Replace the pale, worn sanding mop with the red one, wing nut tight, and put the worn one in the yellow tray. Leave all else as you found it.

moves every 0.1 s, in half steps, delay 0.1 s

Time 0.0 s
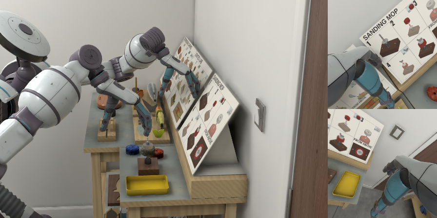C518 R469637624500600500599500486119t521486652i530630654m506630655e376638551 L515646751499600500401499515119t522514652i530370654m506370654e447644848

hold
Li499500500m500502500
Li497500500m500524498
Li495500500m500554482
Li493500499m502566454
Lm503548449
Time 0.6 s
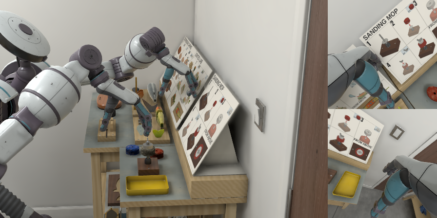C518 R469637624500600500599500486119t521486652i530630654m506630655e376638551 L515646751499600500401499515095t522514652i525372654m506425634e447644848

Lm502520464
Lm501505485
Lm500502492
Li500501500m500500494
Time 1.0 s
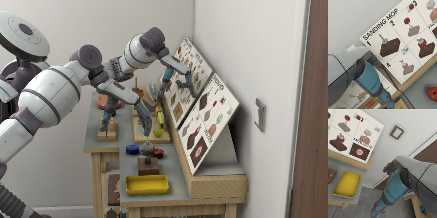C518 R469637624500600500599500486119t521486652i530630654m506630655e376638551 L515646751499600500401499515083t522514652i522374654m508446597e447644848

R499500490500494500500t500503501i500497501m500496500 L495502489500498500500t500497501i500504501m500500496
R496500476500486500500t500507501i500493501m500493500 L485504473500496500500t500493501i500506500
R494500462500478500500t500510501i500490501m500490500 L473508448500494500500t500490501i499506499
R492500453500474500500t500511500i500490500m500489500 L463510425500492500500t499489501i499507499
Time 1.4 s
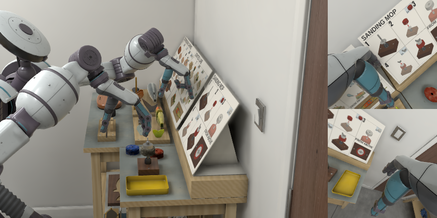C518 R468637620500600499600500495108t522494653i530622655m506623654e371639549 L512647746499600500401499513072t522507653i522384655m508446593e449644846

R494500456500476500500t500510500i500490500m500489500 L455512411500490500500t500490500i500508499e544496442
R497500465503482500500t500510500i500490500m500489500 L452514405500490500500t500490500i500509500e543472440
R498502480503490500500t500510500i500490500m500489500 L451514404500488500500t500489500i500510500e537440446
R499500493500496500500t500511500i500490500m500489500 L451514404500488500500t500489500i500510500e531414449
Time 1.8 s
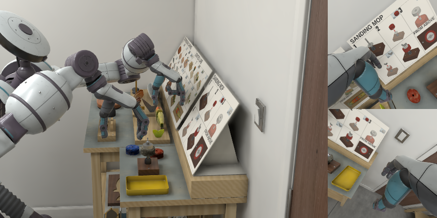C518 R467637613500600500600500508082t521506653i530609655m506609654e363639548 L502650727500600500400500505053t521494653i521395655m508446593e457639834

Rt500501500i500501500m500499500 L449512402500488500500t500490500i500511500e529402443
Rt500510500i500495500m500497500 L451512404500490500500t500490500i500511500e530414430
Rt500501500i500499500m500498500 L451516404500488500500t500490500i500505500e528414419
Rt500504500i500497500m500495500 L451522404500486500500t500497500i500501500e525416413
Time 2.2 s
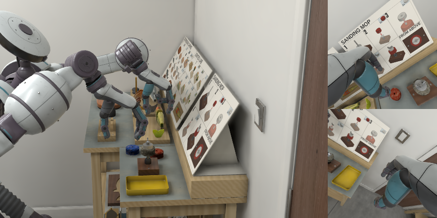C518 R467637613500600500600500509068t521515653i530603655m506604655e363639548 L492654708500600500400500496035t521481654i522407655m508446593e463621820

Rt500499500m500499500 L455532411499490499500t500494499i501510499m500500498e521432414
Rt501513499i500492499m500497499 L459548421t500501500i500502500m500499500e516452427
Rt500501500i500499500m500498500 L469554441t500497500i500501500m500500501e514480442
Rt500501500i500499500m500499500 L481548463499500501500t500494499i500504499m500500501e512500464
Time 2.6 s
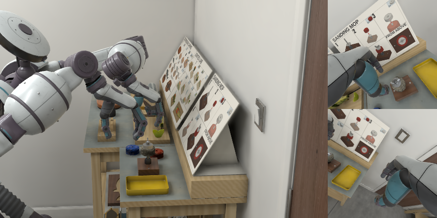C518 R467637613500600500600500509059t522520653i530599655m506601654e363639548 L484661693501600500400501492030t521478653i522411655m508445592e466611807

Rt499495500i500501500 L491532481t500497500i500499500
L497514494
L499504499
hold
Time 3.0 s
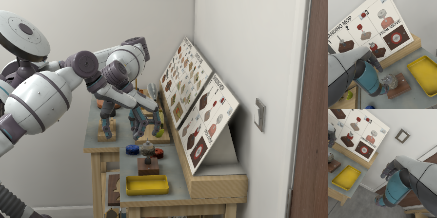C518 R467637613500600500600500509063t521516653i530600655m506600654e363639548 L482666689500600500400500492028t521475653i522409655m508446593e468611802

hold
L484504498
L463510496
L449516493
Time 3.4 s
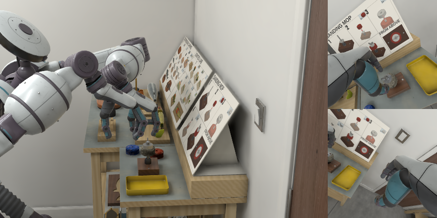C518 R467637613500600500600500509063t521516653i530600655m506600654e363639548 L479667689500600500400500492028t521475653i522409655m508446593e468612801

L451518491e501484480
L465524492e496468487
L483528497e495472491
L497524494
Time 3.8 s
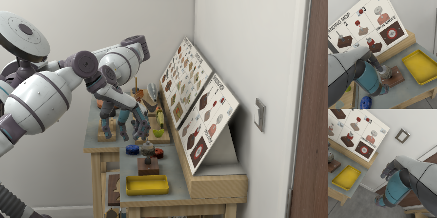C518 R467637613500600500600500509063t521516653i530600655m506600654e363639548 L471672688500600500400500491028t521475653i522409655m508446593e468608798

L505514485
L512504481
L516500482
L520500486
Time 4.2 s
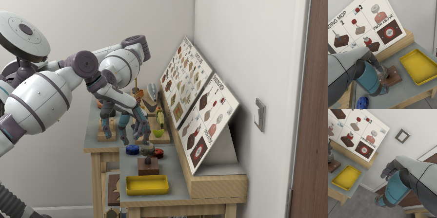C518 R467637613500600500600500509063t521516653i530600655m506600654e363639548 L473674685500600500400500491027t521475653i522410654m508446593e469608795

L523500492
L527502499i500498500
L529502508i499497500
L525502518
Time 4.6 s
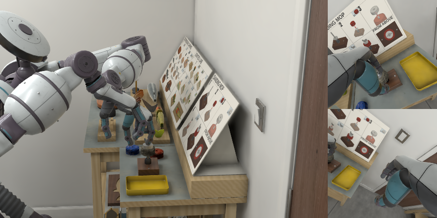C518 R467637613500600500600500509063t521516653i530600655m506600654e363639548 L478674684500600500400500492027t521475653i522411654m508446593e469609795

L520500527i499496501e492500532
L510498534e489496535
L500498535e489496538
L486498532
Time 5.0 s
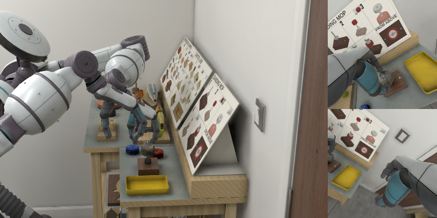C518 R467637613500600500600500509063t521516653i530600655m506600654e363639548 L480674689500600500400500492028t521475653i522408655m508446593e468609800

L475500526
L468500513i499501499
L466500499
L468500483i500504499
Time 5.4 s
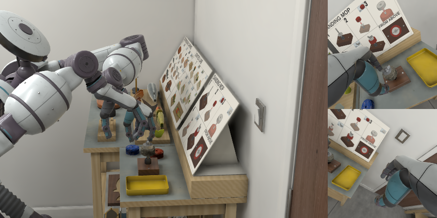C518 R467637613500600500600500509063t521516653i530600655m506600654e363639548 L475674693500600499400500492030t521475653i521404655m508446593e467609805

L472500474i500505499
L485498467i500507499e508490462
L500500462e508492462
L515500458i500505500e508498468
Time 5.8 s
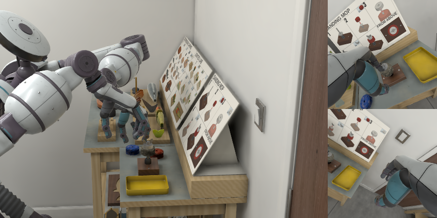C518 R467637613500600499600500509063t521516653i530600655m506600654e363639548 L472673689500600500400500490028t521475653i522409654m508446593e468608798

L526502467i500503500e506504480
L534500484e503506497
L537500501i499498500e500506511
L532500517i499496501e495502521
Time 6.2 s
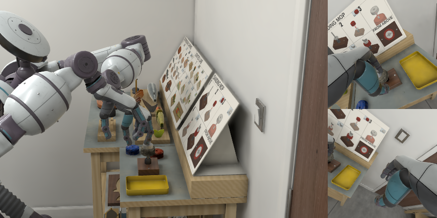C518 R467637612500600500600500509063t521516653i530600655m506600654e363639548 L477673684500600500400500491025t521475653i522414654m508446593e469609795

L526502528i499495501
L515500533i499495501
L500500535i499495500
L486500532
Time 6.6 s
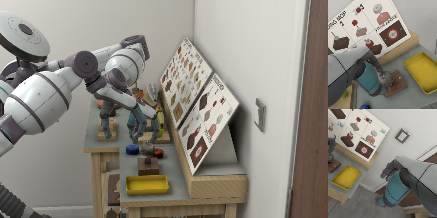C518 R467637613500600500600500509063t521516653i530600655m506600654e363639548 L480673690500600500400500492028t521475653i522409655m508446593e467609802

L475500526
L467498515i499500500
L465498500
L466500485i499503500e504486477
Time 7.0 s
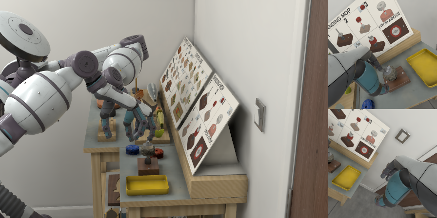C518 R467637613500600500600500509063t521516653i530600655m506600654e363639548 L475673693500600499400500492030t521475653i521404655m508446593e467609805

L474500472i500505500
L485500467i500506500
L500500462i500506499
L515500461i500505499
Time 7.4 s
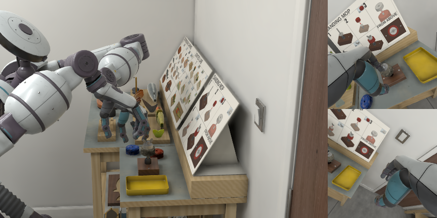C518 R467637613500600499600500509063t521516653i530600655m506600654e363639548 L471673690500600500400500490028t521475653i522408655m508446593e467608800

L528502468
L534502484
L537500501
L534500515i499497500
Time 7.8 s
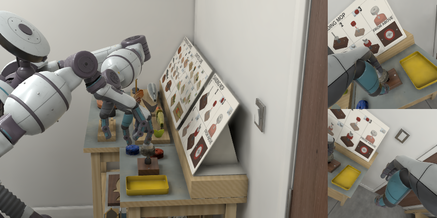C518 R467637612500600500600500509063t521516653i530600655m506600654e363639548 L477673684500600500400500491026t521475653i522413654m508446593e469609795

L526500525i499496501e492498532
L516500523i499495501
Li499495501
L500500506i499496500
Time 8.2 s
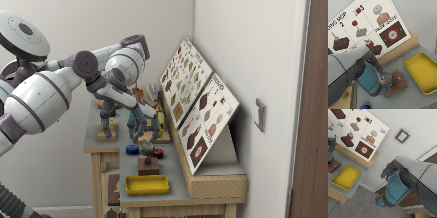C518 R467637613500600500600500509063t521516653i530600655m506600654e363639548 L481673688500600500400500492027t521475653i522410655m508446593e468609800

hold
L501500501i499497500
L501500501i499498500
L498500510
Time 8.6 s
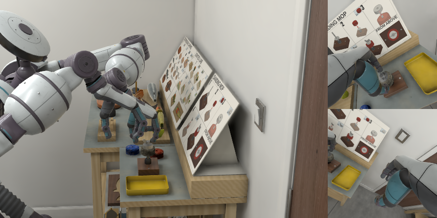C518 R467637613500600500600500509063t521516653i530600655m506600654e363639548 L481673688500600500400500492028t521475653i522407655m508446593e468609800

L494500522
L484500529i499500500
L475500526
L468500513
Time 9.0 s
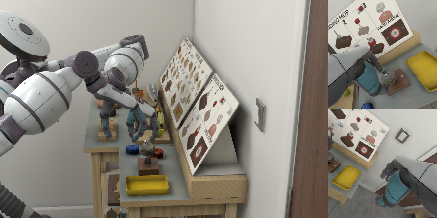C518 R467637613500600500600500509063t521516653i530600655m506600654e363639548 L478673693500600499400500492029t521475653i521406655m508446593e467609805

L466500499i500503499
L466500485e504488477
L472500474i500505499
L485498467i500506500
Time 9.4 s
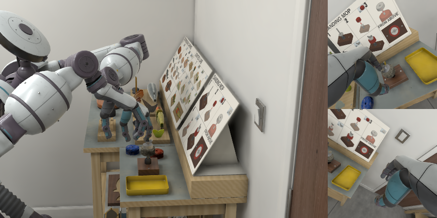C518 R467637613500600500600500509063t521516653i530600655m506600654e363639548 L472673691500600500400500491030t521475653i521405654m508446593e467608802

L500498462i500506500
L517500462
L526502470i500503500
L534502484
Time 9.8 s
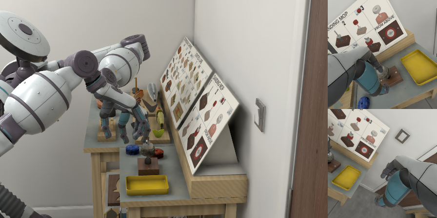C518 R467637613500600500600500509063t521516653i530600655m506600654e363639548 L474672685500600500400500491026t521475653i522413654m508446593e469608795

L537500501i499498500e498502510
L535500517i499496500e494498522
L526500528i499495500
L513500532i498494500
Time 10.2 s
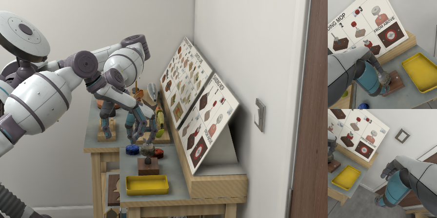C518 R467637613500600500600500509063t521516653i530600655m506600654e363639548 L480673686500600500400500492026t521475653i522413654m508446593e468608798

R500500500 L500500535i498494500
L488500534
L474500528i499497501
L467500515
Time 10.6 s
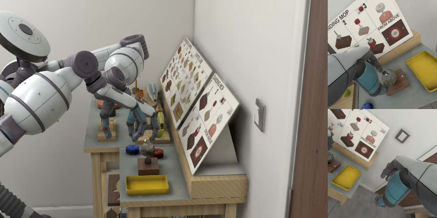C518 R467637613500600500600500509063t521516653i530600655m506600654e363639548 L478673693500600499400500492030t521475653i521405655m508446593e466609805

L463500499i499502500
L468500483i500504500e504486475
L475500474i500506499
L488500467i500507499
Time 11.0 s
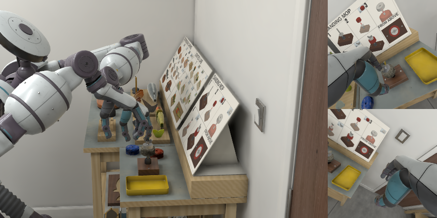C518 R467637613500600500600500509063t521516653i530600655m506600654e363639548 L472672691500600500400500491030t521475653i521405655m508446593e467607802

L500500462i500506499
L514500459i500505500
L526502467i500503500
L534502484
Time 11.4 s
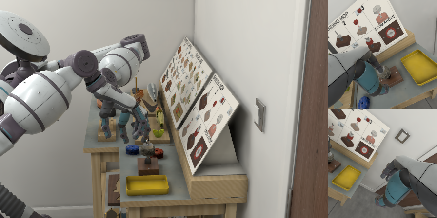C518 R467637612500600500600500509063t521516653i530600655m506600654e363639548 L474672684500600500400500491026t521475653i522412654m508446593e469607795

L537502501i499498500
L532500517i499498500
L525500526i500498500e492500532
L512500533i500498500
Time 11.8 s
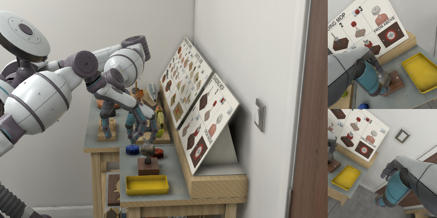C518 R467637613500600500600500509063t521516653i530600655m506600654e363639548 L480673687500600500400500492027t521475653i522410655m508446593e468609798

L499498534
L491498528
L490500518t500499500
L498500510500500497500t500496500i500504500
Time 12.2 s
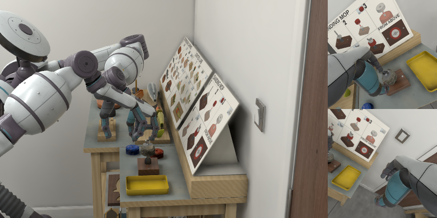C518 R467637613500600500600500509063t521516653i530600655m506600654e363639548 L479672692500600500400500492028t521475653i522409655m508446593e467609804

L508500503502500493500t500492500i500507500
L516500502502500490500t500490500i501510500
L518502502502500490500t500489500i501511500
L517502503500500492500t500500499i500501500
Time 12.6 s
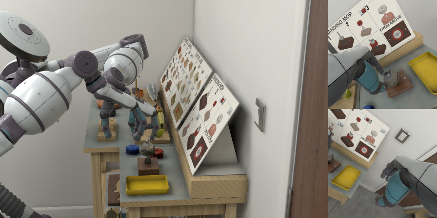C518 R467637613500600500600500509063t521516653i530600655m506600654e363639548 L482673693506600500401506492012t521465653i523419655m508446593e466609805

L516502502500500492500t500496499i500504499m500500498
L510500502t500499500i500502500m500500501
Li500504500m500500501
Lt500497501i500503501m500500501
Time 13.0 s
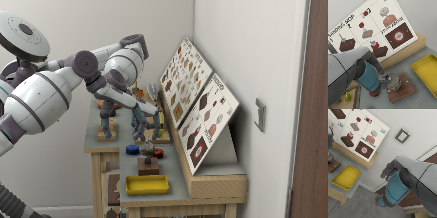C518 R467637613500600500600500509063t521516653i530600655m506600654e363639548 L484673693509600500401509492009t522463653i523422655m509446593e466609805

Lt500499500i500501500
Lt500494499i501506499m500500498
Lt500498500i501503500m500500499
Lt500496500i501504500m500500501
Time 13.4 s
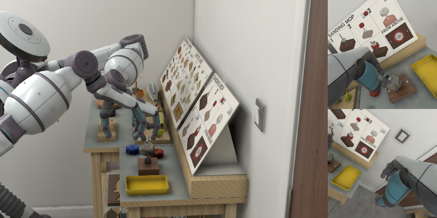C518 R467637613500600500600500509063t521516653i530600655m506600654e363639548 L484673693509600500401509492002t522458653i524427654m509446592e466609805

Lt500497500i500503500m500500501
Lt500496500i500504500
Lt499496500i500504500
Lt499496500i500504500
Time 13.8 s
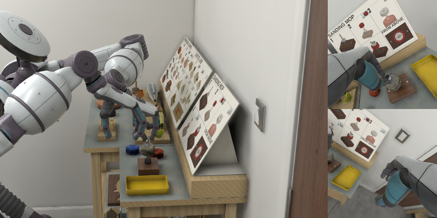C518 R467637613500600500600500509063t521516653i530600655m506600654e363639548 L484673693509600500401509492000t522455653i524430655m509446593e466609805

Lt500496500i501505500
Lt500499500i500501500
Lt501496498i501504498m500500499
Lt501492497i501508497m500501496
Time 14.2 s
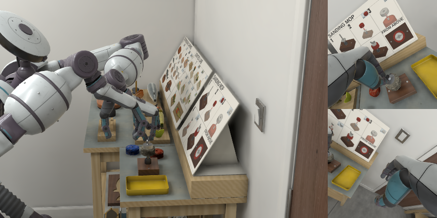C518 R467637613500600500600500509063t521516653i530600655m506600654e363639548 L484673693509600500401509492000t521454654i525432655m509446593e466609805

Lt501489496i502511496
Lm500500496
Lm500500496
Lm500500496
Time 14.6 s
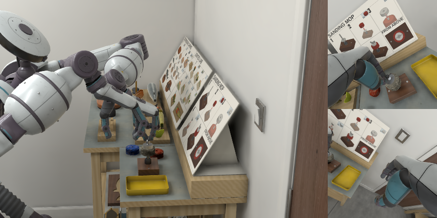C518 R467637613500600500600500509063t521516653i530600655m506600654e363639548 L484673693509600500401509492000t521452652i525433655m509446588e466609805

Lm500500496
L500498500m500500496
hold
L500496500m500500496
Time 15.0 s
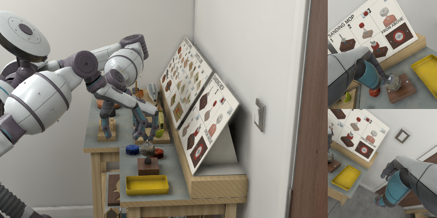C518 R467637613500600500600500509063t521516653i530600655m506600654e363639548 L484672693509600500401509492000t521452652i525433655m509446583e466609805

L500496500
L500494500e496486496
R502504511 L500486500t502490497m500498498e496486498
R506510527 L500472500e494484500
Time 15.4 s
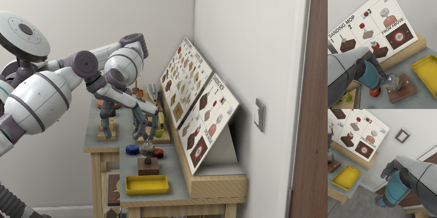C518 R467637613500600500600500509063t521516653i530600655m506600654e363639548 L484671693510600500401510492000t521452652i525433655m509446579e466607805

R510518551 L498460507e491482511
R518524574 L498454518e485478517
R520530591 L496460537e480484538
R521534601 L494472555e474490557
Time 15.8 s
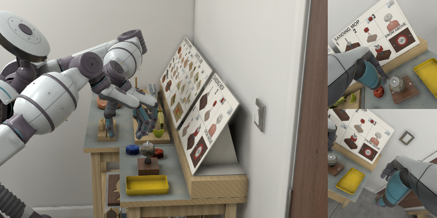C518 R470642627500600500600500509063t521516653i530600655m506600654e374641550 L484663697510600501401510492000t521452653i525433655m509444578e463603809

R522532603 L489480579e465500580
R522534605 L486484599e453506599
R521534604 L484482611e441510613
R521534604 L485482616e433514613
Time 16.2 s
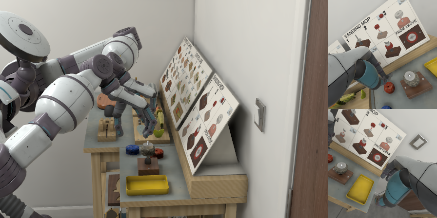C518 R475649648500600500600500509063t521516653i530600655m506600654e392643557 L482659715510600500401510492000t522452653i525433655m509444578e454604828

R521534601 L484482614e426518614
R522534603 L484484614e419522607
R522534603 L484484614e412528605
R521536601 L484484614501498501500e408530601
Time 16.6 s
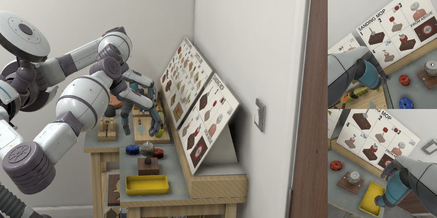C518 R479655668500600500600500509063t521516653i530600655m506600654e410646568 L479655738510600500401510492000t522452653i525433655m509444578e438609852

R520544597 L484482614e404536593
R519552587 L484482611e397538589
R515554568 L486486596
R510546546 L489490573
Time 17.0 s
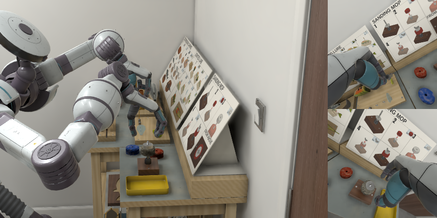C518 R483665686500600500600500509063t521516653i530600655m506600654e424650580 L476652760509600500401509491000t521452653i525433655m509444578e418617870

R505530523 L493492545
L496496525
R500502500 L498498510
hold
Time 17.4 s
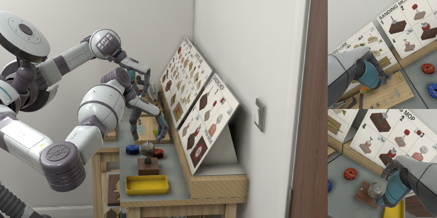C518 R484669689500600500600500509063t521516653i530600655m506600654e425652582 L475651767509600500401509491000t522452653i525433655m509444578e412620875

hold
hold
R500504500
R501520501 L500498500
R503538503
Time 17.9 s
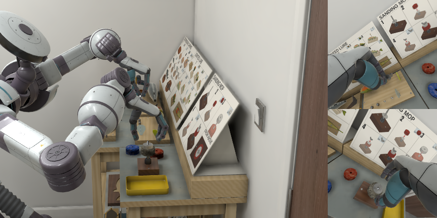C518 R484671690500600500600500509063t521516653i530600655m506600654e425653582 L475651767509600500401509491000t522452653i525433655m509444578e412620874

R503548503
R501548501
R501540501
R500532500
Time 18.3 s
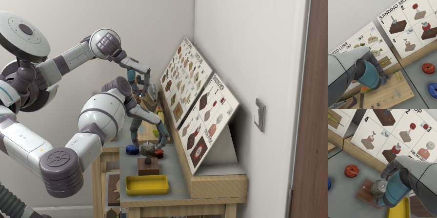C518 R485680690500600500600500509063t521516653i530600655m506600654e424658581 L475651767509600500401509491000t522452653i525433655m509444578e412620874

R500520500
hold
R500500500
Rt500502500i500498500m500498500
Rt500506500i500495500m500495500
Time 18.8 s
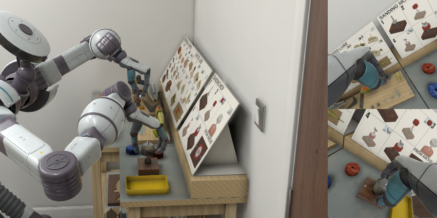C518 R485682690500600500600500509063t521516653i530600655m506600654e423659581 L475651767509600500401509491000t522452653i525433655m509444578e412620874

Rt500509500i500492500m500492500
Rt500510500i500495500m500490500
Rt500499500i500495500m500495500
Rt500499500i500499500m500501500
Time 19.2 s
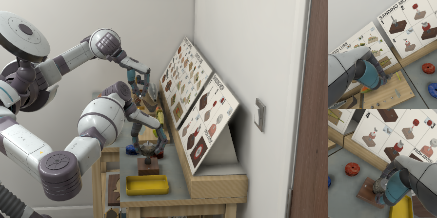C518 R485682690500600500600500509051t521521653i530594655m506592655e423659581 L475651767509600500401509491000t522452653i525433655m509444578e412620874

Rt501506499i500495499m500499499
Rt501515498i500493499m500498499
R500498500t501518497i500490498m500495498
R500482500m500495499
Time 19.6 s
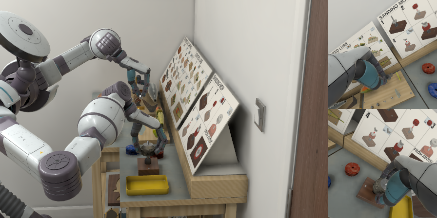C518 R485682690500600500600500509049t521523653i530593655m506592654e423659581 L475651767509600500401509491000t522452653i525433655m509444578e412620874

R500462500t501517497i500489498m500494499
R500442500
R500430500
R500424497
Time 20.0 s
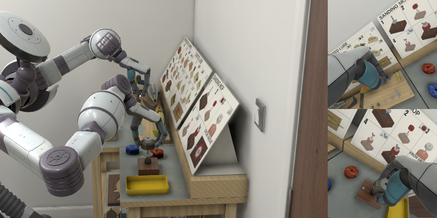C518 R485672690500600500600500509049t521523653i530592654m506592654e425654582 L475651767509600500401509491000t522452653i525433655m509444578e412620874

R502428490
R501446463
R501470431 L500500500
R503490401
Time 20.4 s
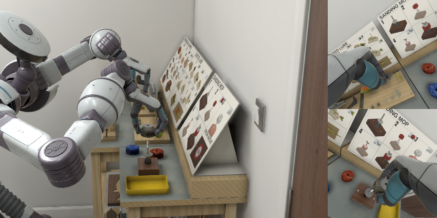C518 R485661683500600500600500509049t521523653i530592654m506592654e422648578 L475651768509600500401509491000t522452653i525433655m509444578e412620875

R505504388500498500500
R503522387
R503540395500498500500
R502566418
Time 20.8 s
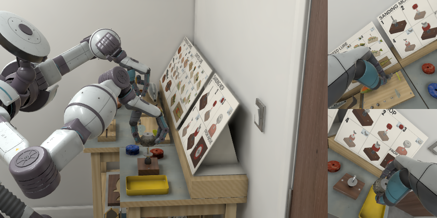C518 R485665661500600500599500510049t521523653i530592654m506592654e404651564 L475651767509600500401509491000t522452653i525433655m509444578e411620875

R502588441e428528461
R501602466
R500600486
R499580499
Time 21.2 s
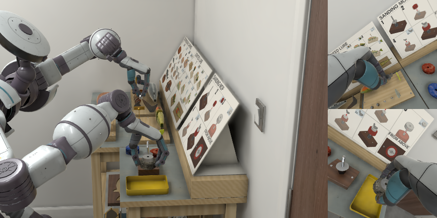C518 R486684652500600500599500510049t521523653i530592654m506592654e392658559 L475651767509600500401509491000t522452653i525433655m509444578e411620875

R500554500
R500526500
hold
hold
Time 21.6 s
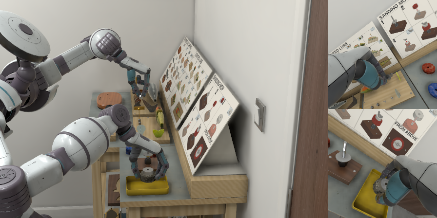C518 R486691652500600500599500510049t521523653i530592654m506592654e391661559 L475651767509600500401509491000t522452653i525433655m509444578e412620875

hold
R500512500
R500524500t502516498
R500532500
R500530500
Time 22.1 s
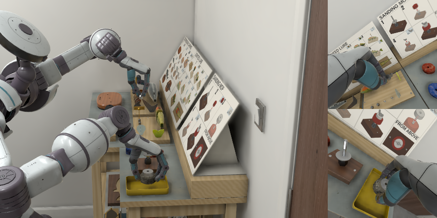C518 R486694652500600500599500510049t521523653i530592654m506592654e390662559 L475651767509600500401509491000t522452653i525433655m509444578e412620875

R500524500
R500516500t501513498i499492499m500496499
R500508500t500504500i500497500m500499500
Rt500499500i500501500m500501500
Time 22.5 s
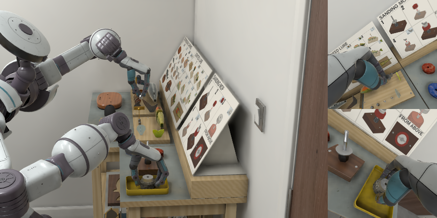C518 R486699652500600500599500510049t521523653i530593655m506592654e389664559 L475651767509600500401509491000t522452653i525433655m509444578e412620875

hold
Rt500499500i500501500m500501500
Ri500501500m500501500
Rt500497500i500503500m500503500 Lt503491497i502511496
Rt500494500i500506500m500506500
Rt500495500i500505500
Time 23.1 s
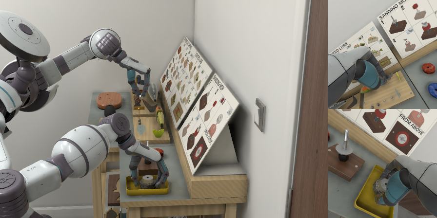C518 R486699652500600500599500510056t521519653i530596655m506595654e389664559 L475651767509600500401509491000t522452653i525433655m509444578e412620875

Rt500498500
R500496500
R500476500
R500452500
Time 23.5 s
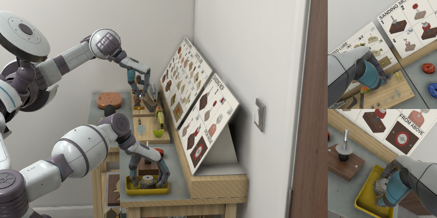C518 R486699652500600500599500510063t521516653i530600655m506599654e389664559 L475651767509600500401509491000t522452653i526433655m509444578e412620875

R500422500
R499404501e521458502
R500390506
R502392514
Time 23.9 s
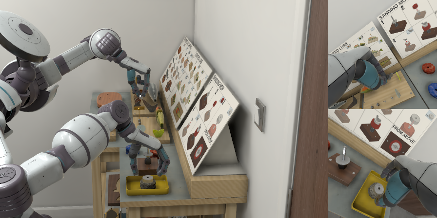C518 R485682652500600500599500510063t521516653i530600655m506599654e393656559 L475651767509600501401509491000t522452653i526433655m509444578e412620874

R504404540
R506424568
R510456592
R512482606
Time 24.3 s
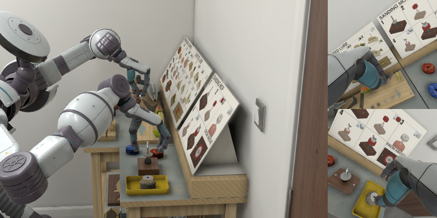C518 R486664662500600500599500510063t521516653i530600655m506599654e408650567 L475651767509600501401509491000t522452653i526433655m509444578e412620874

R511498614
R511498614500502500500
R509500612e581488577
R511500611
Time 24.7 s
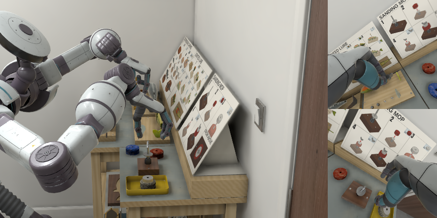C518 R489663685500600500600500509063t521516653i530600655m506599654e427649583 L475651767509600501401509491000t522452653i526433655m509444578e412620874

R509500612
R509504612
R509514609
R510530601
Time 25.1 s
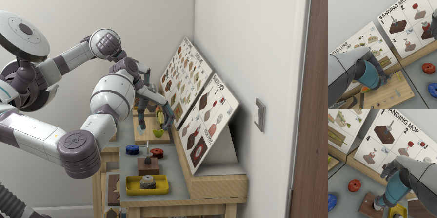C518 R491663707499600500600501509063t521516653i530600655m506599654e441647601 L475651767509600501401509491000t522452653i526433655m509444578e412620874

R508562578
R505586553501502499500
R502600526
R500598508501500499500
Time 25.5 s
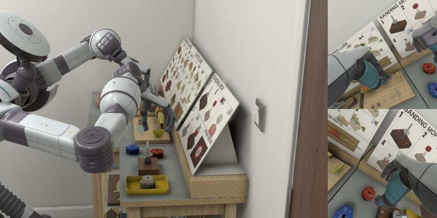C518 R493677722499600499600501508063t521516653i530600655m506599654e446654610 L475651767509600500401509491000t522452653i526433655m509444578e412620875

R500576500
R500550497
R499524499
R500508500
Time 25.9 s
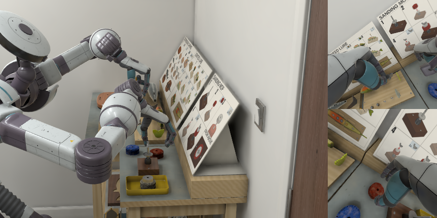C518 R493691722500600500600500509063t521516653i530600655m506599654e444660608 L475651767509600500401509491000t522452653i526433655m509444578e412620875

hold
hold
R499520499e496516498
R499538499e493528498
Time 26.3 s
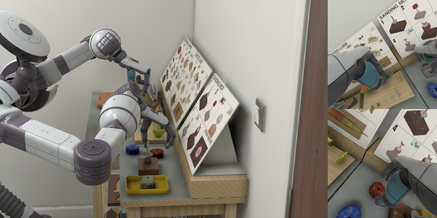C518 R493692723500600500600500509063t521516653i530600655m506599654e444661608 L475651767509600500401509491000t522452653i526433655m509444578e412620875

R499546499
R500538500
R500524500
hold
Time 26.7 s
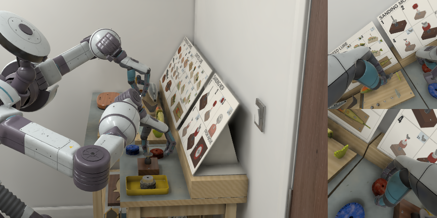C518 R493700722500600500600500509063t521516653i530600655m506599654e442666608 L475651767509600500401509491000t522452653i526433655m509444578e412620875

hold
Rt500503500i500498500m500498500
Rt500506500i500495500m500495500
Rt500509500i500491500m500492500
Rt500505500i500495500m500495500
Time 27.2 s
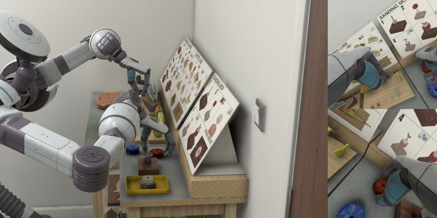C518 R493700722500600500600500509053t521521653i530595655m506595654e442666608 L475651767509600500401509491000t522452653i526433655m509444578e412620875

Rt500504500i500495500m500495500
Rt500502500i499498500m500499500
Rt501508499i499494499m500498499
Rt501515497i499490498m500497499
R500496500t501517497i500489498m500496499
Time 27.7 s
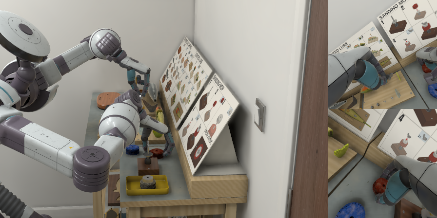C518 R493700722500600500600500509049t521523653i530593655m506591654e442666608 L475651767509600500401509491000t522452653i526433655m509444578e412620875

R500480500t501517497i500488498m500494499
R500458500i500487498
R500430500
R499408501
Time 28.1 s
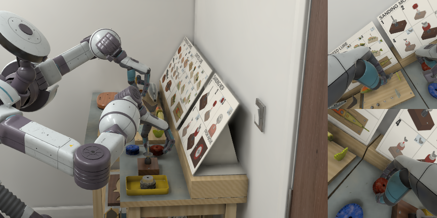C518 R493692722500600500600500509048t521523653i530593655m505591654e443662608 L475651767509600500401509491000t522452653i526433655m509444578e412620875

R499392499
R497388491
R494398467
R486416442e481464460
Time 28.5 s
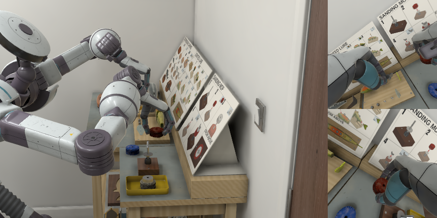C518 R492670720500600500600500509048t521523653i530593655m505590654e445649608 L475651768509600500401509491000t522452653i526433655m509444578e412620875

R480450412
R475478397
R476500393
R477508403
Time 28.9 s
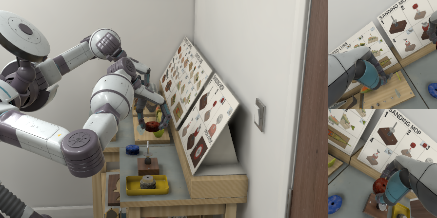C518 R487664701501600500600499509048t521523653i530593655m505590654e435648592 L475651767509600500401509491000t522452653i526433655m509444578e411620875

R482516429
R489520456
R496514481
R500506494
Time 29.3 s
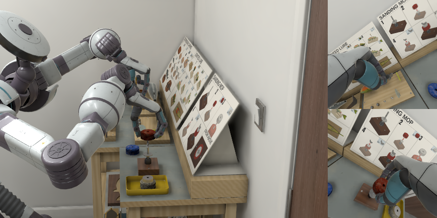C518 R485667690500600500600500509048t521523653i530593655m505590654e427650583 L475651767509600500401509491000t522452653i526433655m509444578e411620875

R500502500
hold
hold
R500502500
R500506500
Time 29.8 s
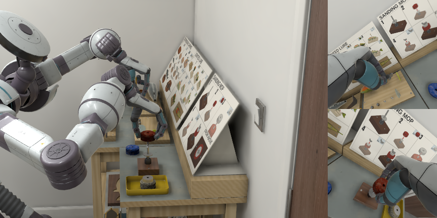C518 R485667690500600500600500509048t521523653i530593655m505590654e426651582 L475651767509600500401509491000t522452653i526433655m509444578e412620875

R500510500
R500510500
R500510500
R500510500
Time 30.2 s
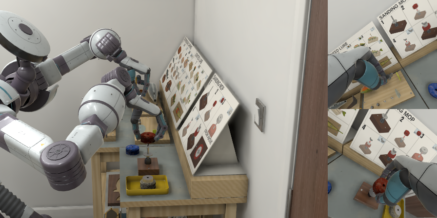C518 R485669690500600500600500509048t521523653i530593655m505590654e426651582 L475651767509600500401509491000t522452653i526433655m509444578e412620875

R500508500
hold
hold
hold
R500516500
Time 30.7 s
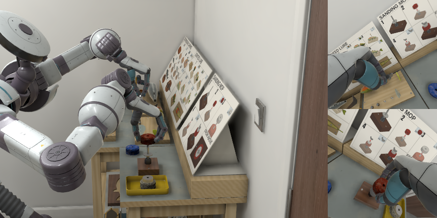C518 R485670690500600500600500509048t521523653i530593655m505590654e425652582 L475651767509600500401509491000t522452653i526433655m509444578e412620875

R500534500
R499548499
R500548497
R500540500
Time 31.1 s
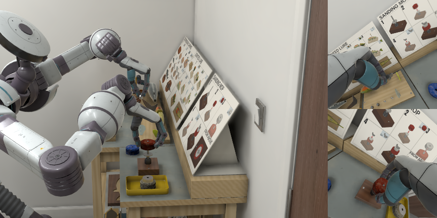C518 R484679690500600500600500509048t521523653i530593655m505590654e424657581 L475651767509600500401509491000t522452653i526433655m509444578e412620875

R500528500t501513498i500491499m500496499
R500514500t500504500i500497500m500499500
Rt500499500i500501500m500501500
hold
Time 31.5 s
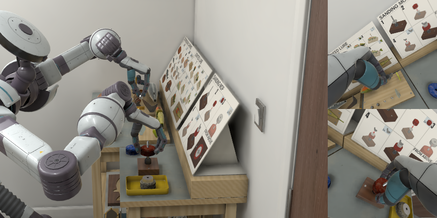C518 R485682690500600500600500509051t521522653i530594655m505591655e423659581 L475651767509600500401509491000t522452653i526433655m509444578e412620875

Ri500501500m500501500
Rt500499500i500501500m500501500
Rt500497500i500503500m500503500
Rt500493500i500507500m500508500
Rt501495500i500505500
Rt501498500i500502500
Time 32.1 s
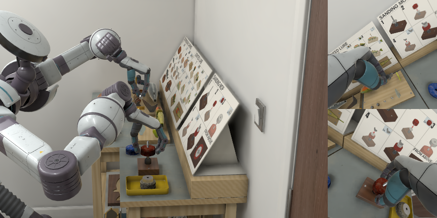C518 R485682690500600500600500509063t521516653i530600655m505599655e423659581 L475651767509600500401509491000t522452653i526433655m509444578e412620875

R500498500m501501500
R500484500t500497500i500503500m501503500
R500464500t500493500i500507500m500507500
R500444500t500491500i500509500m500509500
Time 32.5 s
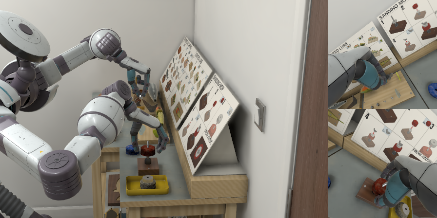C518 R485679690500600500600500509069t521513653i530603655m506603655e424657581 L475651767509600500401509491000t522452653i526433655m509444578e412620875

R500436500t500493500m500507500
R500442500
R500456500
R500476500
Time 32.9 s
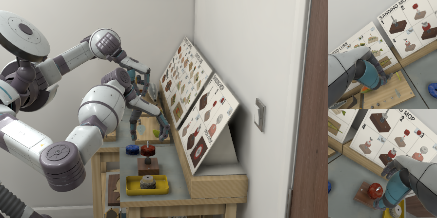C518 R485668690500600500600500509082t521506653i530609655m506609655e426651582 L475651767509600500401509491000t522452653i526433655m509444578e412620875

hold
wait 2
Rt500499500i499502500m500499500
Rt500495500i497507500m500484496
Rt500488500i495513500m501458476
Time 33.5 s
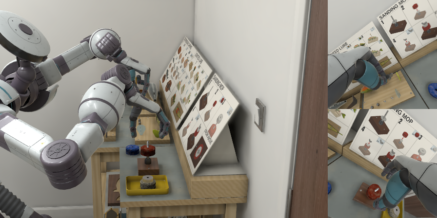C518 R485667690500600500600500509083t521505653i529612655m506605654e426650582 L475651767509600500401509491000t522452653i526433655m509444578e412620875

Rt500483499i493516498m502451454
Rt500485498m502465451
Ri497506498
Ri499503499m501496487
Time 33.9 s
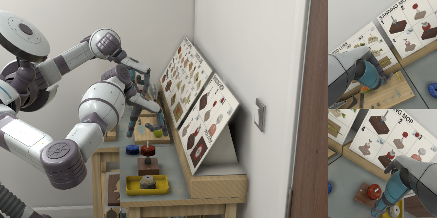C518 R485667690500600500600500509084t521487652i522628653m508555601e426650582 L475651767509600500401509491000t522452653i526433655m509444578e412620875

Rm500499493
Rm500500494
hold
hold
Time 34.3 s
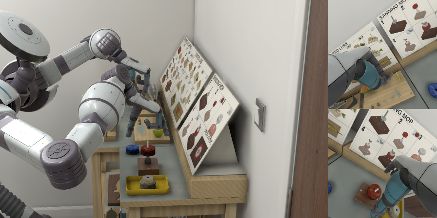C518 R485667690500600500600500509085t521486652i522630653m508554593e426650582 L475651767509600500401509491000t522452653i526433655m509444578e412620875

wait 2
R501500477t500508502i499491502
R502500449t500511502i499487502
R504500417t500513501i499486501
R503500398500498500500t500512500i500488500
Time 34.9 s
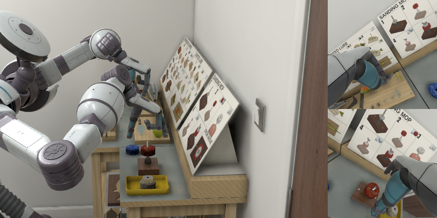C518 R485667683500600500600500509071t521495653i521619654m508554593e419651576 L475651768509600500401509491000t522452653i526433655m509444578e411620875

R505506388t500510500i500490500
R506514390500498500500t500510500i500490498
R506542401t500509499i501490493
R504566417t501510493i502490487
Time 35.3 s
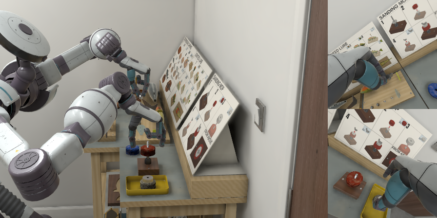C518 R486669661500600500599500510051t521508653i521604653m508554593e401653563 L475651767509600500401509491000t522452653i526433655m509444578e411620875

R502588446t502511486i503491484
R501594472t503510482i502494490
R500580492t501505489i501496494
R500556497t500504493i500497498
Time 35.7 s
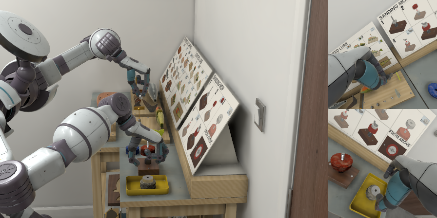C518 R486686651500600500599500510031t524522637i524593637m508554593e391659559 L475651767509600500401509491000t522452653i526433655m509444578e411620875

R500528500t500501499i500499500
Rt501505498i501497499m500500497
Rt500501499i500499500m501500500
Rt500500501i501498499m500500501
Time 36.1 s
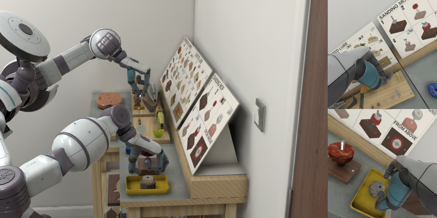C518 R486691651500600500600500510026t524526634i525590635m508554591e390661558 L475651767509600500401509491000t522452653i526433655m509444578e412620875

R500502500t500500499i500501500
R500516500
R500532500t500501499
R500538500
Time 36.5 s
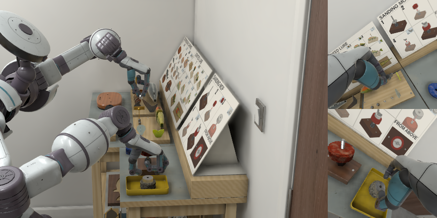C518 R486693651500600500600500510025t524526633i525590635m508554593e390661558 L475651767509600500401509491000t522452653i526433655m509444578e412620875

R500532500
R499520501
hold
hold
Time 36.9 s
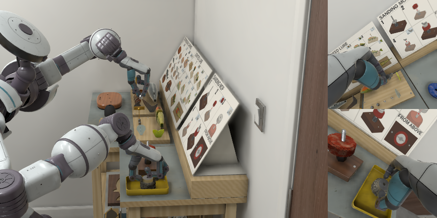C518 R486698651500600500600500510025t524527633i525590634m508554593e389664558 L475651767509600500401509491000t522452653i526433655m509444578e412620875

Rt500502500i500499501
Rt500505500i500496501
hold
Rt500499500i500495501
Ri500499500
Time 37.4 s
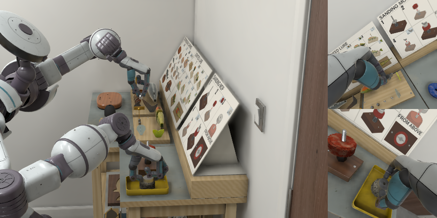C518 R486698652501600500600499510020t524530633i525587635m508554593e389664558 L475651767509600500401509491000t522452653i526433655m509444578e412620875

Rt500502499i500497499m500500499
Rt501508498i501493498m500499496
Rt501512497i502490497
R500498500t501510497m500500496
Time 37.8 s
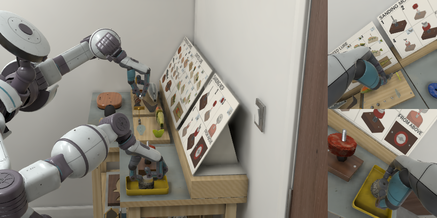C518 R486698651500600500600500510018t524531633i526584634m508554591e389664558 L475651767509600500401509491000t522452653i526433655m509444578e412620875

R500482500t501510497i502490497m501500496
R501462499t501508498i501492498m501500496e507478499
R501432501t500504499i500495499m500500496
R500412506t500503499i500496499m500500496
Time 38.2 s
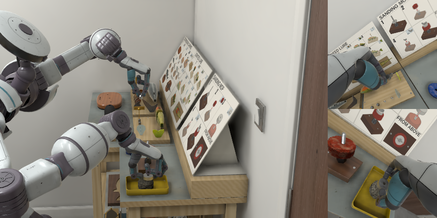C518 R486694651500600500600500510017t524531633i526584635m509554586e390660558 L475651767509600500401509491000t522452653i526433655m509444578e412620875

R498402518t500504499i500495499m500500496
R498406535m500500496
R498426562i501494498m500501497
R499450586t501505498i501493497
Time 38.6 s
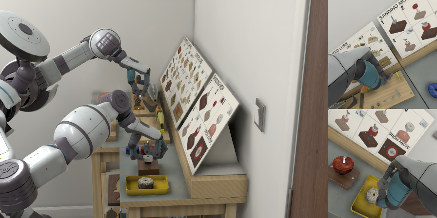C518 R486675656500600500600500510017t524531633i525585635m509554581e400654562 L475651767509600501401509491000t522452653i526433655m509444578e412620874

R498476603t501504499i501494498m500502499
R498494606500502500500t501505498e587492563
R497504602t500506498i501492497m500501499
R494510590t500508498
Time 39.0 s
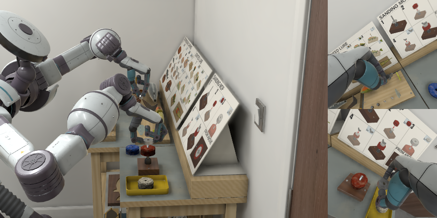C518 R485670677500600500600500509018t524531633i525584635m509556579e417653574 L475651767509600501401509491000t522452653i526433655m509444578e412620874

R495516568t501509497i502490496
R499520542t501510497i502490496
R499514517t501509497
Rt501505498i501494498
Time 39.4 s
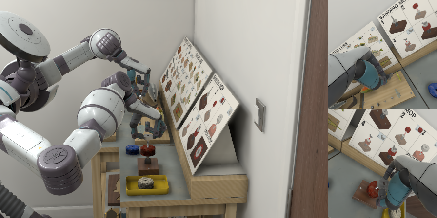C518 R485673689500600500600500509018t524532633i526584634m509556578e425655581 L475651767509600500401509491000t522452653i526433655m509444578e412620874

Rt501503499i500496499
R500500500
hold
R500504500
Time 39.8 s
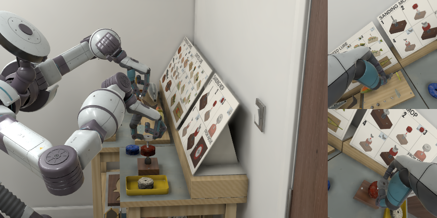C518 R485674689500600500600500509018t525531633i525585635m509556578e424655581 L475651767509600500401509491000t522452653i526433655m509444578e412620875

R500506497
R499508496
R499508499
R500510500
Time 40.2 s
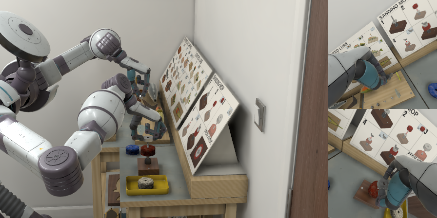C518 R485675689500600500600500509018t525531633i525585635m509556578e424656581 L475651767509600500401509491000t522452653i526433655m509444578e412620875

R500510500
hold
hold
hold
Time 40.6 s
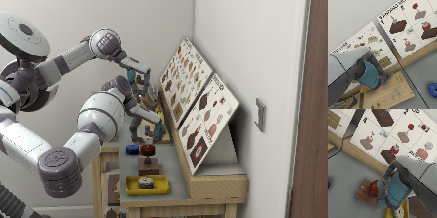C518 R485677689500600500600500509018t525531633i525585635m509556578e423656580 L475651767509600500401509491000t522452653i526433655m509444578e412620875

R500512500
R500522500
R500526500
R500522500t500502499i501496499
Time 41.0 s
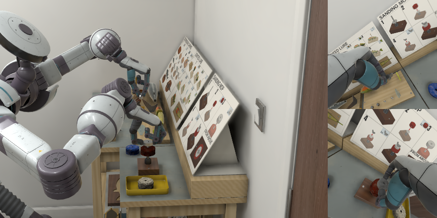C518 R485680689500600500600500509018t525531633i525585635m509556578e423658580 L475651767509600500401509491000t522452653i526433655m509444578e412620875

Rt500501500i500499500
Rt500499500i500501500
hold
R500502500t500499500i500501500
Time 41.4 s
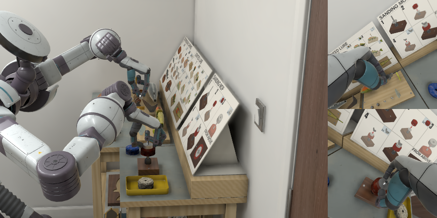C518 R485681689500600500600500509020t525530634i525586635m509556578e422659580 L475651767509600500401509491000t522452653i526433655m509444578e412620875

Rt500499500
Rt500496500i499503500
Rt500493500i499507500m500499504
Ri499508500m500498508
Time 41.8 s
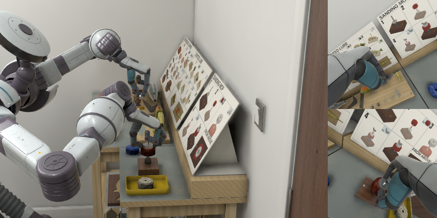C518 R485682689500600500600500509026t524526634i525589635m509556579e422659580 L475651767509600500401509491000t522452653i526433655m509444578e412620875

Rt500498500m500498509
R500496500m500500509 L500500497
R500474500i500499500m500501506 L502504482
R499448499t499498503i499500503m500501504 L505506459
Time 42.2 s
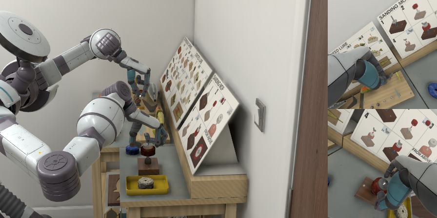C518 R485680689500600500600500509030t524524634i524594635m509554591e423658580 L475651766509600500401509491000t522452653i526433655m509444578e413619874

R495424483t496495509i499501507 L511510430e569466451
R489416459t495492514i497507514 L514514407e588458433
R478430427500502500500t498492514i498509516m500500501 L516516392e599456418
R468454404t502490510i499506510 L516518386e600460405
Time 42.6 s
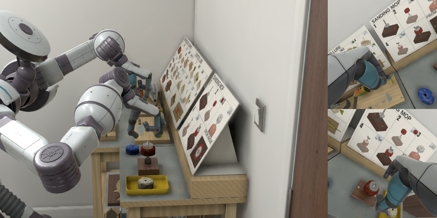C518 R482665681501600500600499509042t520516648i521602650m509555592e419650576 L477654749509600500401509491000t522452653i526433655m509444578e429612861

R464466394501502501500i500506504 L515518384e598466397
R464468391t503495502i500504501 L513516386e591472395
R464470394 L515516387e584478394
R465470396499502501500 L516516389e575480390
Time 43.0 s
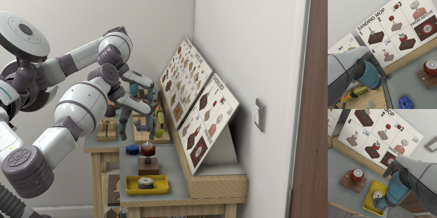C518 R475658660500600500600500508052t524508653i521608654m509555593e399647561 L480657726509600501401509491000t522452653i526433655m509444578e448606839

R464468394t498499500 L516518389e568484389
R465468393t497500500 L516520389e561488387
R465468393 L515526393499502499500e554500394
R465470393501502501500 L511534404e544504401
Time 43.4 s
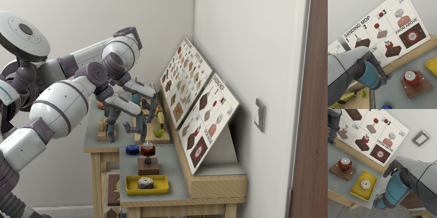C518 R467652638500600499600500507053t521508653i521608654m509555593e377643551 L483662704509600501401509491000t522452653i526433655m509444578e461603816

R465470396 L509536431
R466470403500502500500 L507530458
R473478424 L503518483
R482484449
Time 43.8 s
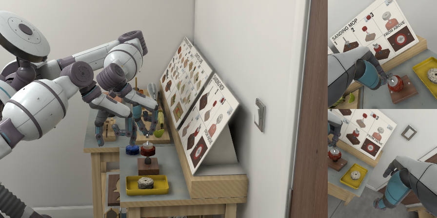C518 R460646618500600500600500506053t521508653i521608654m509555593e356640547 L484668693509600501401509492000t522452653i526434655m509444578e465605805

R491490470 L500502500
R495494483
R499498490
hold
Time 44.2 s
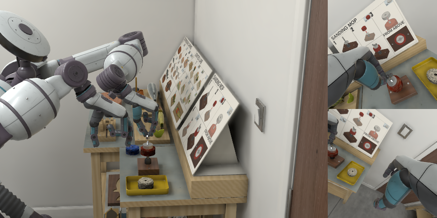C518 R459645614500600500600500506053t521508653i521608654m509555593e352640546 L484668693509600500401509492000t522452653i526434655m509444578e465606805

R500500500
hold
hold
hold
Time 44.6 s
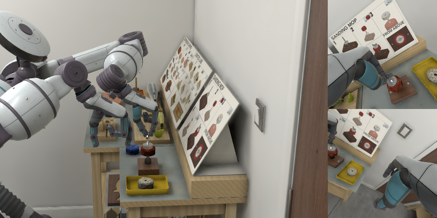C518 R459645614500600500600500506053t521508653i521608654m509555593e352640546 L484668693509600500401509492000t522452653i526434655m509444578e465606805

hold
L500502503
L500504503
L500508503
L500512500
L500512500
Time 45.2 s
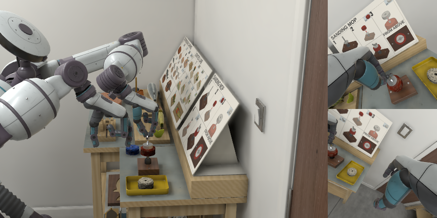C518 R459645614500600500600500506053t521508653i521608654m509555593e352640546 L484669693509600500401509492000t522452653i526434655m509444578e466607805

L500510500
L500508500
L500510500
L500508500
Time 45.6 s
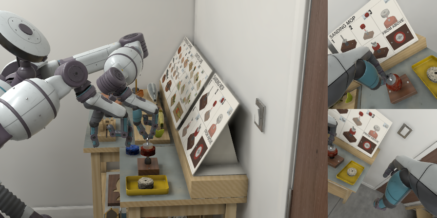C518 R459645614500600500600500506053t521508653i521608654m509555593e352640546 L484671693509600500401509492000t522452653i526434655m509444578e466608805

L500508500
hold
hold
hold
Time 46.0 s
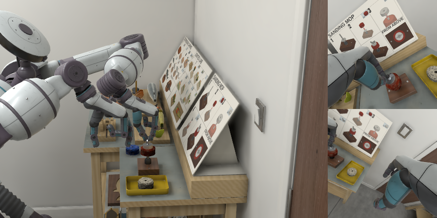C518 R459645614500600500600500506053t521508653i521608654m509555593e352640546 L484673694509600500401509492000t522453653i526434655m509444578e466609805

L500500497t501494498i500508497
Lt500498499i500502499
L497500494500500503500t501500500i500499500
L497500491498500507500t501500500
L500500489500500508500t501501500i501500500
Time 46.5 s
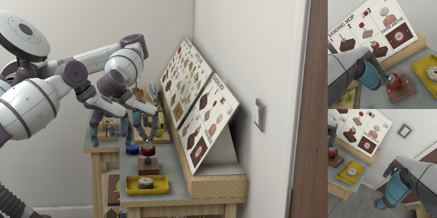C518 R459645614500600500600500506053t521508653i521608654m509555593e352640546 L484673693508600500401508492000t521453653i525432655m509444578e467609804

L502500487500500508500t501502500i501500500
L502500482498500510500t501504500i500498499
L499500479498500510500t502508500i499492499m500501505e503496483
L495500477t502512500i498488499m500500507
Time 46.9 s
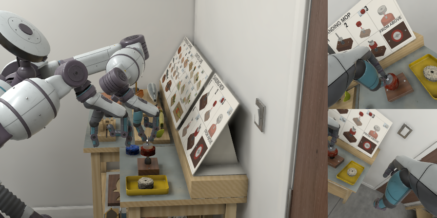C518 R459645614500600500600500506053t521508653i521608654m509555593e352640546 L484672690502600500400502491001t520458653i525428655m509444579e467609802

L491500476t501515500i497485499m500501505
L485500478i497488500m500503506
L481500482t499509500i498491500m500502505
L469500485t499504501m500501505
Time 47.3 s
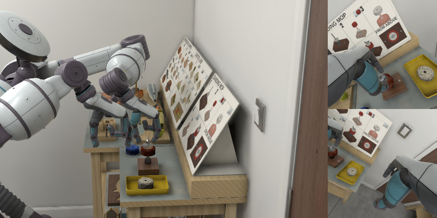C518 R459645614500600500600500506053t521508653i521608654m509555593e352640546 L482672686500600500400500492023t522473653i522412654m509447587e468608798

L459502489m500498505
L458500499m500499503
L463500510t500499500m500499502e497492503
L474500522i500504500e494492517
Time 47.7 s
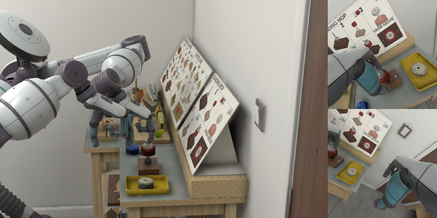C518 R459645614500600500600500506053t521508653i521608654m509555593e352640546 L474672684501600499400501492030t521476654i521405654m509446592e469608796

L483500532i500505500e491494525
L497500538i500505500
L510500537
L525500529
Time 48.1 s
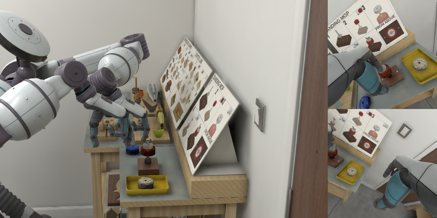C518 R459645614500600500600500506053t521508653i521608654m509555593e352639546 L472672690501600499400501492026t521475654i523412654m509446593e467608802

L533502518
L538502503i498496501
L537502490i498494501
L529502478i498493501
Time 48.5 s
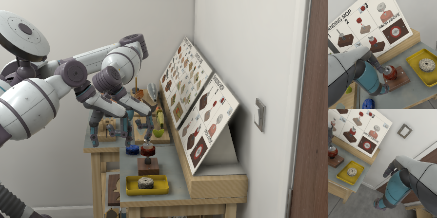C518 R459645614500600500600500506053t521508653i521608654m509555593e352639546 L477672693500600499400500492025t521475654i522414655m509446593e467609804

L519502468i498494500e508496471
L504500463500500500500e508492462
L490498466i499498500e507490463
L475500474
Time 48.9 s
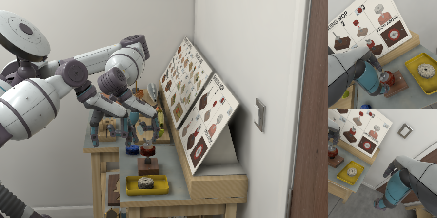C518 R459645614500600500600500506053t521508653i521608654m509555593e352639546 L480672687500600500400500491029t521475654i521406655m509446593e468608798

L468500483i500502499
L465500498
L469500510i500505499
L475500523i500506500
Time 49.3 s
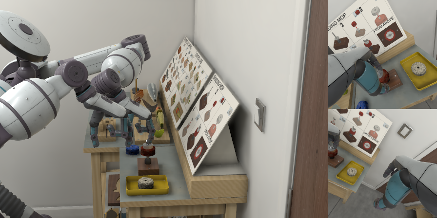C518 R459645614500600500600500506053t521508653i521608654m509555593e352640546 L474673684500600500400500491030t521475654i521403655m509446593e469608795

L483502532i500507500
L496502539i499507499
L510502537e490502539
L526500530e490502534
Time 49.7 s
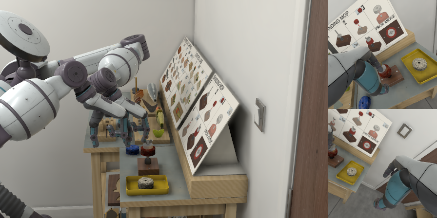C518 R459645614500600500600500506053t521508653i521608654m509555593e352640546 L472673690501600499400500492026t521475654i522412654m509446593e467608802

L533502518i499498500e494502522
L538502503i499496501
L537502490i498494501
L529502478i498493501
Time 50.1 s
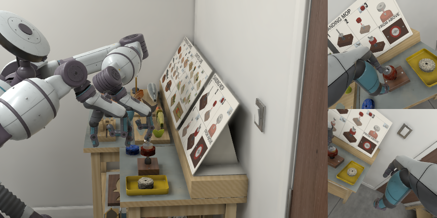C518 R459645614500600500600500506053t521508653i521608654m509555593e352640546 L477672693500600500400500492024t521475654i523415654m509446593e466609805

L518502469i498494501
L501502463i498495501
L488500464i499498500e508494462
L477500472e505490468
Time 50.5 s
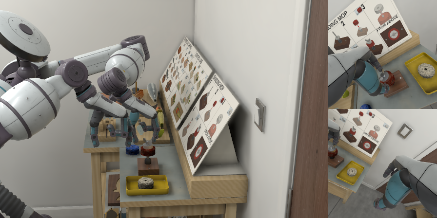C518 R459645614500600500600500506053t521508653i521608654m509555593e352640546 L480673687500600500400500491029t521475654i521405655m509446593e468609797

L469500485e502490479
L466500499i500504499
L467500509i500505499
L478500509i500507499
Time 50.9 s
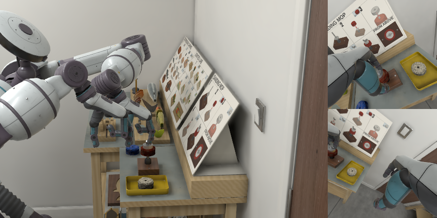C518 R459645614500600500600500506053t521508653i521608654m509555593e352640546 L474673684500600500400500491030t521475654i521403655m509446593e469608795

Li500507500
Li500506500
Li500505500
hold
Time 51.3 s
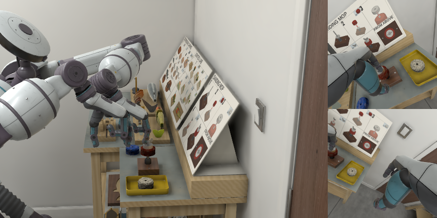C518 R459645614500600500600500506053t521508653i521608654m509555593e352640546 L472673685500600500400500492028t521475654i522409655m509446593e469608796

L498500504
L495500515
L493500528
L500500535i499501499
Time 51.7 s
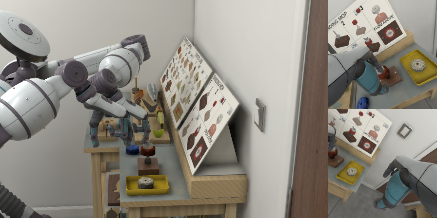C518 R459645614500600500600500506053t521508653i521608654m509555593e352640546 L472673687500600500400500492027t521475654i522411655m509446593e468608798

L510500534
L523502528i499498500
L532502517i499496500e494502520
L538502503i498494501e497498508
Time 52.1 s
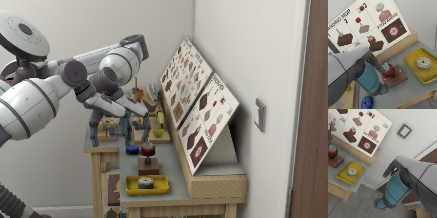C518 R459645614500600500600500506053t521508653i521608654m509555593e352640546 L474673693500600500400500492025t521475654i523414654m509446593e467609804

L536502488i498493501
L526502475i498492501
L515502466
L501500463
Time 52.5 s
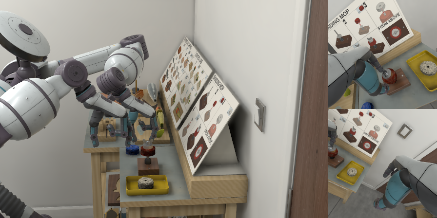C518 R459645614500600500600500506053t521508653i521608654m509555593e352640546 L480673691500600500400500491027t521475654i522409655m509446593e467609803

L487500466
L475500474i499501500
L468500486i499502500e502490482
L465500500i500504500
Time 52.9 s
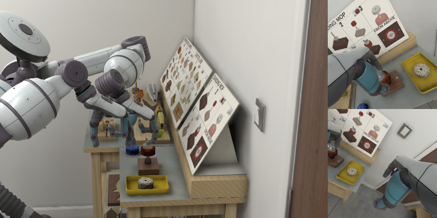C518 R459645614500600500600500506053t521508653i521608654m509555593e352640546 L477673684500600500400500491030t521475654i521404655m509446593e469609795

L467500512i500506499
L475502523i500507499
L485502534i500507499
L500500538i500506500
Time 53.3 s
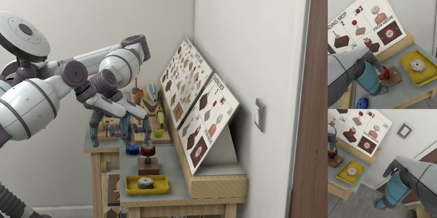C518 R459645614500600500600500506053t521508653i521608654m509555593e352640546 L472673687501600499400500492028t521475654i522407655m509446593e468608798

L513500537
L526502528e491500531
L535504517i499498500
L539502504i498495500
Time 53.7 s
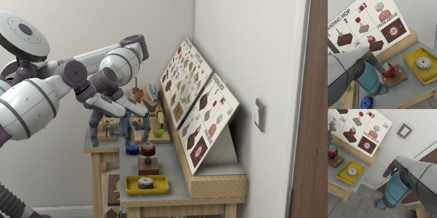C518 R459645614500600500600500506053t521508653i521608654m509555593e352640546 L474673693500600499400500492024t521475654i523415654m509446593e467609804

L538502491i498493500
L530502477i498492501
L518502464i498493500
L501500460
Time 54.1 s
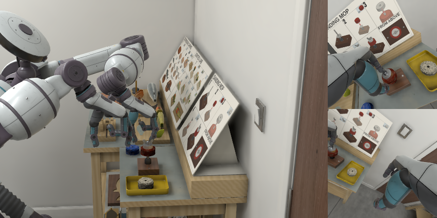C518 R459645614500600500600500506053t521508653i521608654m509555593e352640546 L481674690500600500400500491027t521475654i522409655m509446593e468610801

L487500463e508492462
L478500474e505490470
L476498484i499503500
L475500494
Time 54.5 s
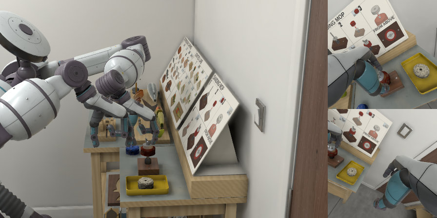C518 R459645614500600500600500506053t521508653i521608654m509555593e352639546 L478674684500600500400500491030t521475654i521404654m509446593e469609795

L476500498i500505500
L479500504i500506500
L481500507i500507500
L483500511i500508500
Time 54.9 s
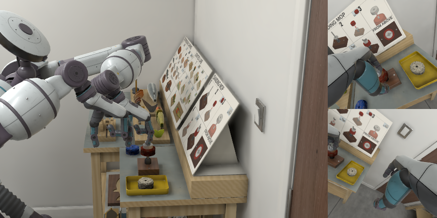C518 R459645614500600500600500506053t521508653i521608654m509555593e352639546 L474674684500600499400500491030t521475654i521404655m509446593e469609794

L485500514501502501500i500509499
L487500518501510501500i501511499
L488502522500518500500e489498541
L491502525500522500500i501512498e487502548
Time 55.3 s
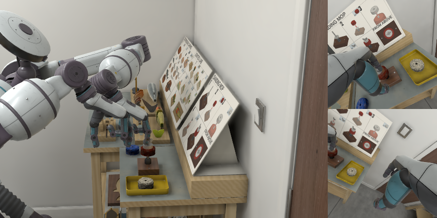C518 R459645614500600500600500506053t521508653i521608654m509555593e352639546 L472674685500600500400500495030t521475654i521404655m509446593e469609797

L492500524501524501500i500513498
L495500524501522501500i499514498
L495500524501522501500i499515498
L496502528500528500500i499515498
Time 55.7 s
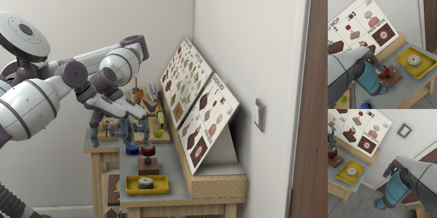C518 R459645613500600500600500506053t521508653i521608654m509555593e352640546 L471674688500600500401501514030t521475654i523404655m509446593e466610807

L499500534500534500500i499516497
L500500535500532500500i498517497e475516567
L503500533501528501500i498517497e477512557
L503500530501520501500i498518497e480510546
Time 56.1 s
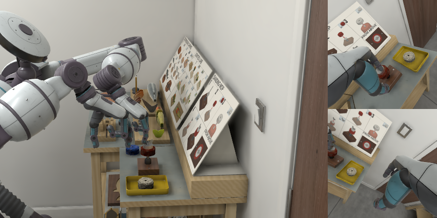C518 R459645613500600500600500506053t521508653i521608654m509555593e352640546 L471674691501600499408501538030t521475654i523405655m509446593e462614819

L505500528501512501500i498519497e485510536
Li498520496e491506522
L502500523500496500500
L502502520500494500500i498521496
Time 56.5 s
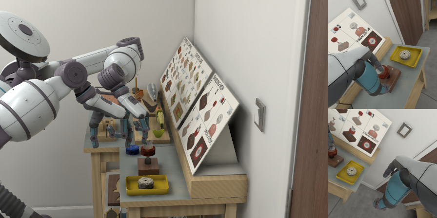C518 R459645613500600500600500506053t521508653i521608654m509555593e352640546 L472674693500600499413500549029t521475654i523405655m509446593e461616823

hold
Li498522495
L501500521503490500500
L499500517503482500500i499522495
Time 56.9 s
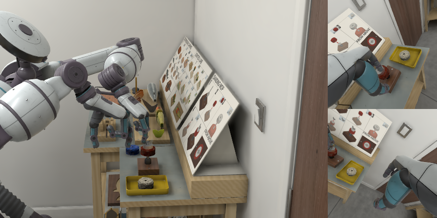C518 R459645613500600500600500506053t521508653i521608654m509555593e352640546 L472674693500600499413501549029t521475654i522406655m509446593e461616823

L498500513503472500500i499523495
L495500510501468501500e511480468
L494500505501466501500i500523495
L494500505503468500500
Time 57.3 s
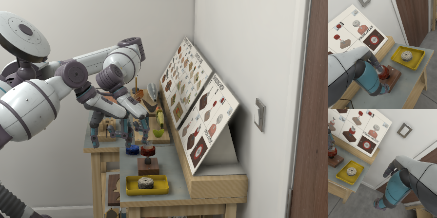C518 R459645613500600500600500506053t521508653i521608654m509555593e352640546 L472674691500600499407500537029t521475654i521407655m509446593e463613817

L494500503501468499500i500520495
L496498493501470499500i497497501
L499498482501472499500i497484504
L505484473503474500500i497483504e513474444
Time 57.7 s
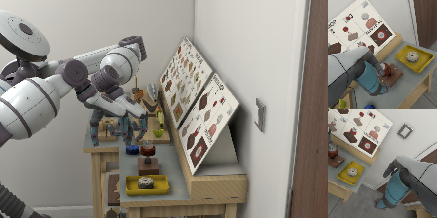C518 R459645615500600499600500506053t521508653i521608654m509555593e352640546 L470674691500600499402500517020t521475654i524424652m509446593e466611808

L506464475500476500500t500498500i499491502e506464451
L501436501500484500500t500501500i499491501e492458486
L492424538500490500500t500505500i499492500e478460529
L486430576500494500500t500509500i499490500e464468570
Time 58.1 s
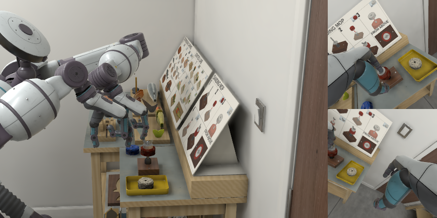C518 R459645613500600500600500506053t521508653i521608654m509555593e352639546 L471665689500600500400500504027t521475654i522409655m509446593e465604805

L481450600500494500500t500511500i500490500e456484593
L478464611501492501500t500511500i500490500e450494602
L478466611501492501500t500510500i500491500e445498602
L478466608501492501500e439500601
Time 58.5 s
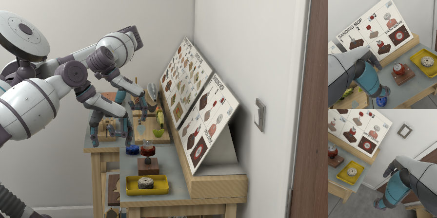C518 R459645614500600500600500506053t521508653i521608654m509555593e352640546 L467655709500600499400500498046t521487654i522396655m509446593e455601826

L478466608501492501500e433502598
L480470598501492501500e437506587
L483476582501494501500e444506569
L490484553
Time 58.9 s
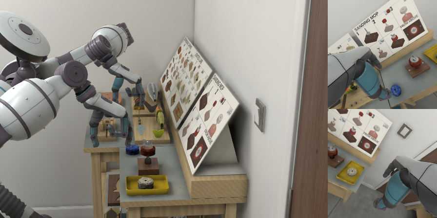C518 R459645614500600500600500506053t521508653i521608654m509555593e352640546 L463648729500600499400500493053t521492654i521392655m509446593e442603845

L495490530503498500500
L500496511
L500500503
hold
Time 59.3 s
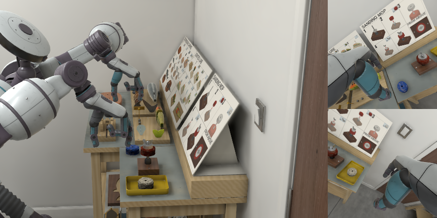C518 R459645614500600500600500506053t521508653i521608654m509555593e352640546 L463646735500600500400500492053t521492654i521392655m509446593e439603848

hold
hold
hold
hold
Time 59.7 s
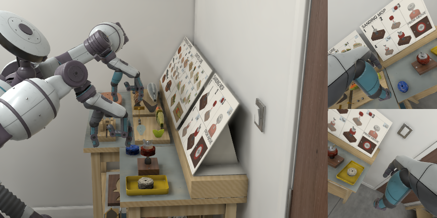C518 R459645614500600500600500506053t521508653i521608654m509555593e352640546 L462646735500600500400500492053t521492654i521392655m509446593e440603848

hold
hold
hold
hold
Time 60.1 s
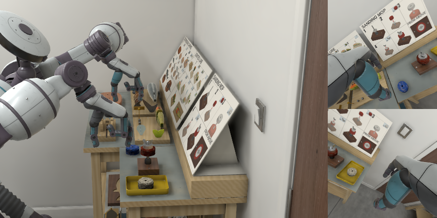C518 R459645614500600500600500506053t521508653i521608654m509555593e352640546 L463646735500600500400500492053t521492654i521392655m509446593e440603848

hold
hold
hold
hold
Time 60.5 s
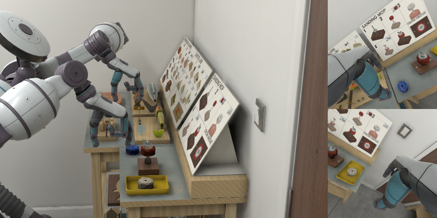C518 R459645614500600500600500506053t521508653i521608654m509555593e352640546 L463646735500600500400500492053t521492654i521392655m509446593e440603848

done
